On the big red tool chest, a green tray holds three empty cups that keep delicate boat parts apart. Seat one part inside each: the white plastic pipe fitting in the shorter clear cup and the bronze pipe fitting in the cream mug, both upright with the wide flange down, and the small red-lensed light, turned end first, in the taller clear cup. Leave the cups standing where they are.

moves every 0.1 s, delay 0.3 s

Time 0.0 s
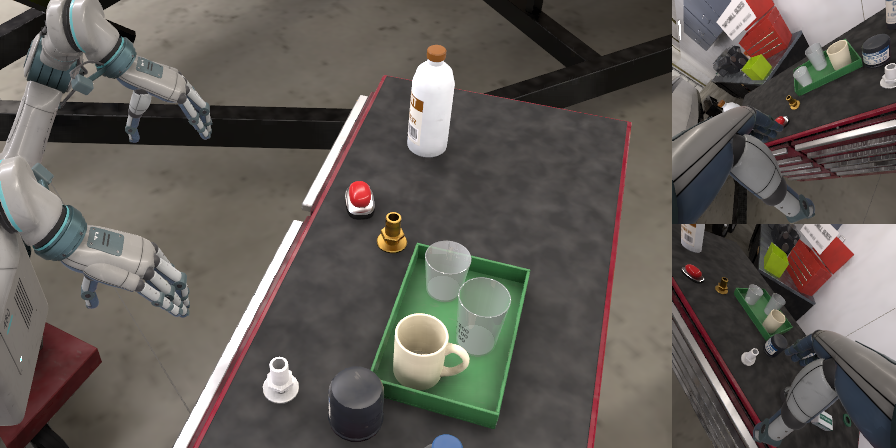C545 R439693410501600501600499507093t515490622i521603619m504605623r487605619l472601598e389705350 L436700500500600500400500492093t515510622i521397619m504395623r487394619l472398598e374704557

hold
R500497500 L500497500
R500490500e500490500 L500490500e500491500
R500482500e500482500 L500482500e500482500
R499477500e500477501 L500477500e500477499
R499476500e500477502 L499476500e500478498
R500478500e500479501 L500478500e500479499
R501485500e500483498 L500485500e500483502
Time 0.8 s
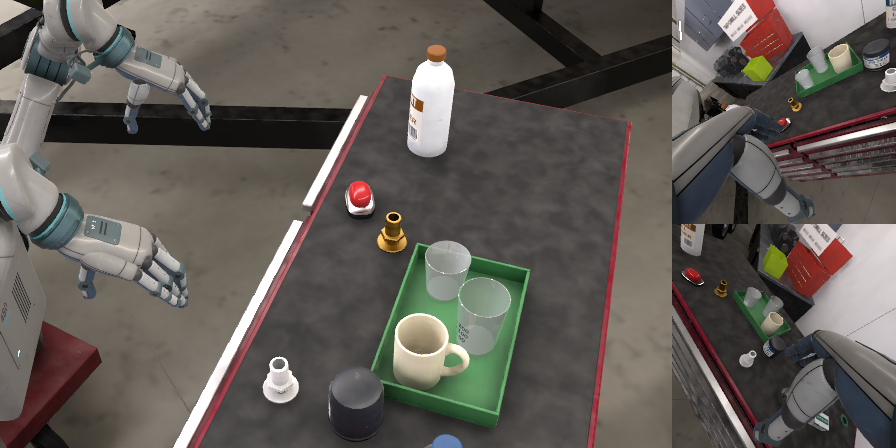C545 R439687410500600501600499507093t515490622i521603619m504605623r487605619l472601598e388701350 L436694500500600500400500492093t515510622i521397619m504395623r487394619l472398598e374700557

Re501490497 Le500490503
hold
hold
hold
L500499500
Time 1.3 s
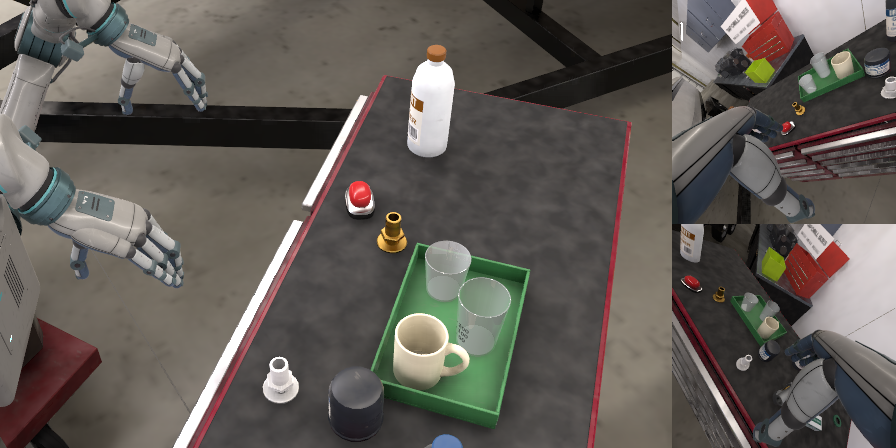C545 R439679410500600501600499507093t515490622i521603619m504605623r487605619l472601598e389691350 L436686500499600500400500492093t515510622i521397619m504395623r487394619l472398598e374690557

hold
Ri499500500m500494501r500499500
Ri497500500m500474499r500482503l500494503
Ri495500500m501447484r501452496l501474507
Rm502443468r502438475l507445495
Ri497500500m502461467r503449462l509442475
Rr503473464l507460467
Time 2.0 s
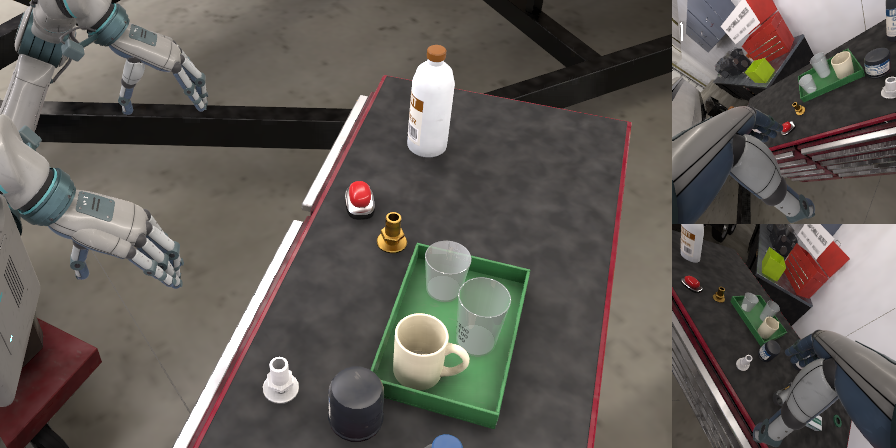C545 R439679410500600501600499507093t515490622i520603619m504596624r487601621l472600599e389691350 L436686500500600500400500492093t515510622i521397619m504395623r487394619l472398598e374690557

Rm501495491r501491484l503486478
Rr501498495l503496490
R501501500t500506500i500495502m500499498r500499495l502499495
R506508501503500500500t500512500i500489503
R512517502507500501500t500512500i500489503
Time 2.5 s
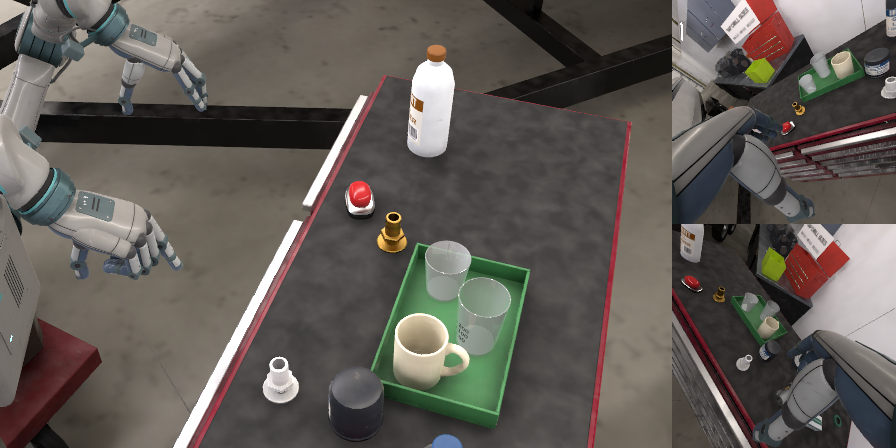C545 R439679410501600501600499507065t515490622i515603619m506537589r491532583l480534575e389691350 L436686500500600500400500492093t515510622i521397619m504395623r487394619l472398598e374690557

R519526502511501502500t500511500i500490502
R523531503513501502500t500512500i500490502
R524535504514501501500t500510500i500490501
R525536505515501501500t500511499i500489501m500499499r500500498e505532485
R525536505515501502500t500498500i500497500m500500501r500500499e503532486
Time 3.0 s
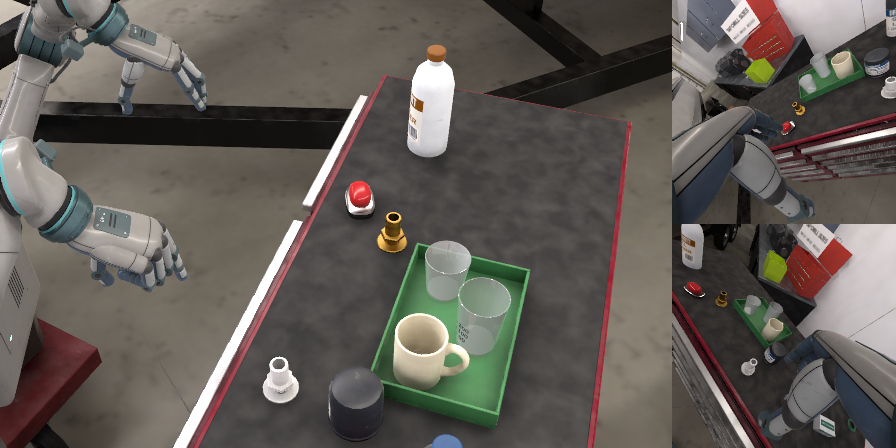C545 R444686411499599511600500507046t515503622i515591622m506537587r491531579l482533570e391697347 L436686500500600500400500492093t515510622i521397619m504395623r487394619l472398598e374690557

R525537505515501502500t500497500m500500501
R525538505515501501500t500498500
R525538505515501501500t500502500i499501500
R525538505515501502500t501514498i501485499m500499497r500499498l501499499
R525537505515501502500t500502500i499500500m500500499r501500500l500500501
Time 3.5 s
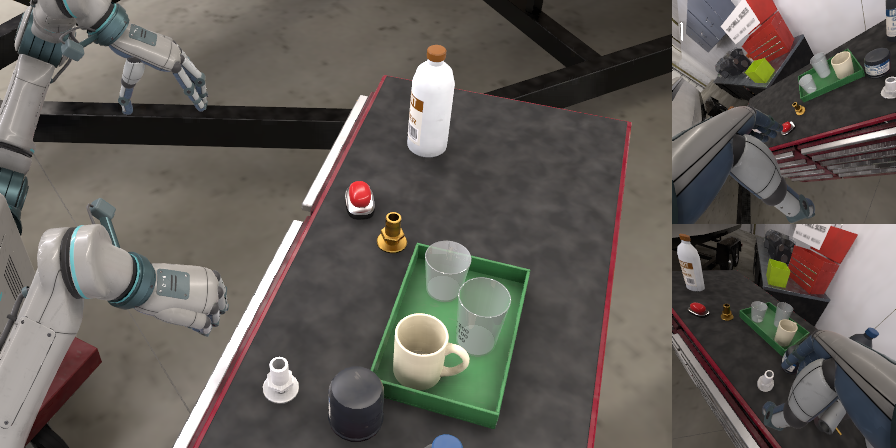C545 R458705415496593537600502505032t515511622i516581623m506536587r491531578l482533570e393713339 L436686500500600500400500492093t515510622i521397619m504395623r487394619l472398598e374690557

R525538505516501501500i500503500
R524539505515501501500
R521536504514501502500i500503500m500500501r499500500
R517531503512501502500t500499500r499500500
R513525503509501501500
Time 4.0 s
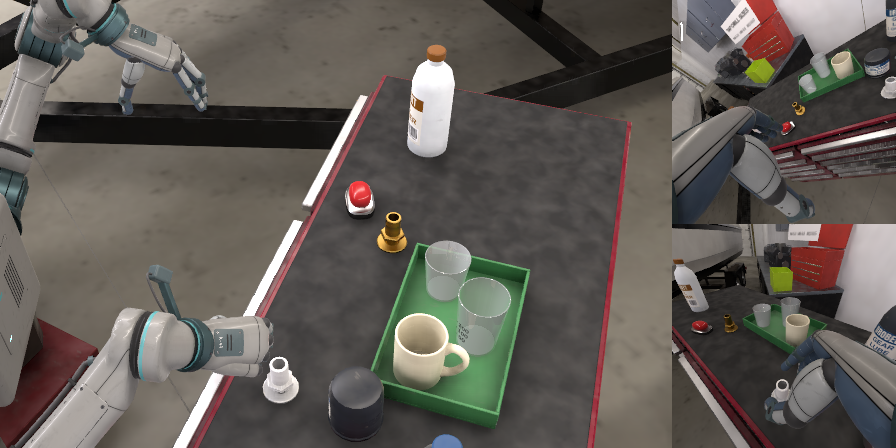C545 R472725418495579561600503505026t515516622i515579623m506536586r492531578l482532570e390724335 L436686500500600500400500492093t515510622i521397619m504395623r487394619l472398598e374690557

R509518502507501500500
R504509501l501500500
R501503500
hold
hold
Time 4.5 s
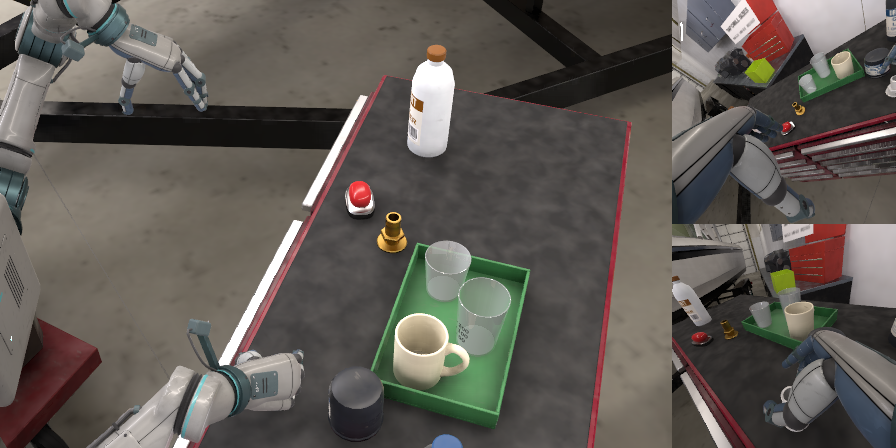C545 R481740420494565576600504504030t515514622i515582623m506536587r491531578l481532571e389729334 L436686500499600500400500492093t515510622i521397619m504395623r487394619l472398598e374690557

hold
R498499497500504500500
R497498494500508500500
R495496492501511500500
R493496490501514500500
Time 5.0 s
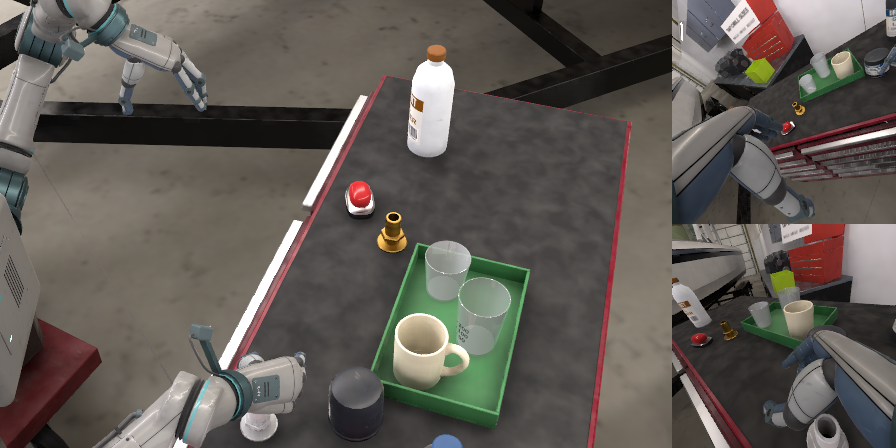C545 R481740420494564576600504504030t515514622i515582623m506536587r491531578l482532570e389730334 L436686500500600500400500492093t515510622i521397619m504395623r487394619l472398598e374690557

R493497489500516500500
R493497489499516500500
R493497489499516500500
R493498489500517500500
R493498489500517500500
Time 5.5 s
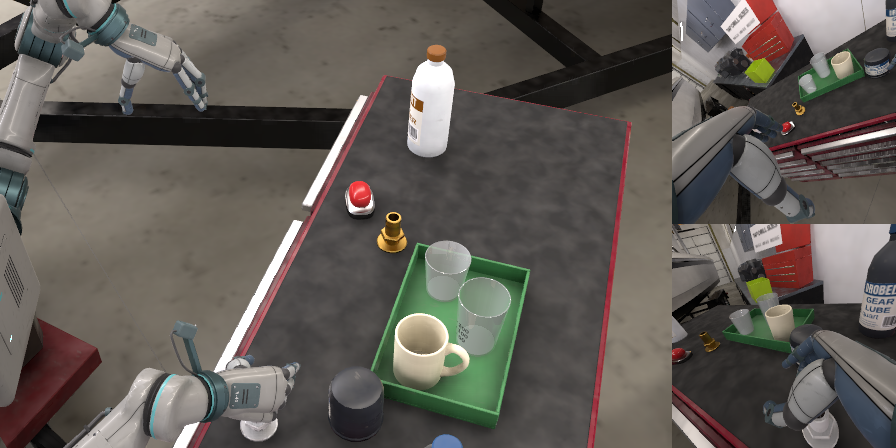C545 R479739416512564576598504481030t515514622i515582623m506536587r491531578l482532570e382730331 L436686500499600500400500492093t515510622i521397619m504395623r487394619l472398598e374690557

R493498489500516500500
R493499490500516500500
R493501490500516500500
R494502491500515500500
R496503493500513500500
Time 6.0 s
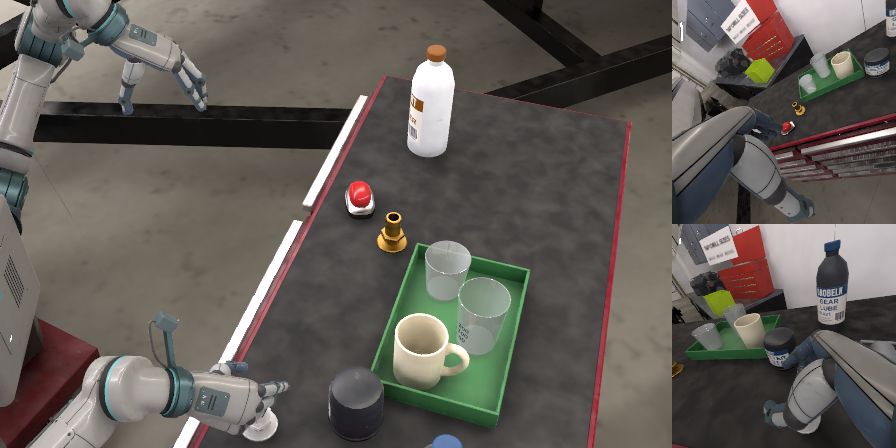C545 R475738409534564569588504452030t515514622i515582623m506536587r491531578l482532570e377731330 L436686500499600500400500492093t515510622i521397619m504395623r487394619l472398598e374690557

R497504496500510500500
R498505497500507501500
R499503499500504501500
hold
R500500500
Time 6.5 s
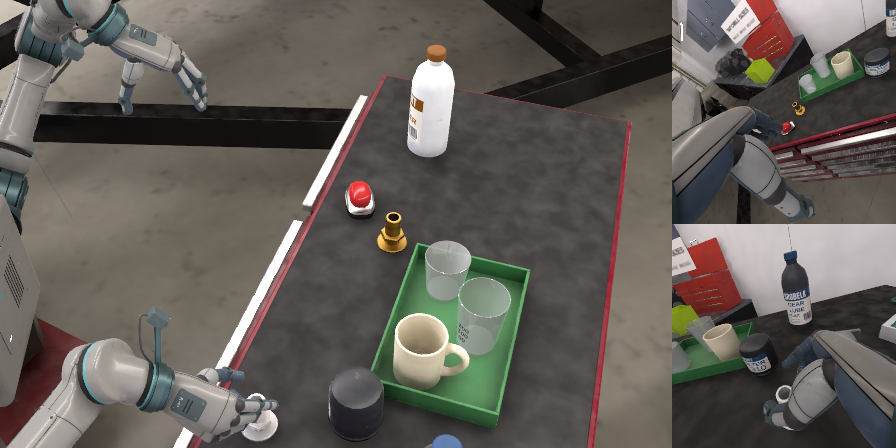C545 R473739404551564558572504431030t515514622i515582623m506536587r491531578l482532570e376731330 L436686500500600500400500492093t515510622i521397619m504395623r487394619l472398598e374690557

hold
R500501500t500506500i500497500
R500506500t500512500i500490500
R500512500
R500514500i500492500
R500513500i500492500
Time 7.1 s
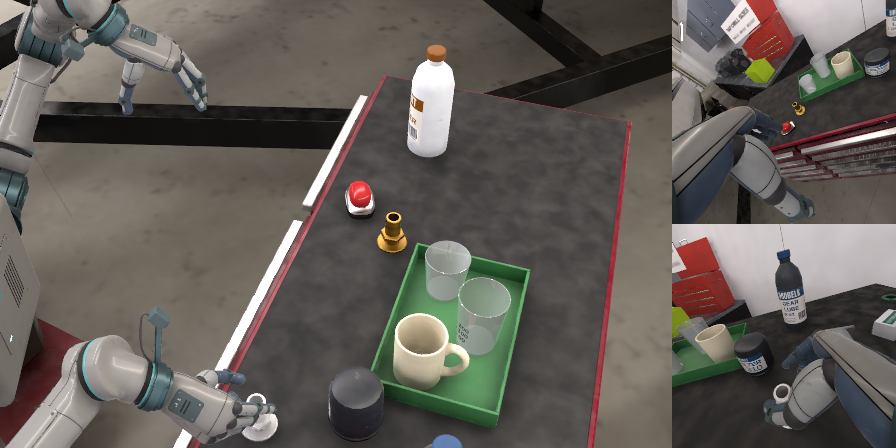C545 R473740404553564556570505429026t515516622i515580623m506536587r491531578l482532570e377731330 L436686500500600500400500492093t515510622i521397619m504395623r487394619l472398598e374690557

R500510500t500505500i500493499
R500507500499499500500t500503500i500494499
R500504501t500501500i500499500
R500502501500500500500t500506498i501494499m500500499r500500498l501500499
R500501500t501514495i502485497m500498496r500499496l501499496
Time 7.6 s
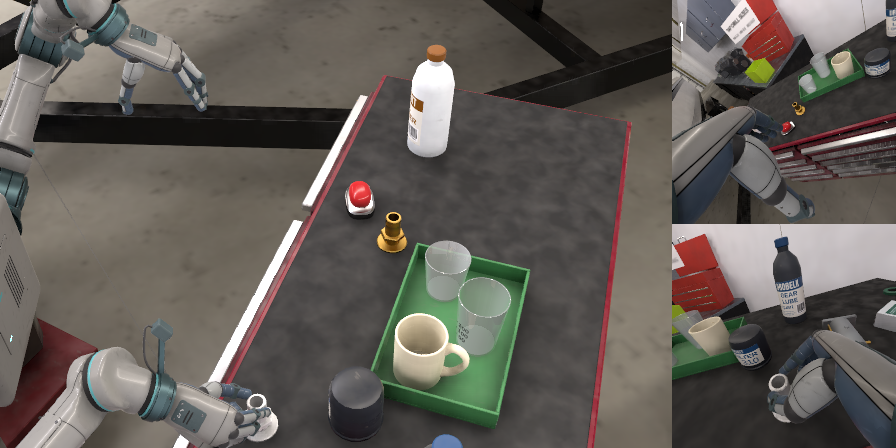C545 R473746404553564556570505429010t515526622i515566623m506536587r491531578l482532570e376732329 L436686500500600500400500492093t515510622i521397619m504395623r487394619l472398598e374690557

Rt502520492i503479494l502499496
Rt502519493m500498496r500499496l502499496
Rt502519493i503480494m500498496r500499496l502500496
Rt502520493m500498496r500499496l501499496
Rm500499496r500499496l501499496
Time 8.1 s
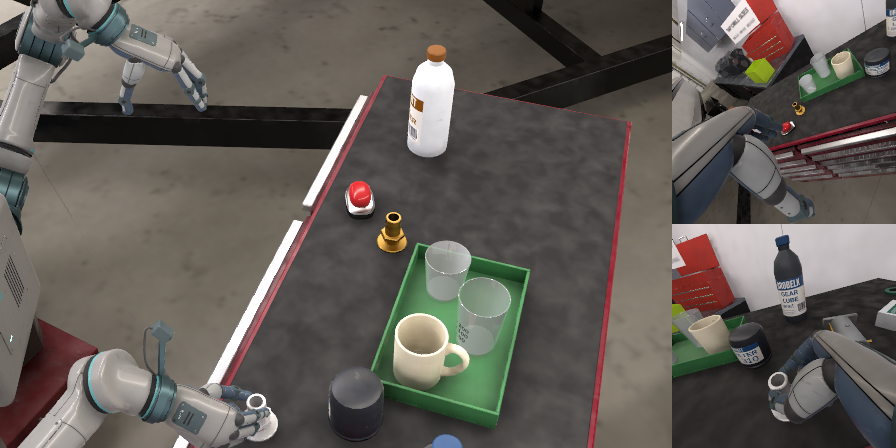C545 R473747404552564556570504429006t515528621i515564622m506534583r491531575l483531566e375733329 L436686500500600500400500492093t515510622i521397619m504395623r487394619l472398598e374690557

R501499501m500499496r500499496l501499496
R507493506m500499496r500499496
R515486513500499499500m500499496r500499496l500500498
R522482520501498499500m500499496r500500496e531491510
R527479524m500500496r500500496l500501499e538491515
R531481528500499499500
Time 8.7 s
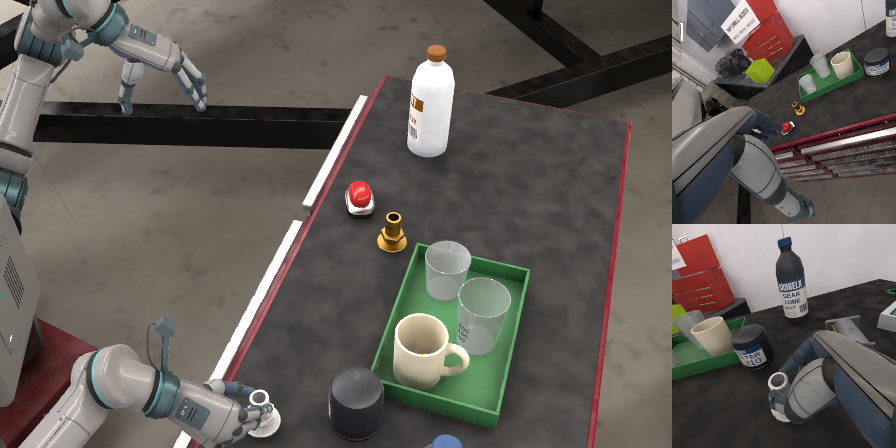C545 R475745406552564556571504429005t515528621i515564622m507532576r492529569l484530559e377732330 L436686500500600501400500492093t515510622i521397619m504395623r487394619l472398598e374690557

R533481530500498498500m500500497r500500496l500501499
R535483531
R535486531501498498500
R535489531501498498500
R536490531e531494531
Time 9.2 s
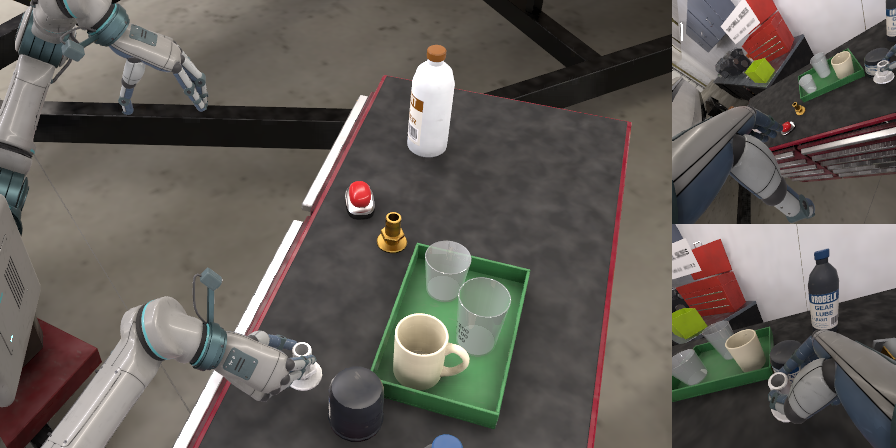C545 R491735420551563558573504432005t515528621i515564622m507532571r492529565l483531557e398726339 L436686500500600501400500492093t515510622i521397619m504395623r487394619l472398598e374690557

R536490531500498498500
R536491532
R536489532501498498500
R536489532501498498500
R536490531e520498543
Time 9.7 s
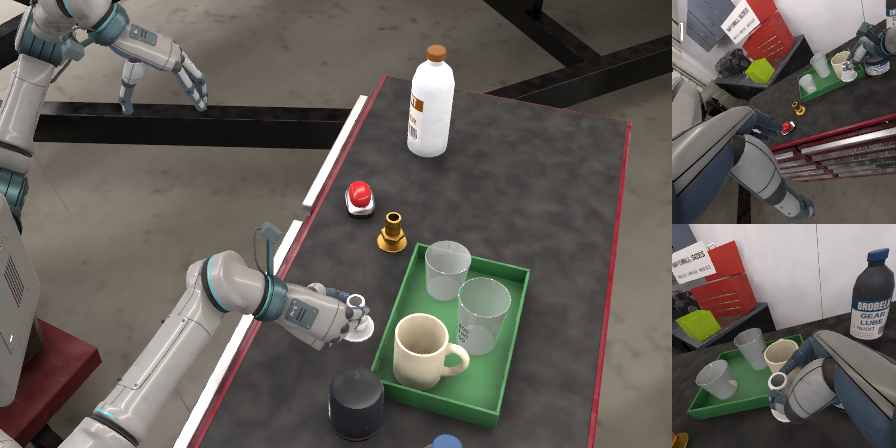C545 R511729437550562561576503435005t515528621i515564622m507532571r492529564l483531556e416721355 L436686500500600501400500492093t515510622i521397619m504395623r487394619l472398598e374690557

R536490531500499498500e517500545
R536492531500498498500e514499548
R536493531501498498500e511499553
R534495528501499498500e507500556
R529498524
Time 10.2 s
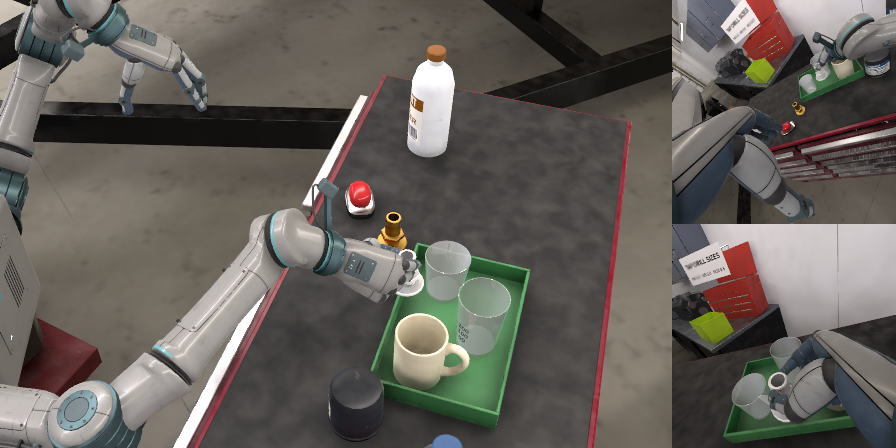C545 R531723455549560563578502437005t515528621i515564622m507532571r492529564l483531556e428718378 L436686500500600501400500492093t515510622i521397619m504395623r487394619l472398598e374690557

R522501518500500498500
R516503513500499498500
R509502505
R503501500
hold
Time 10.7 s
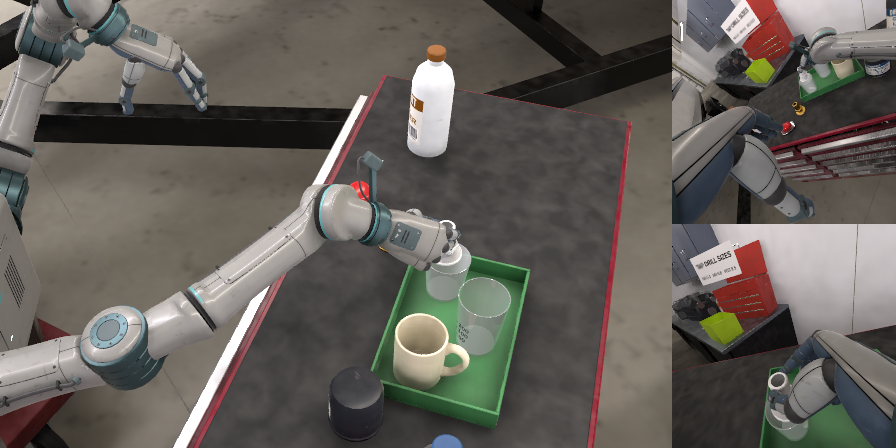C545 R547722468548559565580501440005t515528621i515564622m507532571r492529564l483531556e431718408 L436686500499600501400500492093t515510622i521397619m504395623r487394619l472398598e374690557

hold
hold
hold
R500500500499501501500
R499501500497501503500
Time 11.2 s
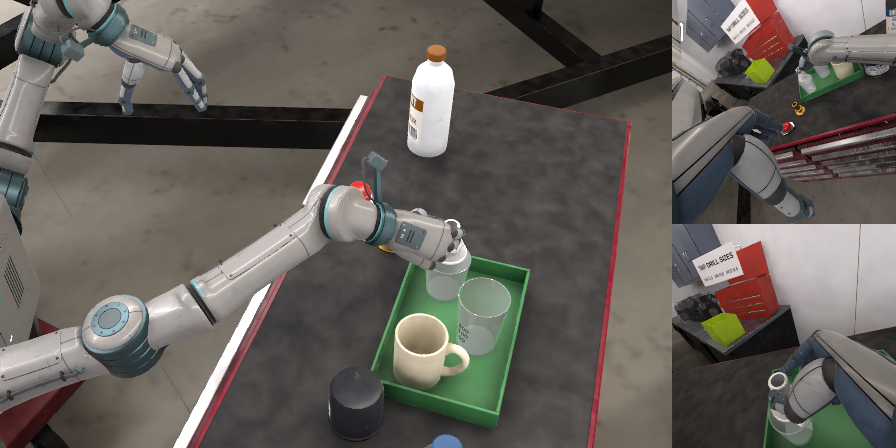C545 R548723469549559565580500440005t515528621i515564622m507532571r492529564l483531556e430719414 L436686500500600501400500492093t515510622i521397619m504395623r487394619l472398598e374690557

R497502500497500504500
R495503500497500504500
R495503499496500504500
R495505498496500504500
R497510499497500503500
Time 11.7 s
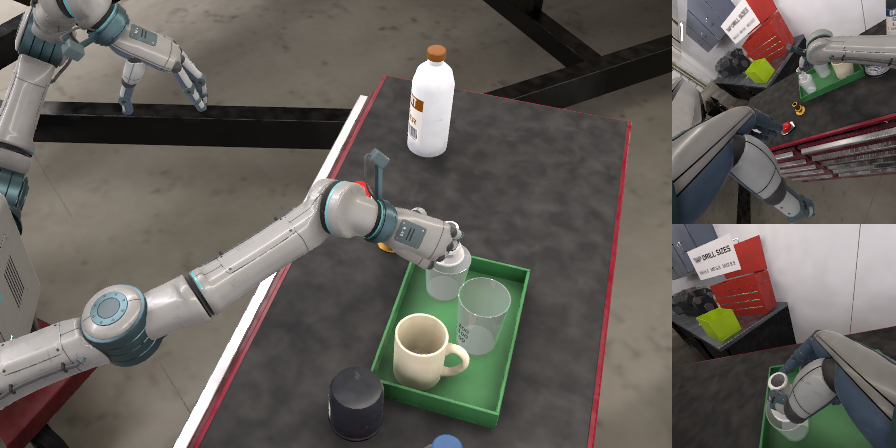C545 R547724469546563562579502439005t515528621i515564622m507532571r492529564l483531556e429718417 L436686500499600500400500492093t515510622i521397619m504395623r487394619l472398598e374690557

R499516500498500503500
R501521500498500503500
R502520501499500502500
R502520501499500502500
R501518500499500502500
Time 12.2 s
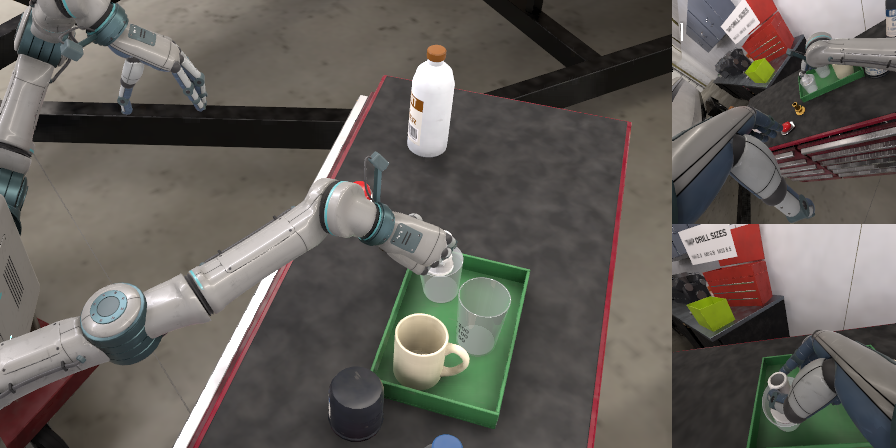C545 R545729468542569559579504439005t516528621i515565622m507532571r492529564l483531556e429718418 L436686500500600500400500492093t515510622i521397619m504395623r487394619l472398598e374690557

R500515500499500502500
R500512500t500519493m500501499l501500501
R501508501500500501500
R501506500
hold
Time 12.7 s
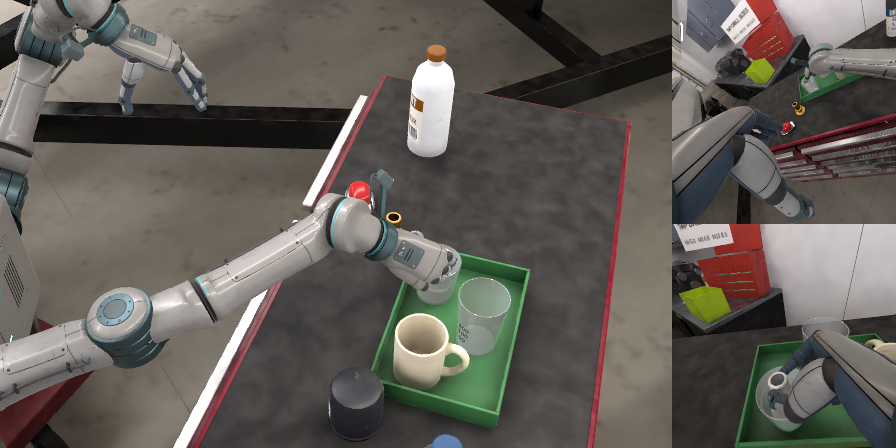C545 R546739469540572557579505439005t516528621i515565622m507532571r492529564l483531556e429722420 L436686500500600500400500492093t515510622i521397619m504395623r487394619l472398598e374690557

hold
hold
R501500500501500499500
R502500501502500498500
R503500501502500498500
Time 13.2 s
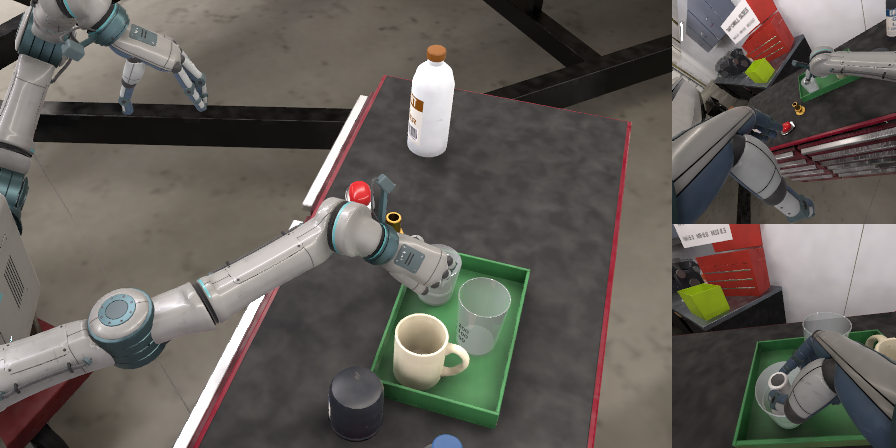C545 R546741469539572558579506439005t515528621i515565622m507533570r492529564l483531556e429723420 L436686500500600500400500492093t515510622i521397619m504395623r487394619l472398598e374690557

R504500500503500497500
R504500501503500497500
R504501501503500497500
R503500502503500497500
R503500500502500498500
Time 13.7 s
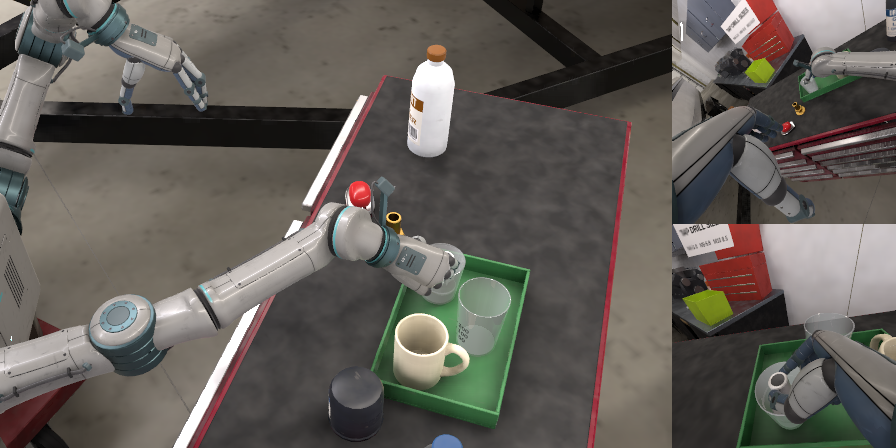C545 R548741469542568560579505439005t515528621i515565622m507533570r492529564l483531556e430724418 L436686500500600500400500492093t515510622i521397619m504395623r487394619l472398598e374690557

hold
hold
hold
Rt501510497i502490498r500500499
Rt501500500i500499500r500500501l501500500
Rt500498500i500502500r499500500l499500500
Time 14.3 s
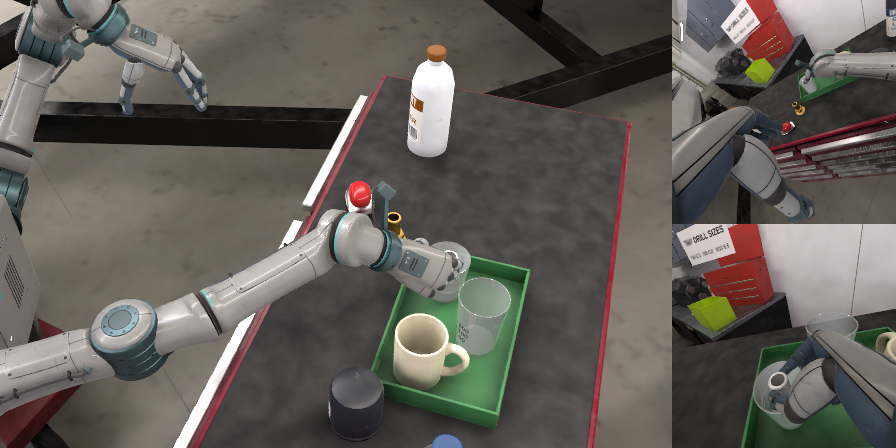C545 R549741469544564562579504439005t515528621i515565622m507533570r492529564l483531556e431725417 L436686500500600500400500492093t515510622i521397619m504395623r487394619l472398598e374690557

Rr500500499l499500500
Rr500500499l500500501
Rl501500500
hold
hold
R500497500
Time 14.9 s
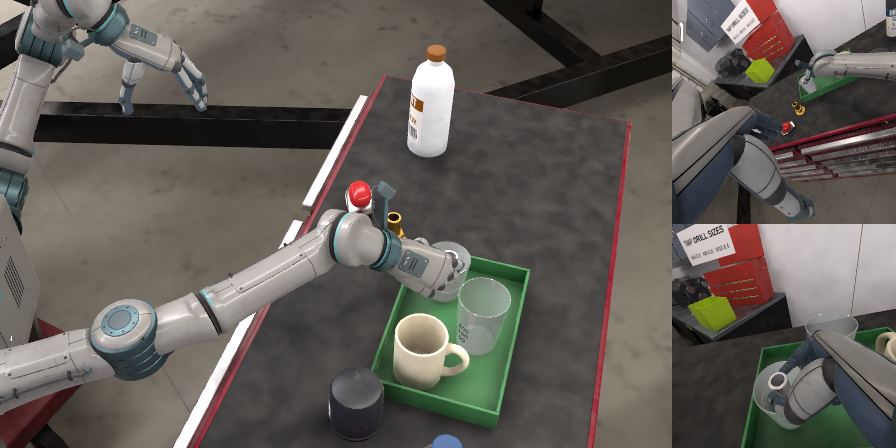C545 R549741469544564562579504439009t515526621i515567622m507533570r492529564l482531556e431725416 L436686500500600500400500492093t515510622i521397619m504395623r487394619l472398598e374690557

R500494500
R500490501500500499500
R499487501500500498500
R499485500501500498500t500499500m500500503r500500502l500500502
R500484499501500498500i500501500m500502506r500501507l500500505
R500489500i500502500m500502508r500501506l500500510
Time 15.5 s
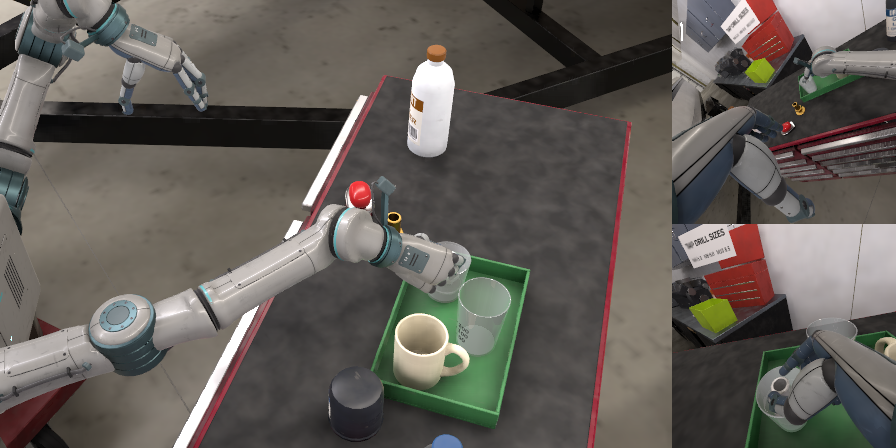C545 R549738470545564562579504439009t515526621i515567622m507533570r492529564l483531556e430724418 L436686500499600500400500492093t515510622i521397619m504395623r487394619l472398598e374690557

Ri500503500m500502511l500500506
Rr499502507l500501508
Rm500501504
R499500501t500491501i499509501m499501503r500501503l500501506
R494501508499499501500t500489501i500511501m499501503r500501502l500501502
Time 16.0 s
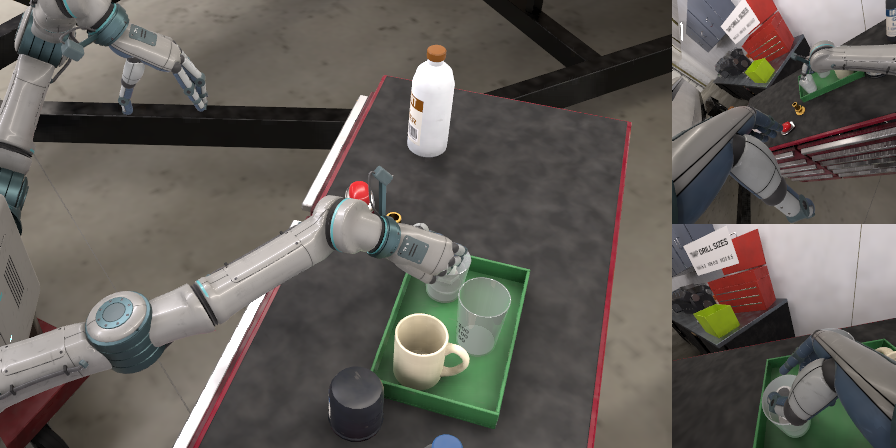C545 R549732470546562563579502439012t515525621i516569622m507535581r492530572l482531564e430721417 L436686500500600500400500492093t515510622i521397619m504395623r487394619l472398598e374690557

R488502517498499502500i500509500r500500501l500501502e500502502
R482503526497498503500m500501502
R478504533496498504500
R475505536495498504500
R474506536495498504500
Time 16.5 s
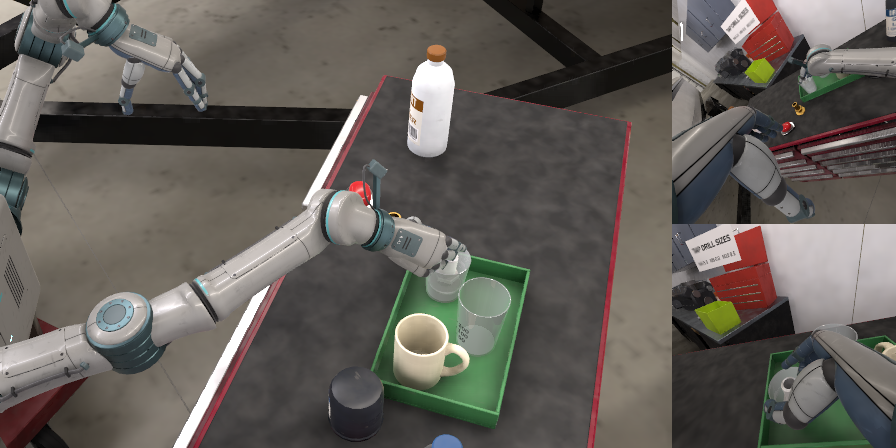C545 R545733475544564562580503440028t515515622i515581623m506536586r491531578l482532570e430721417 L436686500499600501400500492093t515510622i521397619m504395623r487394619l472398598e374690557

R477507532495498504500
R481508527496498503500
R485508521497498503500
R490508514
R495505507499499501500
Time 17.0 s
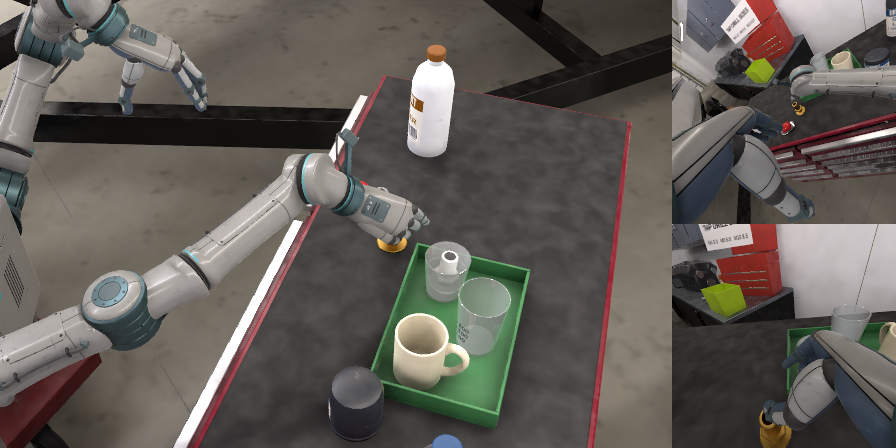C545 R533737493537573558582504443029t515514622i515581623m506536586r491531578l482532570e427720426 L436686500499600500400500492093t515510622i521397619m504395623r487394619l472398598e374690557

R498502502
hold
hold
R500509499500500501500t500508500i500498500
R499517499499500501500t500514500i500492500
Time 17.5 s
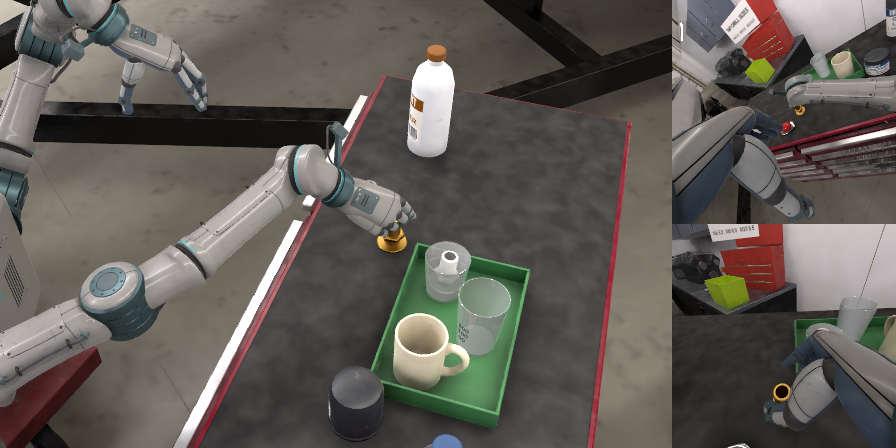C545 R529740499534575557583504445029t515514622i515581623m506536586r491531578l482532570e425721431 L436686500500600500400500492093t515510622i521397619m504395623r487394619l472398598e374690557

R499518499499500501500t500512500
R500513499499501501500t500506500i500493500
R500507499t500501500i500491500
Rt500496499i500492499
R500500500i500492499
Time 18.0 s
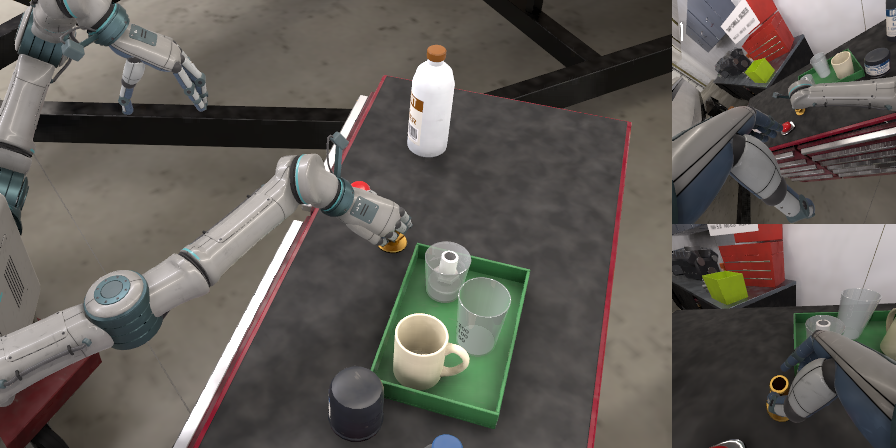C545 R528746498533576556583505444015t515526623i515574623m506537587r491531578l482532570e426723428 L436686500500600500400500492093t515510622i521397619m504395623r487394619l472398598e374690557

Rt500507498i500494499m500499499r500500499
Rt501516497i501488498m500498496r500499496l501499497
Rt502522494i503482496m500498496l501499496
Rt502521493i503480494m500498496r500499496l502499496
Rt503522492i504478493m500498496r500499496l502500496
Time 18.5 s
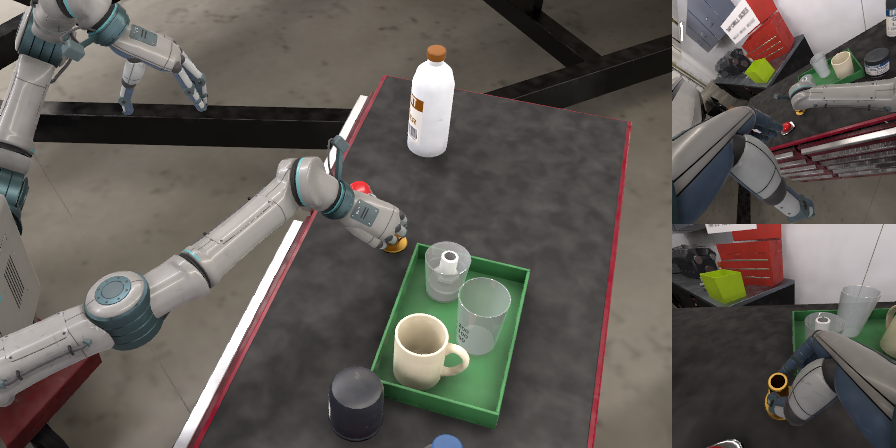C545 R529747498533576555582505444010t515525622i515564622m506536586r491531578l482532570e426723428 L436686500499600500400500492093t515510622i521397619m504395623r487394619l472398598e374690557

Rm501499496r500499496l502500496
Rm501499496r500499496l501499496
R500498499t502522493m500499496r500499496l500499496e501503500
R500490496m500499496r500499496l500500497
R501480492m500499496r500499496l500500497
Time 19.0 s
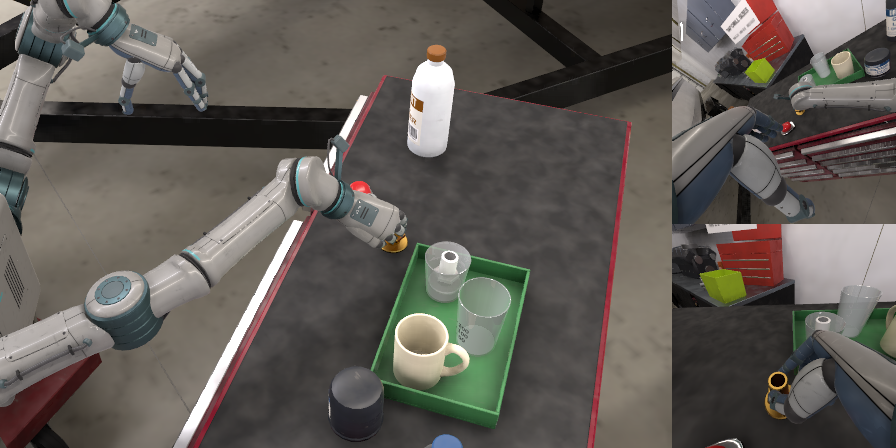C545 R529747498533576555582505444006t515528622i517564623m507533579r492530572l484531563e426723428 L436686500499600500400500492093t515510622i521397619m504395623r487394619l472398598e374690557

R501470487t504522492m500499496r500499496
R501463482m500500496r500500496l500501498
R502462476
R503465472
R504470467t504522492m500500498r500500497e505490476
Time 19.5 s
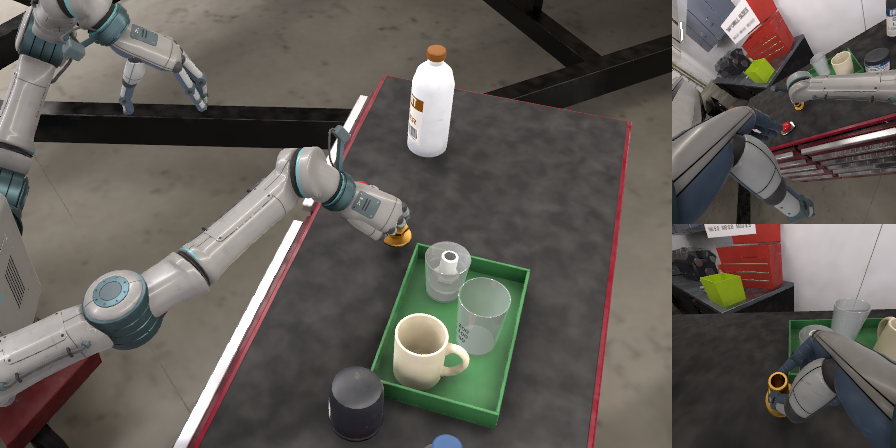C545 R529737494533576555583505444005t514528622i517564623m507532573r492528567l483530558e427721427 L436686500499600500400499492093t515510622i521397619m504395623r487394619l472398598e374690557

R504475462e507493469
R504482459500501501500e505496465
R504487457
R504492455
R504495454
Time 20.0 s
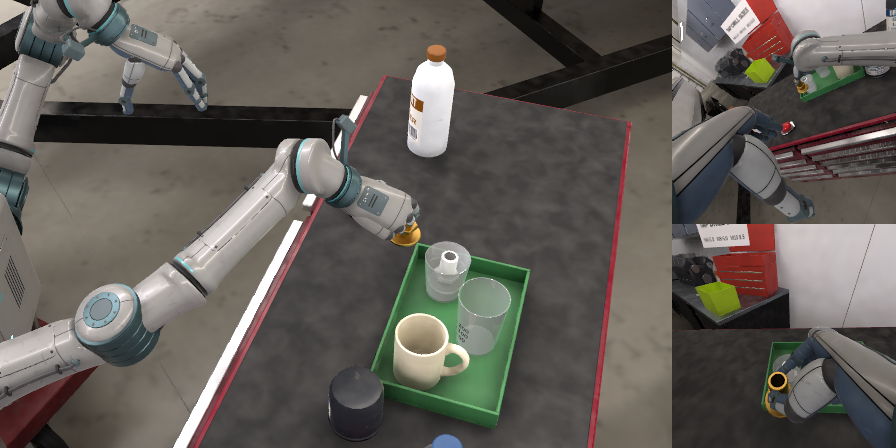C545 R531721476533576555582505443005t515528622i517564623m507532570r492528564l483531556e429714414 L436686500499600500400500492093t515510622i521397619m504395623r487394619l472398598e374690557

R504496455e500504465
R504495455t505522492i502479494e499506469
R504497456
R504498457
R504499461
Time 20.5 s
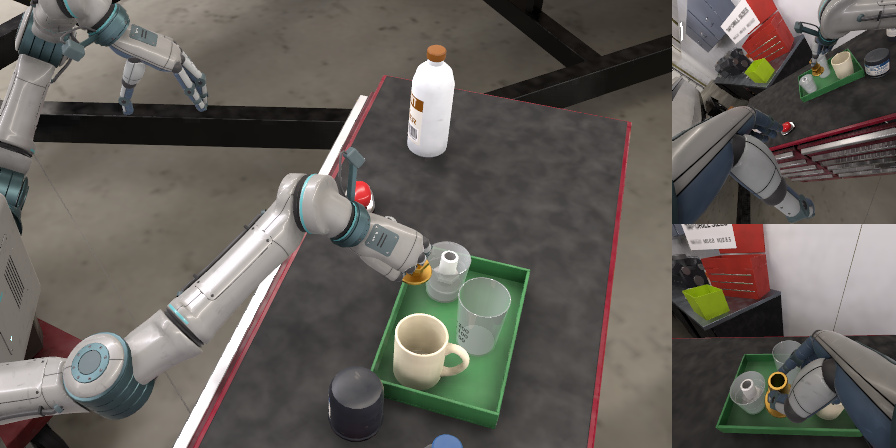C545 R532717452533577555582505443005t515528622i517564623m507532570r492528564l483531556e430714394 L436686500499600500400500492093t515510622i521397619m504395623r487394619l472398598e374690557

R503501465500501500500
R502503474i501480494e498507485
R501504482
R501503491t503521493i501481495
Ri503479494
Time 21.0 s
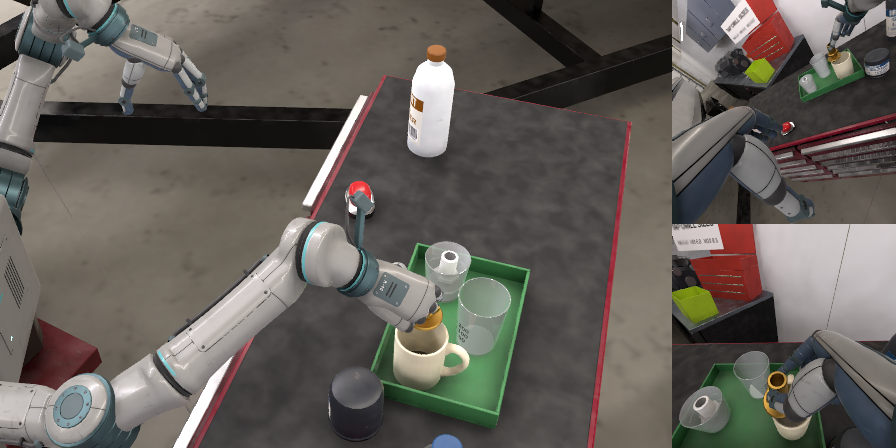C545 R534717430534577555581505442005t517528622i518564623m507532570r492528564l483531556e427715380 L436686500500600500400500492093t515510622i521397619m504395623r487394619l472398598e374690557

hold
hold
hold
hold
R499504500t502521493i503480495
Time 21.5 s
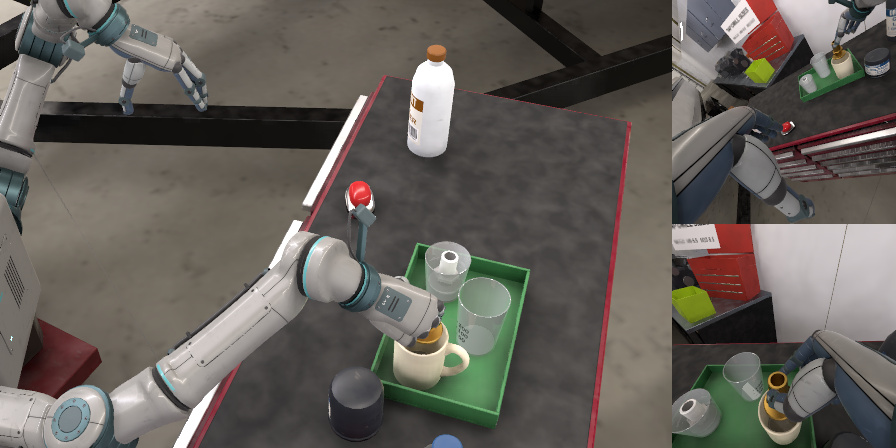C545 R535719427534577555582506442005t517528622i516564622m507532570r492528564l483531556e427717377 L436686500499600500400499492093t515510622i521397619m504395623r487394619l472398598e374690557

R498509500500500499500
R498514499
R499517499t501521493i502483496
R500521500t501520493i502485496
R500522500t501518494i502486497
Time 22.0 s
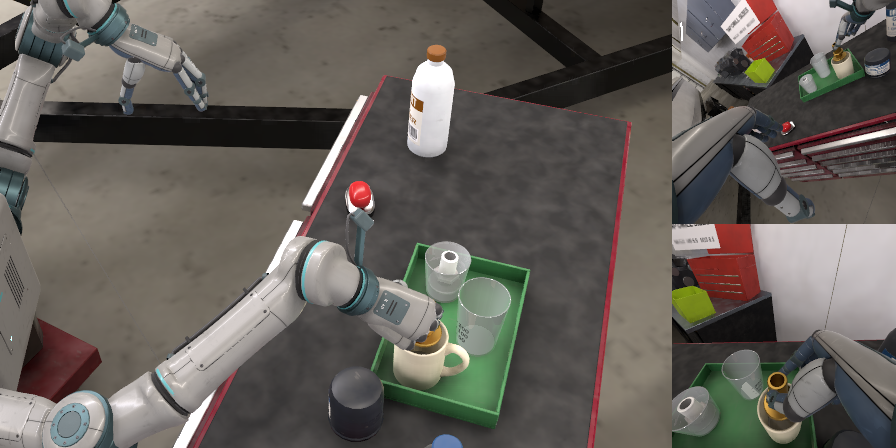C545 R534721427534576555582505442006t517527622i516563622m507532570r492528564l483531556e427718376 L436686500499600500400500492093t515510622i521397619m504395623r487394619l472398598e374690557

R500521500e500512494
R500520500
R500517500i502487497
R499513500
R499509500
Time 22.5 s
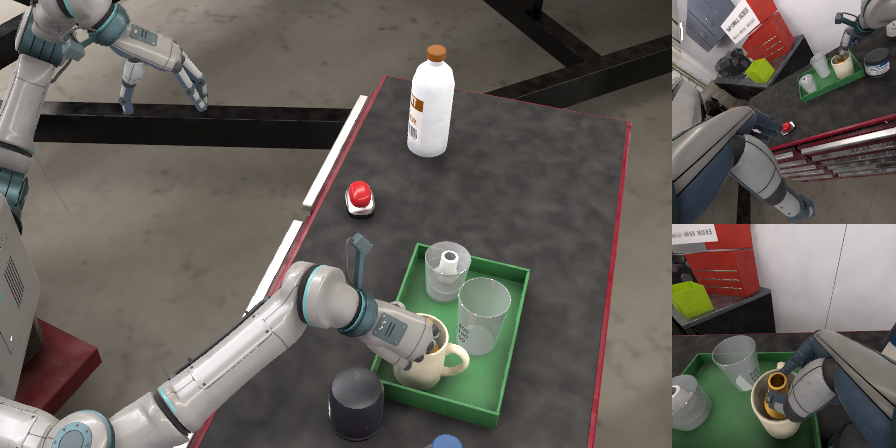C545 R535733427534576555581505442006t517527622i516563622m507532570r492528564l483531556e426723372 L436686500499600500400500492093t515510622i521397619m504395623r487394619l472398598e374690557

R500506500
R500503499
hold
hold
Rt500518494i502486497
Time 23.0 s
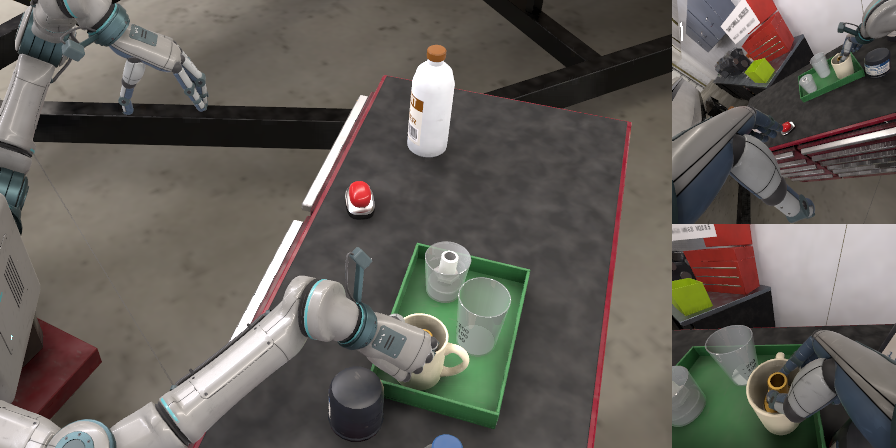C545 R535739427534576555581505442006t517527622i516563622m507532570r492528564l483531556e426726370 L436686500499600500400500492093t515510622i521397619m504395623r487394619l472398598e374690557

R499500500500500499500t500514496i502489498
Rt500505499i501496499r500500499
Rt500499500i500501500r500501500
Rt500497500i499503501r499500500
R500500501t500495499i499505500r500500499
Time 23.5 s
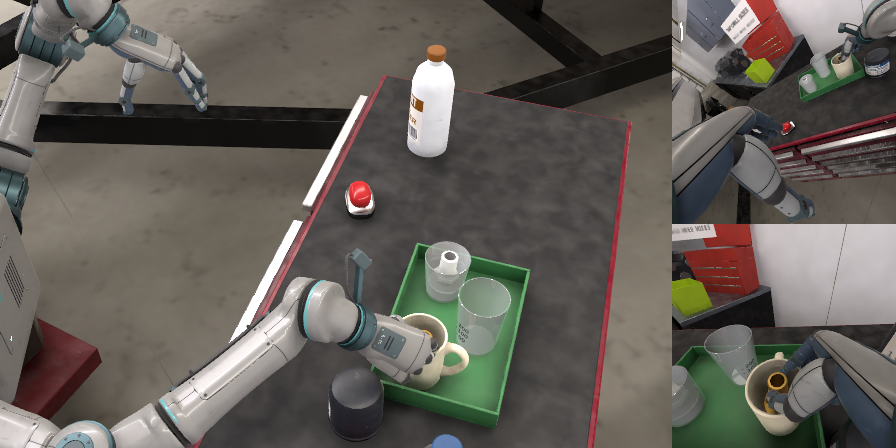C545 R535739426535576555581504442006t517527622i516563622m507532570r492528564l483531556e426726369 L436686500499600500400500492093t515510622i521397619m504395623r487394619l472398598e374690557

Rr500500499
Ri500506501m500500501r500500501l500500501
Rt498495500
Rt497495501i499506500
Rt497494501i499506500r500500499
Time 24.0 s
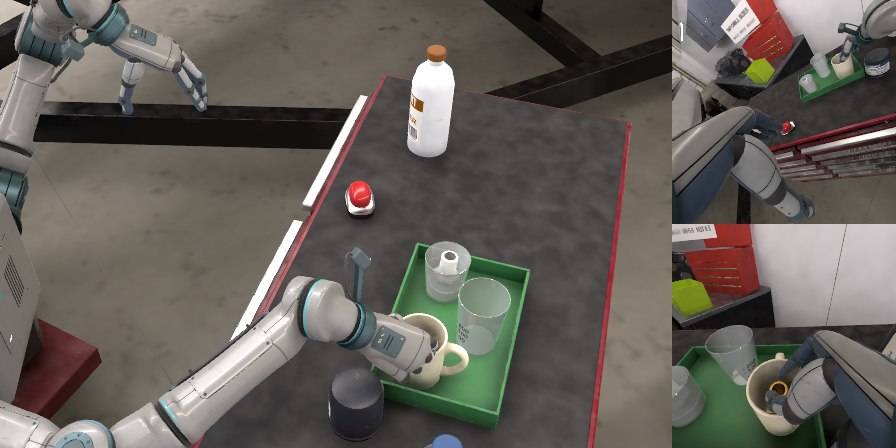C545 R535739427535576555581504442009t519525621i515566623m507532570r492529565l483531556e426726370 L436686500500600500400500492093t515510622i521397619m504395623r487394619l472398598e374690557

Ri499506500r500500499
Rt496495501i499506500
Rt496495501i499506500
Ri499507500
Li499500500m500505501r500501500
Rt496494500i499508500 Li497500500m500526499r500518503l500506503
Ri499509500 Li496500500m501553484r501548496l501526507
Li496500500m502558468r502562475l507555495
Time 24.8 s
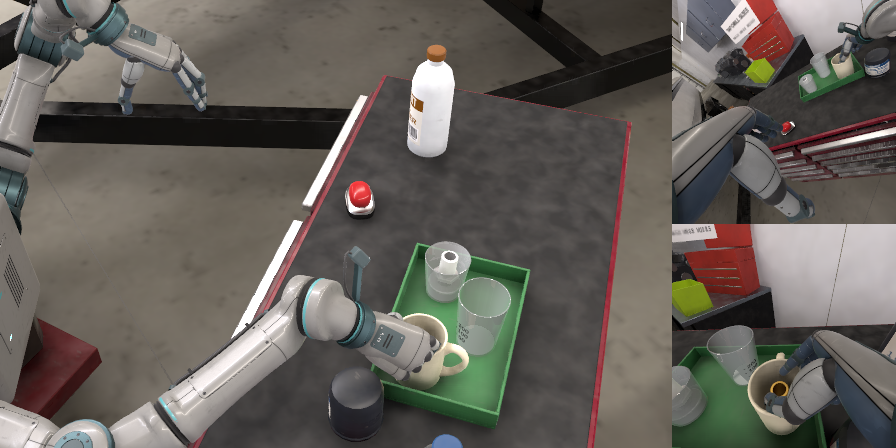C545 R534738427535576555581504442012t518523622i515568623m507532571r492529565l483531557e426726370 L436686500500600500400500492093t515510622i521397619m504395623r487394619l472398598e374690557

Li497500500m502540467r503551462l509558475
Rt496492501i498510501 Lr503527464l507540467
Ri498510501 Lm501505490r501509484l504515479
Rt496491501i498510501 Lr501502496l503504490
L503501500t500494500i500505502r500501495l502501495
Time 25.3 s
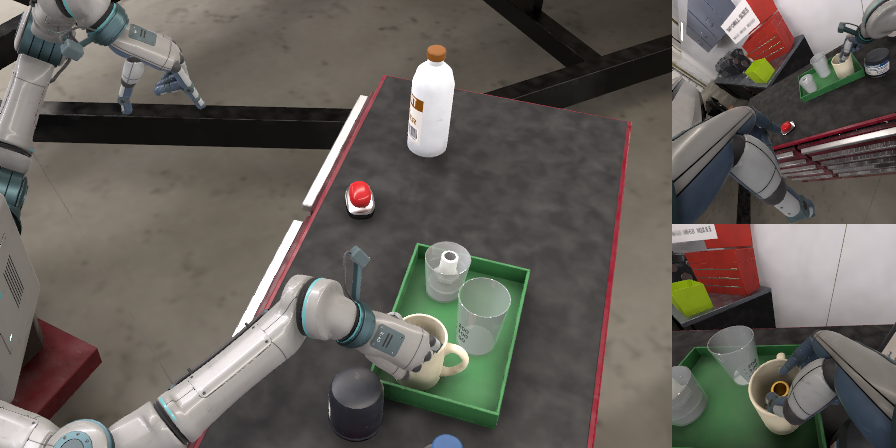C545 R534738427535576555582504442011t517524622i515568622m507532571r492529565l483531557e426726370 L436686500500600500400500492066t515510622i516397619m506461593r490463593l479459589e374690557

R502502496499500501500i499509500 L510507502501500500500t500488500i500511503
R503499496t497491500 L518514505502500500500t500488500i500511503
R503493496t497491500 L527520507503500500500t500489500i500510502
R501487498t498492500 L533524509503500500500t500495501i500504501
R501481499t498501500i500504500m499504516r499503512l499501514 L536527511503500500500t501481499i501517501m500501497r500501496l501501498e518516503
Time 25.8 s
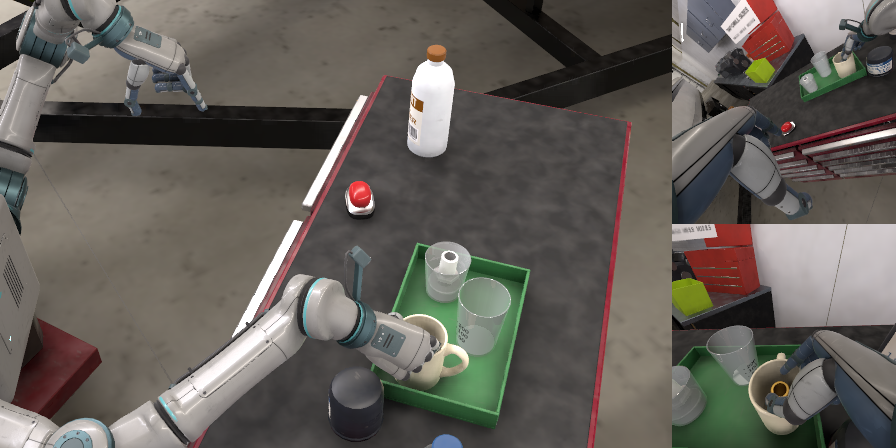C545 R534738426534576555582505442014t516522622i515570623m507532571r492529565l483531557e426726370 L439688501500600501400500492052t515502622i516404621m506464587r491468579l482468571e375691557

R501478500t500509499i501491499m499504515l500501513 L536528512503500500500t500498499i500502500m500500501r500500499l500500501e518518503
R501479498t502519496i503480497m500502508r500501505l500501507 L536529513503500500500t500501499i499499500m500500501e517516502
R501478496t503523494i503474495m500499496r500499496l501500497 L537529513503500500500e516515501
R502475494t500500501i499505501m500501503r500500501l500501503 L537529512504500499500e516514499
R502473492t500498501i499505501m500501503r500501502l500500503 L537529511504500499500e516514498
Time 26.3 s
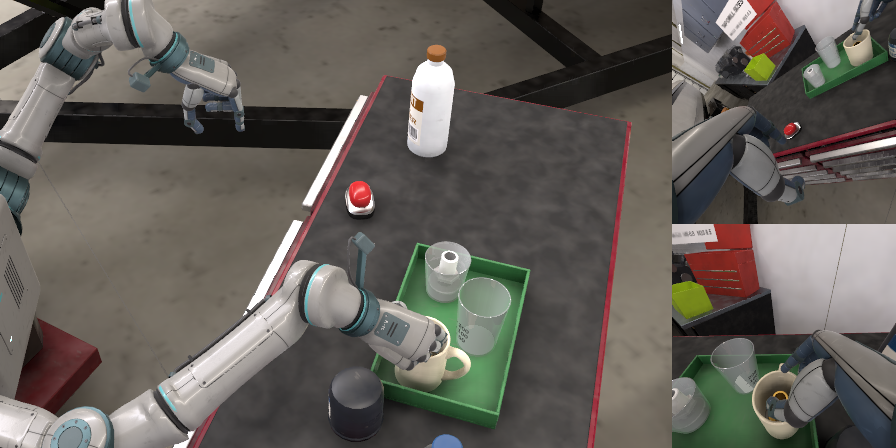C545 R535729425534577554582505442015t514522622i515570623m506535584r491531577l482532568e426722372 L457702507499600507400499493032t516488622i516417623m506464586r491469578l482468569e383698558

R501477493t499489503i498515502m500502505r500501503l500501502 L536528511503500500500
R501483496r500500501l500501502 L537529512503500500500
R501492498 L537529512504500499500
L537530512504500499500e517514493
Rl500500501 L537529512503500499500e518515492
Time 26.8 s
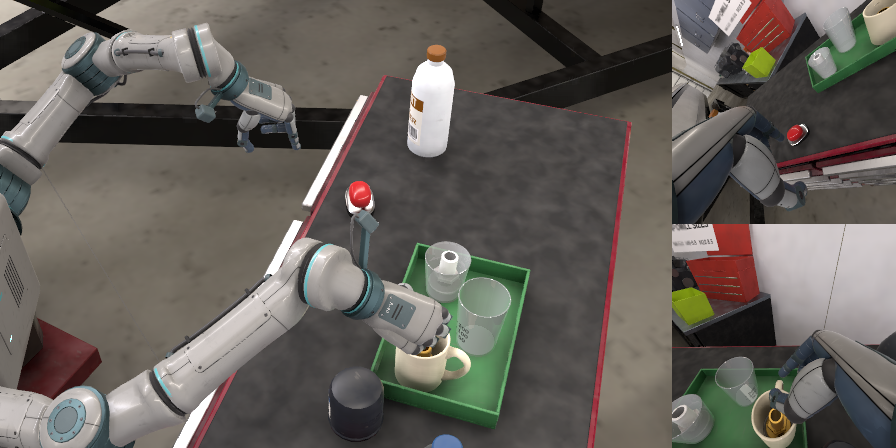C545 R536716422534577555582505442008t515528621i515566622m506536586r492531577l482532568e426716376 L477718513498599514400499493039t515492622i515413622m507464587r491468578l482468570e393705557

L537529511503501499500e518513490
L537528511504501499500e518511488
L536527512504500499500e518511486
L533525511503500499500e518510485
L529522509502500499500e515509486
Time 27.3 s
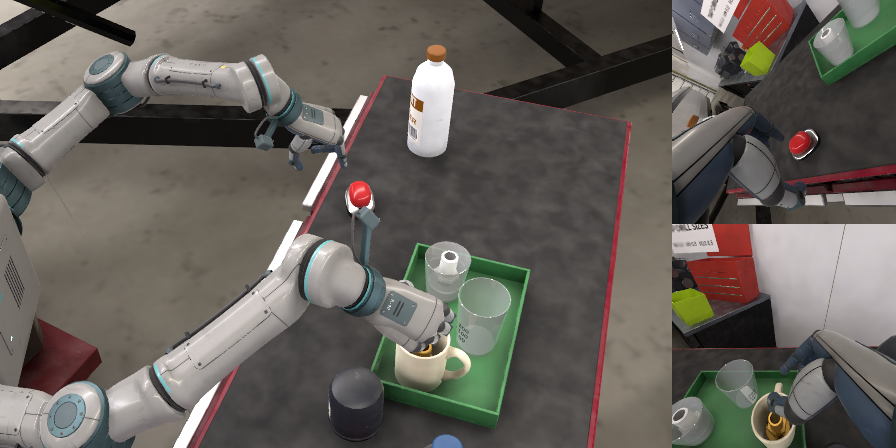C545 R536715422534577554582505442013t515525622i515570623m506536587r491531578l482533570e427715377 L498734520498598521400499493039t515492622i515413622m507464587r491468578l482468570e402712552

R500499500 L523516507502500499500e513507487
L517512505502500499500
L509505503
hold
hold
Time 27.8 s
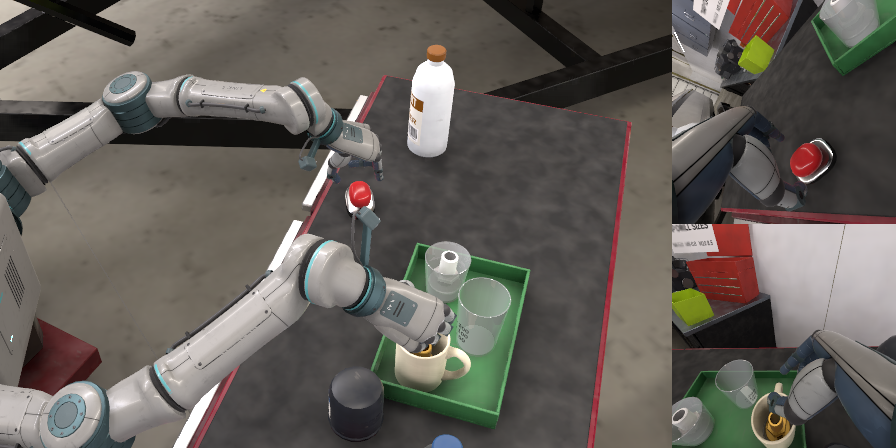C545 R536715422534577554582505442013t515525622i515570623m506536587r491531578l482533570e427715377 L513746525498597525400499493039t515492622i515413622m507464587r491468578l482468570e411717544

hold
L500500500
L500502500t500495500i500507500
L498508500t500489500i500513500
L497515500i500513500
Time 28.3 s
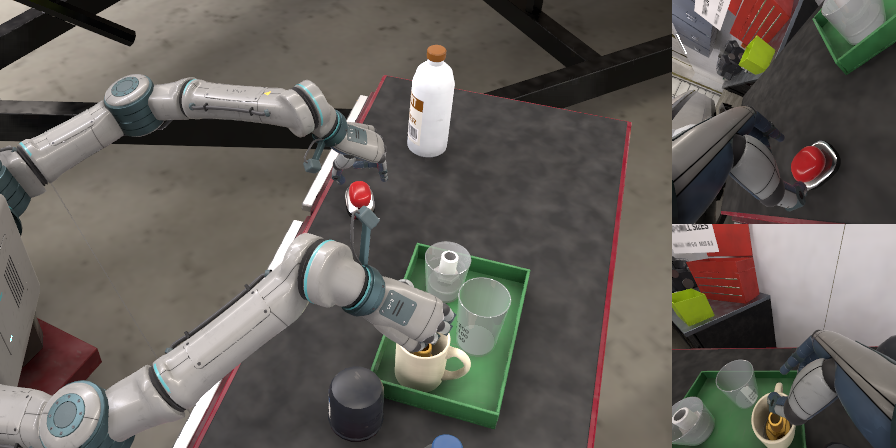C545 R536715422534577554582505442013t515525622i515570623m506536587r491531578l482533570e427715377 L515746526499597526400500493039t515492622i515413622m507464587r491468578l482468570e412718543

L498518500i500512500
L499517501t500496500i500504500
L499514500t500496500i500503500
L500511499500500501500t500503500
L500506500t501496499i502512499m500501497r500501497l501500498
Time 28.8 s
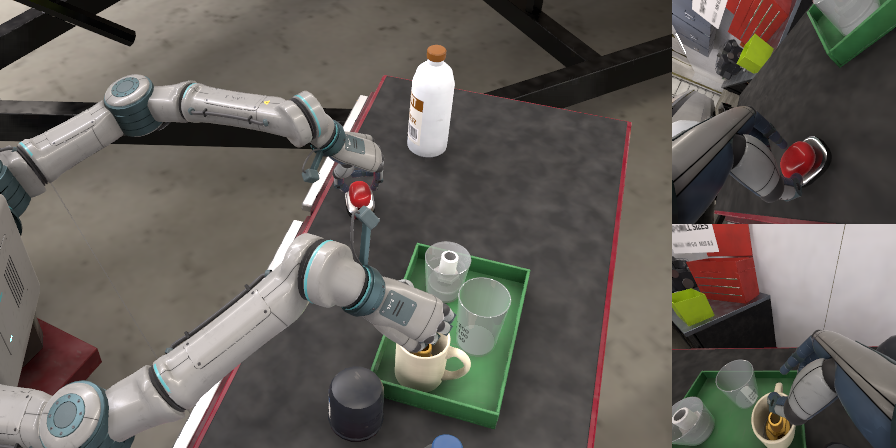C545 R536715422534577554582505442013t515525622i515570623m506536587r491531578l482533570e427715377 L514753526499597526400500493020t515481622i515428623m507464587r491468578l482468570e411719545

Lt502487496i503520496m500502496r500501496l502501496
Lt502482496i503520496m500502496
Lt501478495i502521495m500502496r500501496l502501496
Lt502477494m500502496r500501496l502501496
Lm500501496r500501496l501501496
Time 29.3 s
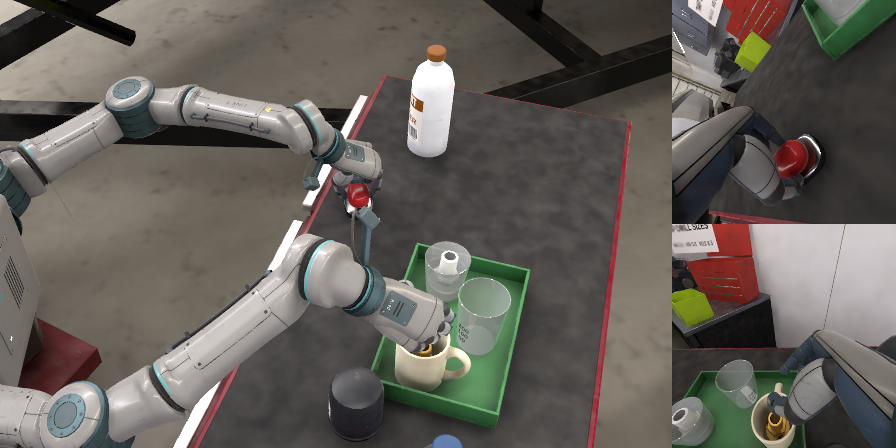C545 R536715422534577554582505442013t515525622i515570623m506536587r491531578l482533570e427715377 L514756526498597526400500493019t515483622i516432623m507465584r491469576l482469567e411720546

Lm500501496r500501496l501501496
Lt502478495i503521495m500501496r500501496
Rt500501500i500499500 L501499500t502479495m500501496r500501496l501500498
Rt501505499i501497500r500500499 L502490497496499498500m500501496r500501496l500499498
Rt500501500i500499500 L503479494492498496500e500497500
Rt501506499i501496500m500500499l501500500 L504468492489497495500t502478494m500500497r500500496l500499499e500495498
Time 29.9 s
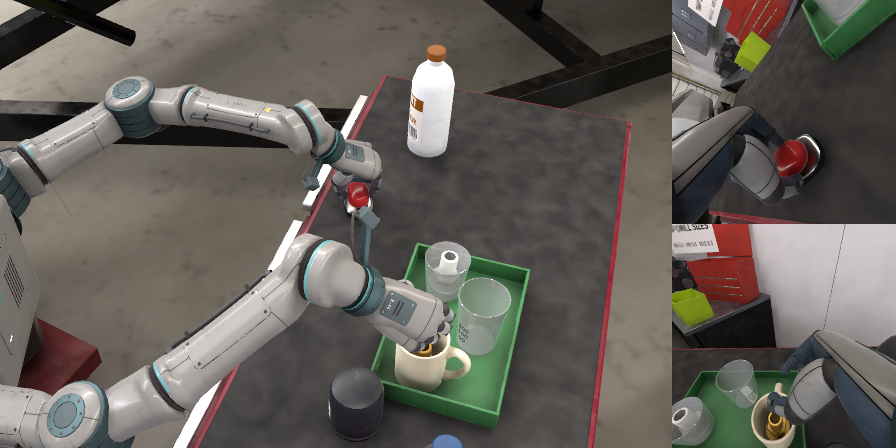C545 R536715422534577554582505442013t515525622i515570623m506536587r491531578l482533570e427715377 L514756526498597526400499493017t515482622i515432623m507467577r491471571l484470561e411720546

Rt500499500i500501500m500500501 L505463490487497495500e500493496
Rt500506499i500495499m500499499r500500499 L507460488486497494500m500500497r500500496l500499499
Rt499497501i499502500m500500501r499500500l500500501 L508459486485497493500
L509462483485497493500
L511466479485497493500
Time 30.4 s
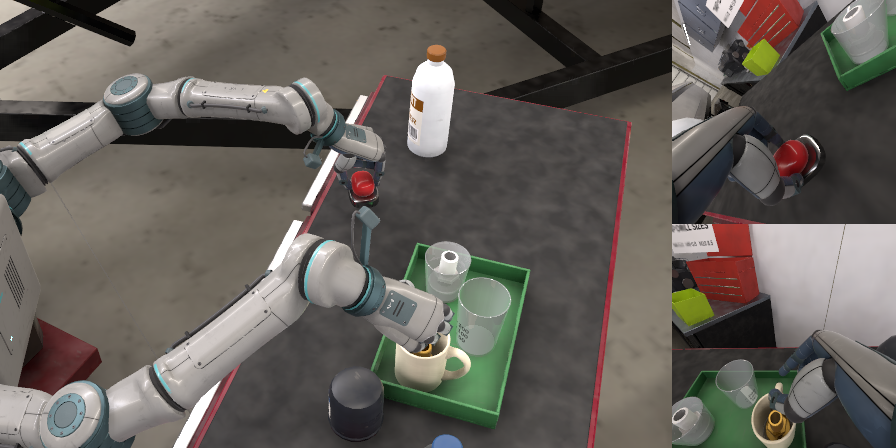C545 R536715422534577554582505442007t516529621i516567623m506536586r492531578l482532570e427715377 L516744522503599511401505489017t515482622i515432623m507468573r492471567l483469558e411718545

Rt500498500 L513472475484497493500
Rr501500500 L514479473484497493500e507500488
L515485471484496493500e506505490
L515491471485496493500
L516495469485497493500
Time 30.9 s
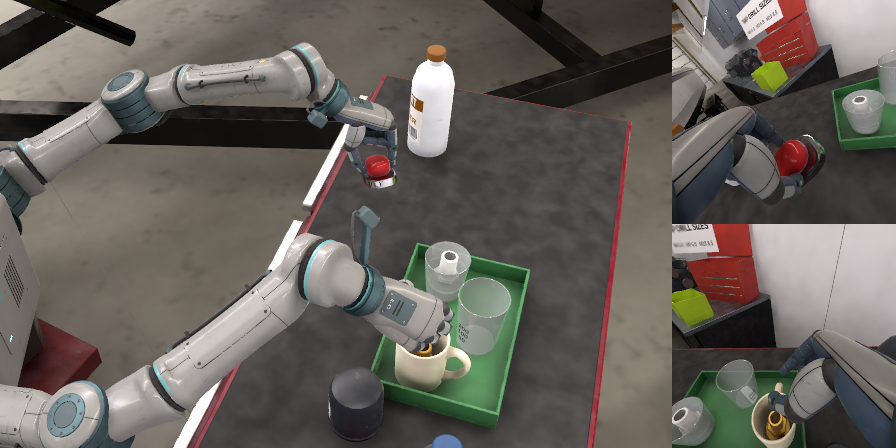C545 R536715422534577554582505442011t515527622i515568623m506536587r491531578l481532570e427715377 L522725510516597482403512481017t515482622i515432623m507468571r492472565l483469556e413713539

L516497468484497492500
L515498468484496492500
R501500501 L515500469484496493500
R504497505502502498500 L515500470484497493500e506510491
R507494509504504496500 L515500470484497493500e507511489
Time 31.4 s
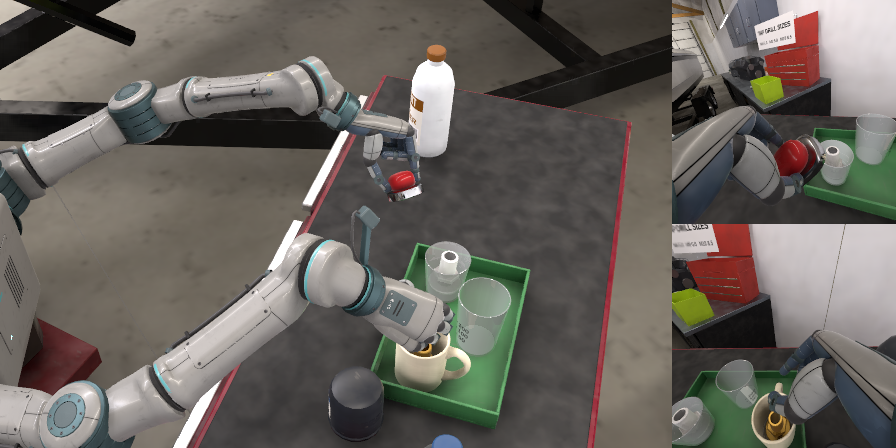C545 R536715422534577554582505442011t515526622i515568623m506536587r492531579l482532571e427715377 L531719492530585456406517470017t515482622i515432623m507468571r492472565l483469556e416715533

R510492513505506494500 L515501469484496493500e507509487
R512491515505507493500 L515501468485496493500e507508484
R513491517506507492500 L514502468485497493500
R514491519507508491500 L514503469484497492500
R515492519507508491500e505502520 L515506469484496492500
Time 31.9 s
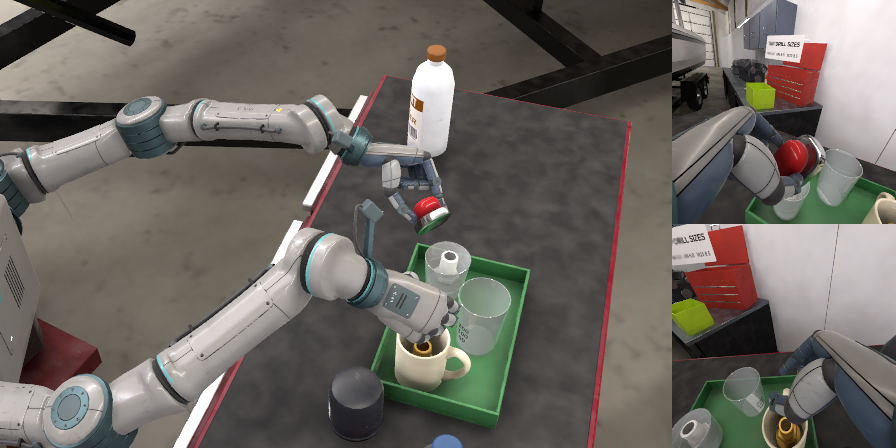C545 R539713425541572556579503438011t515526622i515568623m506536587r492531579l482532571e427715380 L539718474543564436411518458017t515482622i515432623m507468571r492472565l483469556e420719527

R515493519507507492500 L515508470485496493500
R514497517506507493500 L513510472486497494500
R512499515505507493500 L511512476488497495500
R509502512504505494500 L508512482490498496500
R506505508503503496500 L505511489493498497500
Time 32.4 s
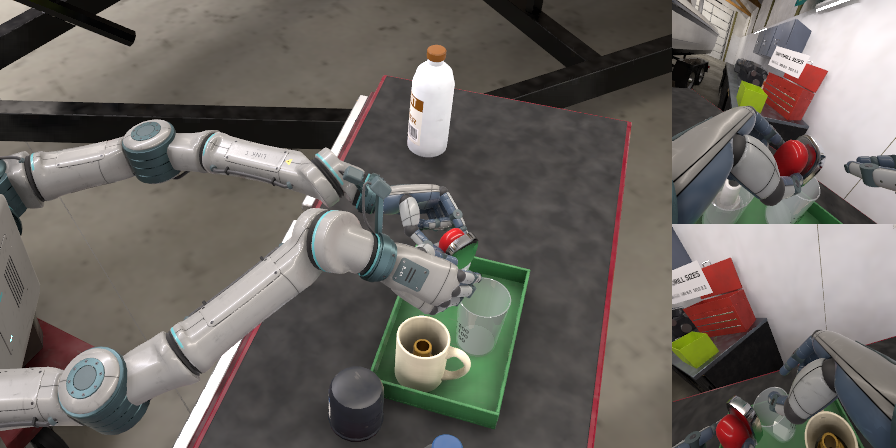C545 R548708435559558557570501428011t515526622i515568623m506536587r492531579l482532571e430715390 L548720457554537424416516448017t515482622i515432623m507468571r492472565l483469556e424723515

R503504504502502497500 L503507495496499498500
R500501502
hold
hold
hold
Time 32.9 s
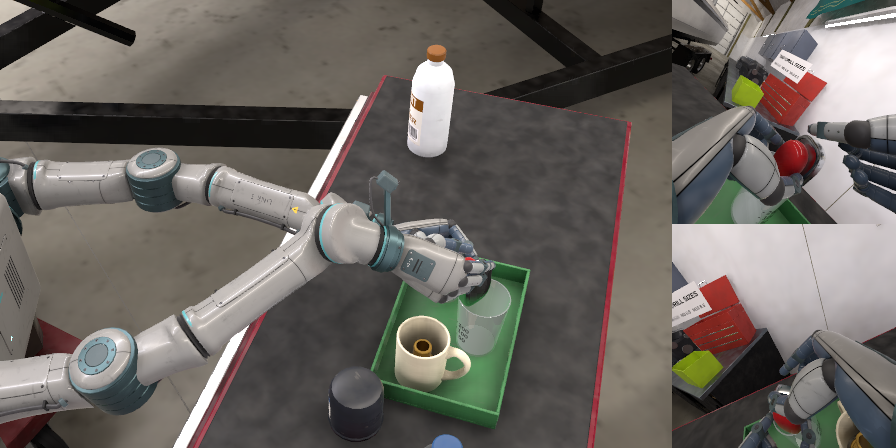C545 R553708441568548555563499423011t515526622i515568623m506536587r492531579l482532571e430715397 L552725448558521421419512443017t515482622i515432623m507468571r492472565l483469556e425730505

hold
R500501500499500501500
R500503500499500503500
R499504501499501504500
R499505501498501504500
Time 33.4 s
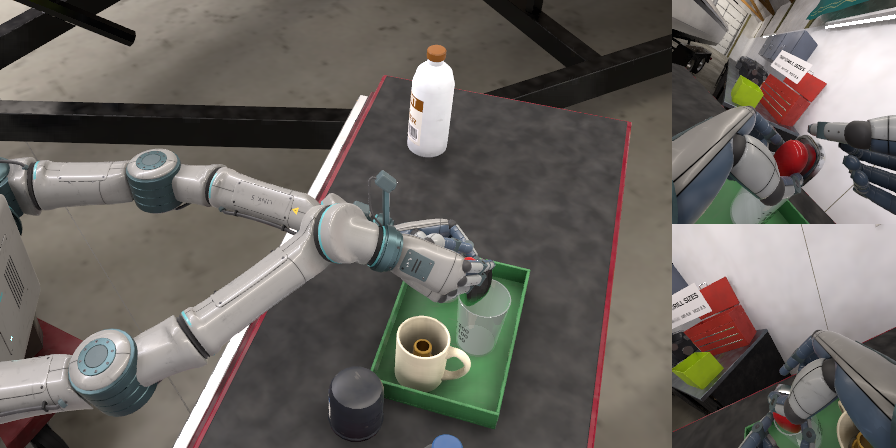C545 R553708441568548555563499423011t515526622i515568623m506536587r492531579l482532571e430715397 L552725448558521421419512443017t515482622i515432623m507468571r492472565l483469556e425730505

R499505501
R500506500
R501506499
R501505500
R500505501
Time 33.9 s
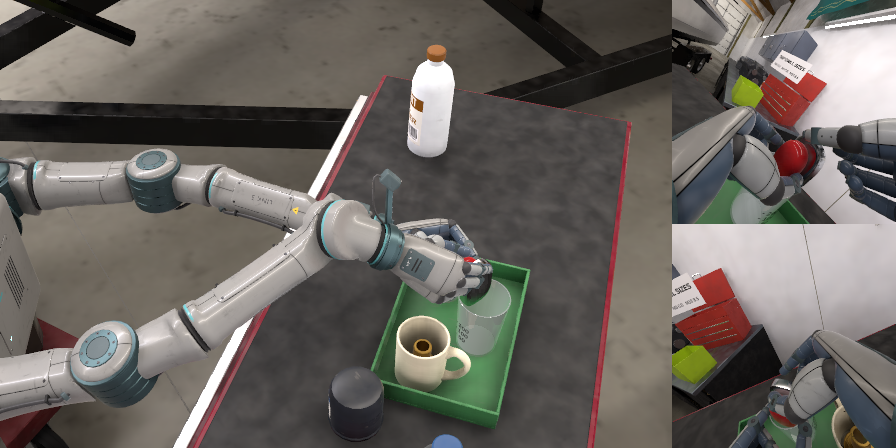C545 R552711441566553553563501422011t515526622i515568623m506536587r492531579l482532571e430715399 L552725448558521421419512443017t515482622i515432623m507468571r492472565l483469556e425730505

R500505500
R500505500
R500500500 L500500500
hold
R500499500
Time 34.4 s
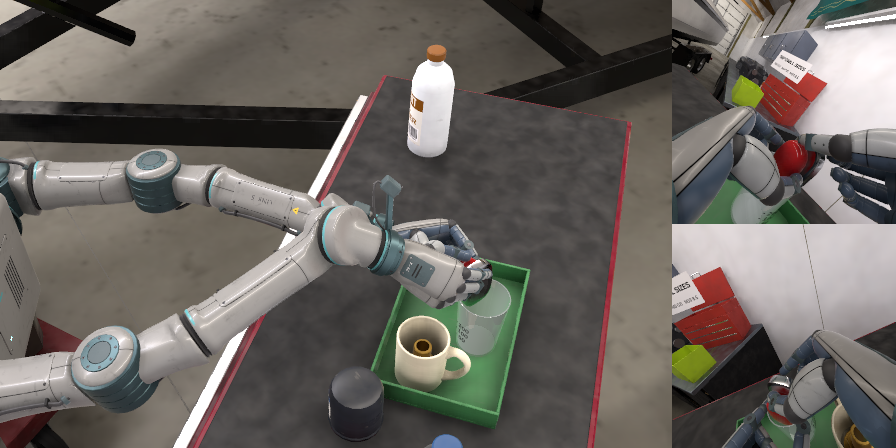C545 R553714441566553554563501422011t516526622i515568623m506536587r492531579l482532571e431716398 L552725448558521421419512443017t515481622i515431623m507468571r492472565l483469556e425730505

hold
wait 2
R499500501t499502500
R498499503t499504500i500498500
Rt499504500
R499500502t500504500i501497500
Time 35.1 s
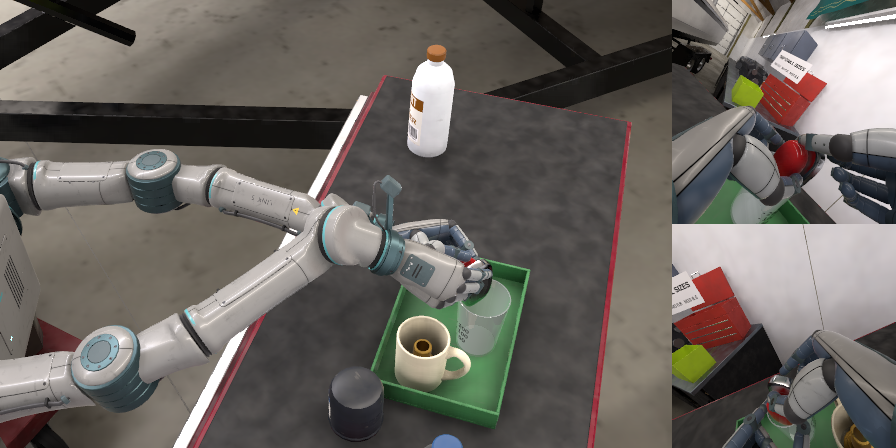C545 R553713441566553553563501422011t516526622i515568623m506536587r492531579l482532571e431716398 L552725448558521421419512443017t515481622i515431623m507468571r492472565l483469556e425730505

Rt500504500i500496499
Ri500501500
Rt500503500
Rt500503500i500504500
Rt500503500
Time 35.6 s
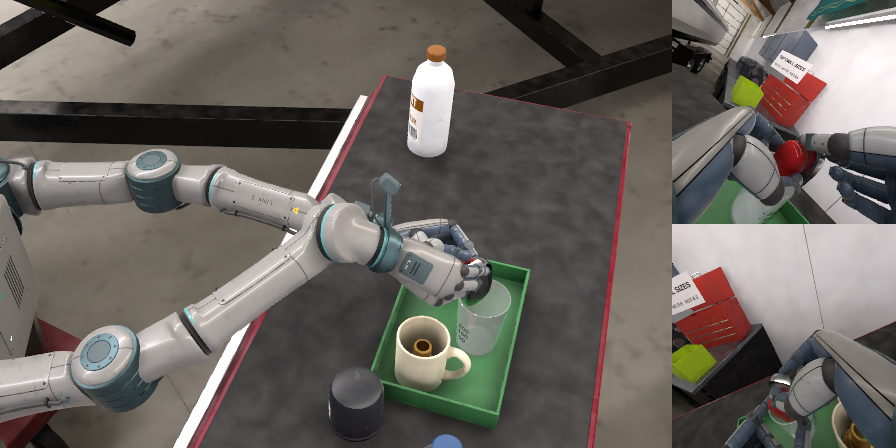C545 R552713442566553553563501422005t515532622i515566623m506536587r492531579l482532571e431716398 L552725448558521421419512443017t515481622i515431623m507468571r492472565l483469556e425730505

Rt500503500i500502500
Rt500499500i500502500
Rt500505498i501495500m500499498r500500498l501500499
Rt501512495i502487498m500498496r500499496l501499496
Rt501515494i502483497m500498496l502499496
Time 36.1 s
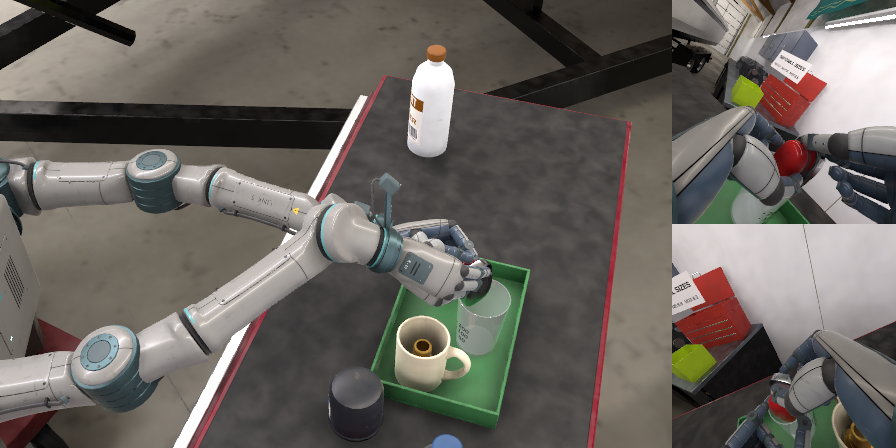C545 R552713442566553553563501422002t516536622i515570623m506536587r492531579l482532571e431716398 L552725448558521421419512443017t515481622i515431623m507468571r492472565l483469556e425730505

Rm500498496r500499496l502499496
Rt501512495i501486497m500498496r500499496l502499496
Rt501513495m500498496r500499496l501499496 Lt502484497i503517497
Rt501514494i502485496m500499496r500499496l501499496 Lt501495499i501506499r500500499
R499500500m500499496r500499496l500500497 Lt500501500i500499500r500499500
Rm500499496r500499496l500500497 Lt500503500i499497500r499500500
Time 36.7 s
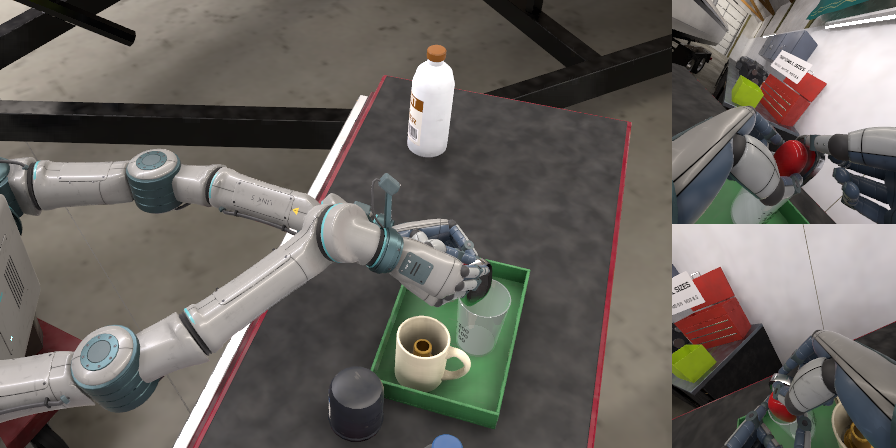C545 R552713442566553553562501422000t516540620i516565623m506534582r492530573l484531564e431716398 L552725448558521421419512443017t515482622i515431623m507468571r492472565l483469556e425730505

Rm500499496r500499496 Lt500504500i500495500r500500499
Rm500499496r500499496l500500498 Lt501506500i500489500m500498505r500500503l500500502
Rt502514494m500499496r500500496l500501498 Lt500503500i500491500m500499506r500499506l500500505
Rm501499496 Lt500499500i500495500m499497511l500500508
Lt500496500m500498507l500499510
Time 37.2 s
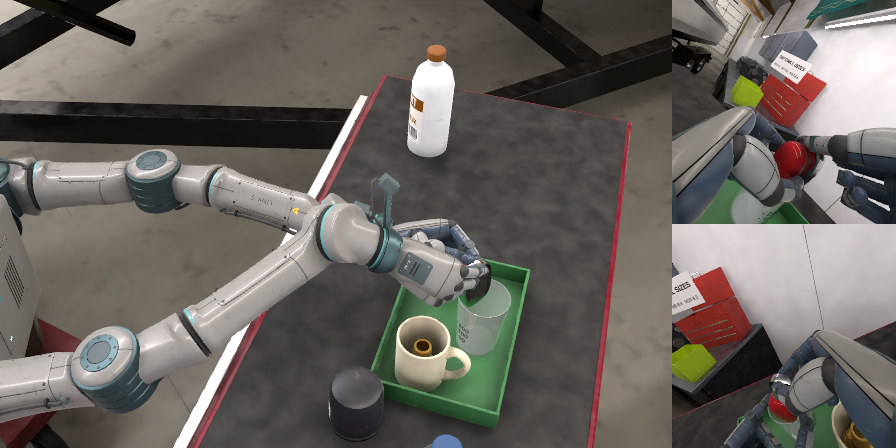C545 R552713442566553553563501422000t515540620i516565622m506533577r492528568l483530559e431716398 L552725448558521421419512443023t514486622i515427623m507468571r492471565l483469556e425730505

Rm500500497r500500497 Lm500498506r500499503
Lm500499503r500499503l500499504
Lm500499503r500499503
Lm500499503r500499503l500499502
L497498504
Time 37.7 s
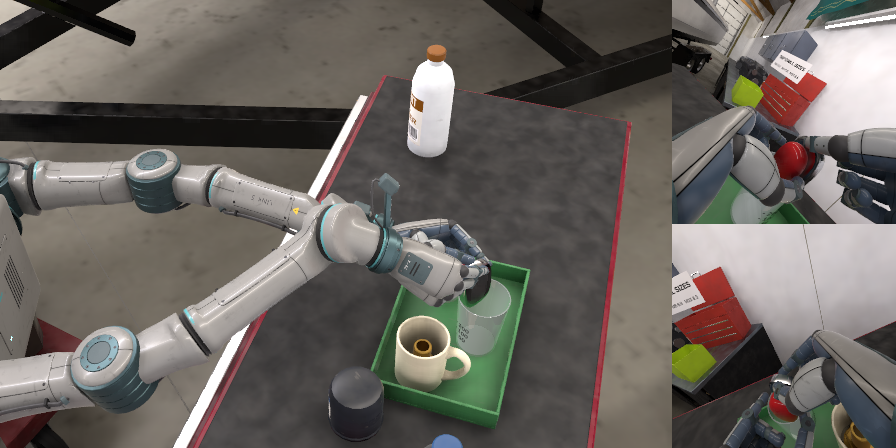C545 R552713442566553553563501422000t515540620i516565622m507532572r492528565l483531557e431716398 L552725448558521421419512443028t514486622i515420623m507465582r492470574l482468567e425730505

R500499500 L494495508m499499502r500500502l500500502
R503498500500500501500 L489492516
R505496501500500502500 L484490521m500500501l500500502
R507495501 L480493519m500500501
R508495500501500500500 L476495514
R509501498502500497500 L470496512
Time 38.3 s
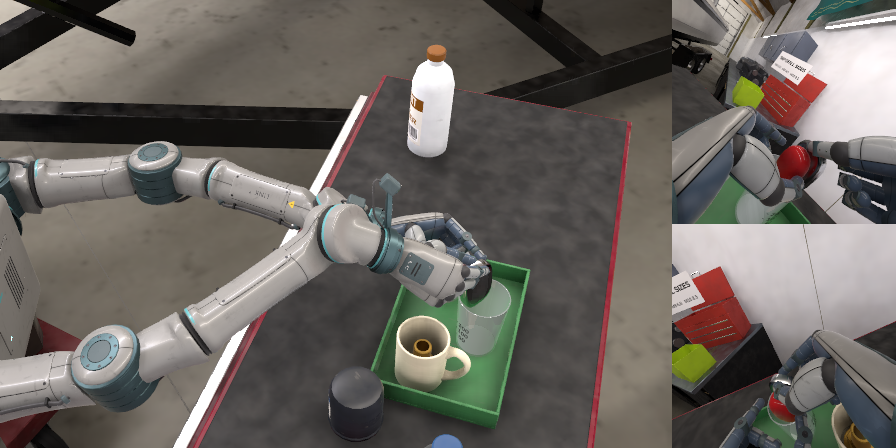C545 R553713441566553553563501422000t515540620i516565622m507532571r492528564l483531557e431716400 L549723451558521421419512443028t515485622i515420623m506464586r492469578l482468569e425730513

R509507497502500496500 L464495514
R506514497501500499500 L460495516
R502517500500500502500 L458494518
R501518501499500503500 L461495517
R501518501499500503500 L467496514
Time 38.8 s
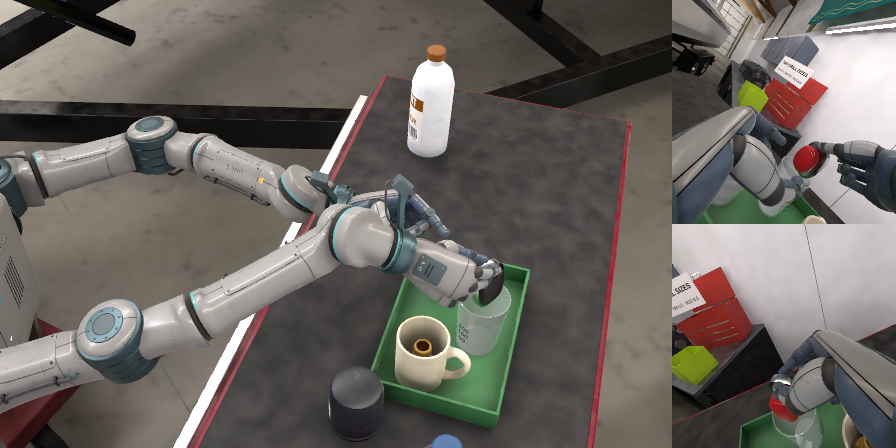C545 R557713441566551555563502422000t515540620i516565622m507532571r492528564l483531557e430716409 L534720460559521422419512443028t515485622i515420623m506464587r492469579l482468570e419732534

R501519500 L475498510
R501520499500500502500 L482499507
R501519498499500503500 L491499503
R501517500499500503500t504514494m500500499
R501515501 L500500500
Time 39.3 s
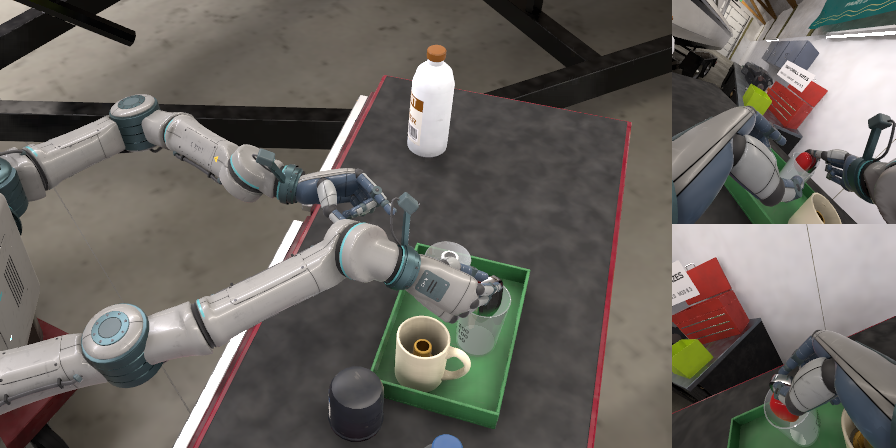C545 R558723442564554554563504422000t515540620i516565622m507532571r492528564l483531557e431719409 L515718469559520422419512443028t515485622i515420623m506464587r492469579l482468570e408733551

R500512501500500502500
R500508500
R500504500
R500502500 L499500500
hold
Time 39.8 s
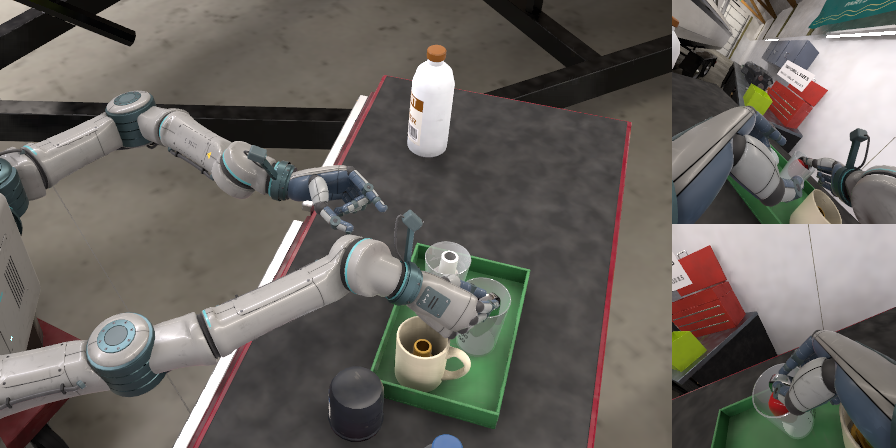C545 R559732441562557554563506422000t516540620i516565622m507532571r492528564l483531557e432722409 L513717470558521421419512443028t515485622i515420623m506464587r492469579l482468570e407733553

hold
hold
Rt501507497i501493498r500500499
Rt499500500i500501500r500500499
Rt500499500i500499500r499500500
Rt501500500i500499500r499500500
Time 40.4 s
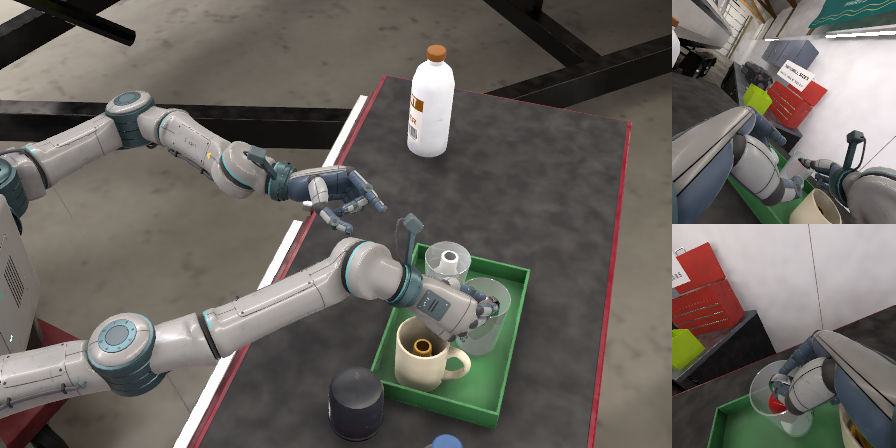C545 R559734441561557554563506422000t516540620i516565622m507532570r492528564l483531557e432723409 L512717470558521421419512443028t515485622i515420623m506464587r492469579l482468570e407733553

Rt501499500m500500501r500500501l500500501
Rt500493501i500499500m500500503r500501505l500500502
Rt499492501m500502511r500501506l500500508
R500499499t499493501m500501508l500501510
R500496499r499501504l500501509
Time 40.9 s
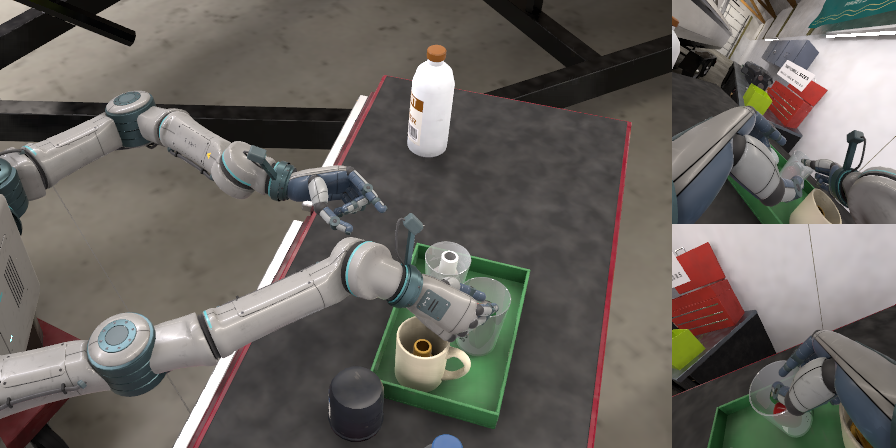C545 R559734441561557554563506422000t516539620i516565622m507532570r492528565l483531557e432723409 L512717470558521421419512443028t515485622i515420623m506464587r492469579l482468570e407733553

R500492499500500499500m500501505r499501503l500501506
R499488500500500498500i500501500r499501503
R500485500501500497500t500499500m499501504r500501503
R500484500501500497500m499502504r500501503l500501502
R496485498l500501502
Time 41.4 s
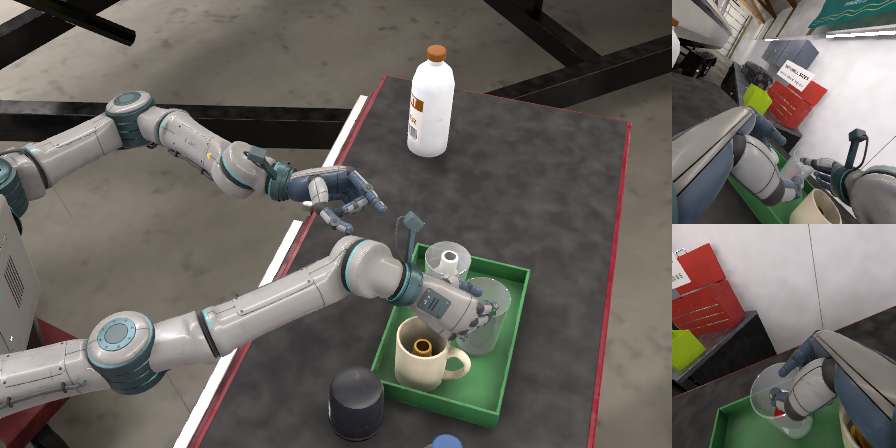C545 R559732441562557554563506422003t515531622i516564622m507533580r492530574l482531567e432722409 L513717470558521421419512443028t515485622i515420623m506464587r492469579l482468570e407733553

R489488493500500499500e502499464
R481489487m500501501
R474488482
R470486481
R467486480
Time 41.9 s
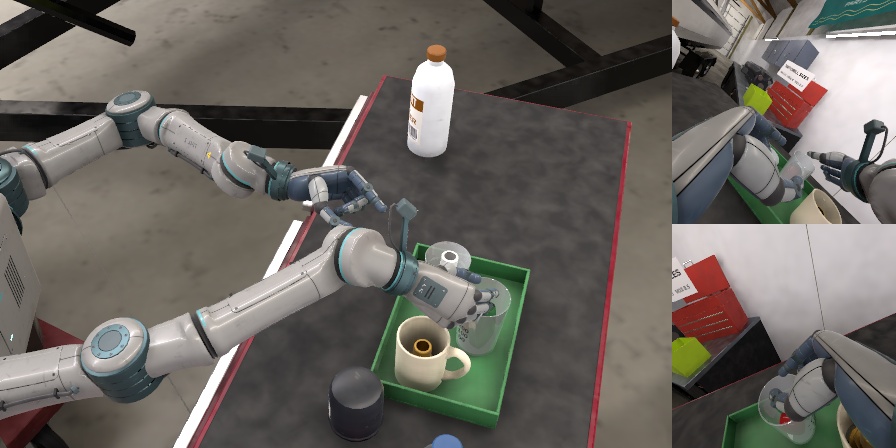C545 R556724440564554554563504422005t515530622i516565622m506536586r491531578l482532570e432720401 L512718471558521421419512443028t515485622i515420623m506464587r492469579l482468570e407733553

R467486481e487498459
R468485480e486499464
R470486481e486499469
R473488483e486497474
R477490486e487496479
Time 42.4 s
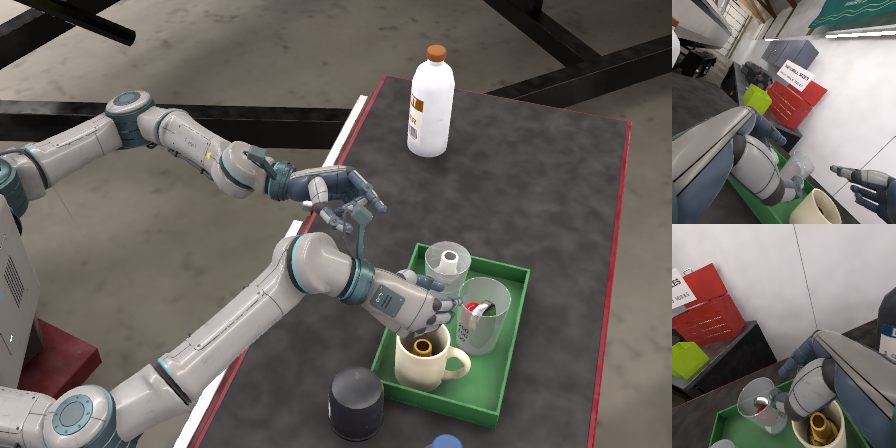C545 R540717430565554554563504422006t515530622i516565622m506536587r491531578l482532570e426718375 L512717470558521421419512443028t515485622i515420623m506464587r492469579l482468570e407733553

R483492490e490498485
R490495494
R496498498
hold
hold
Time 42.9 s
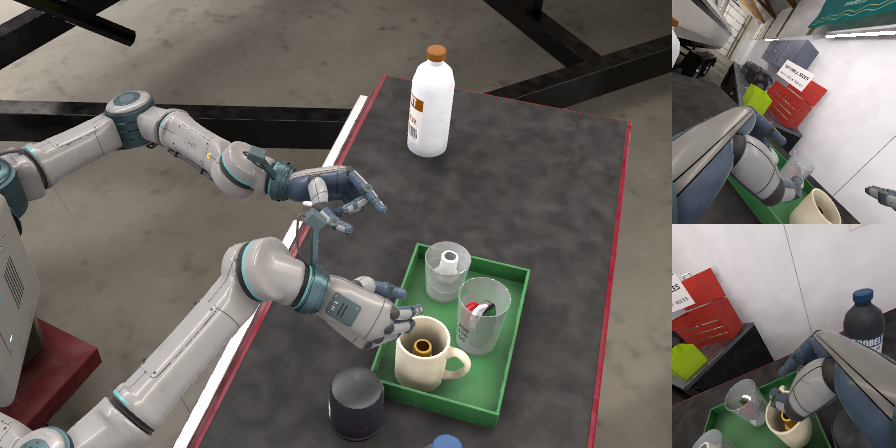C545 R526710422564554554563504422006t515530622i516565622m506536587r491531578l482532570e419717361 L512717470558521421419512443028t515485622i515420623m506464587r492469579l482468570e407733553

hold
hold
hold
hold
hold
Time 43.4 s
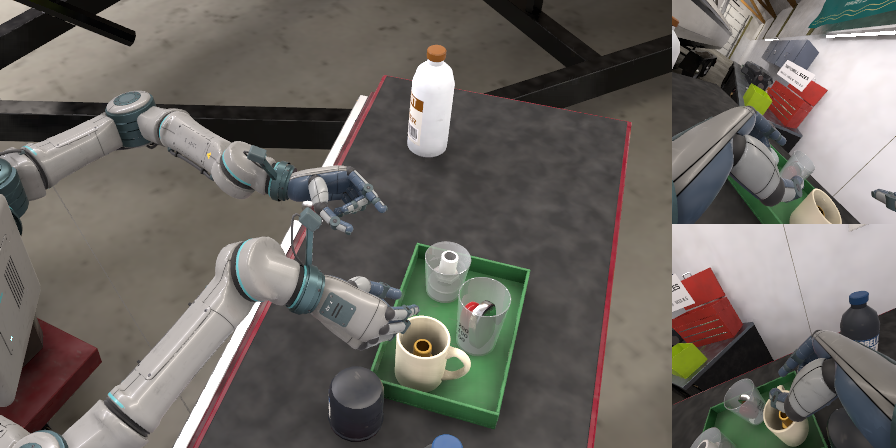C545 R525710421564554555563504422006t515530622i516565622m506536587r491531578l482532570e418716360 L513717470558521421419512443028t515485622i515420623m506464587r492469579l482468570e407733553

hold
hold
hold
hold
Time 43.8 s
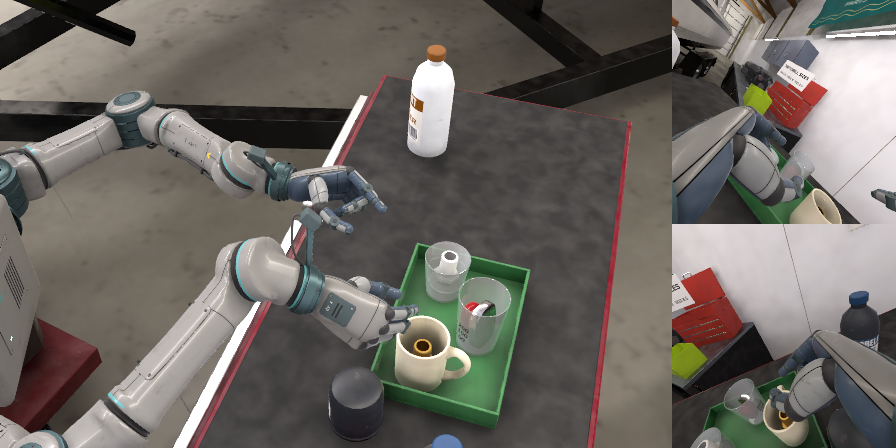C545 R525710421564554555563504422006t515530622i516565622m506536587r491531578l482532570e418716360 L513717470558521421419512443028t515485622i515420623m506464587r492469579l482468570e407733553

hold
hold
hold
hold
hold
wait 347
done
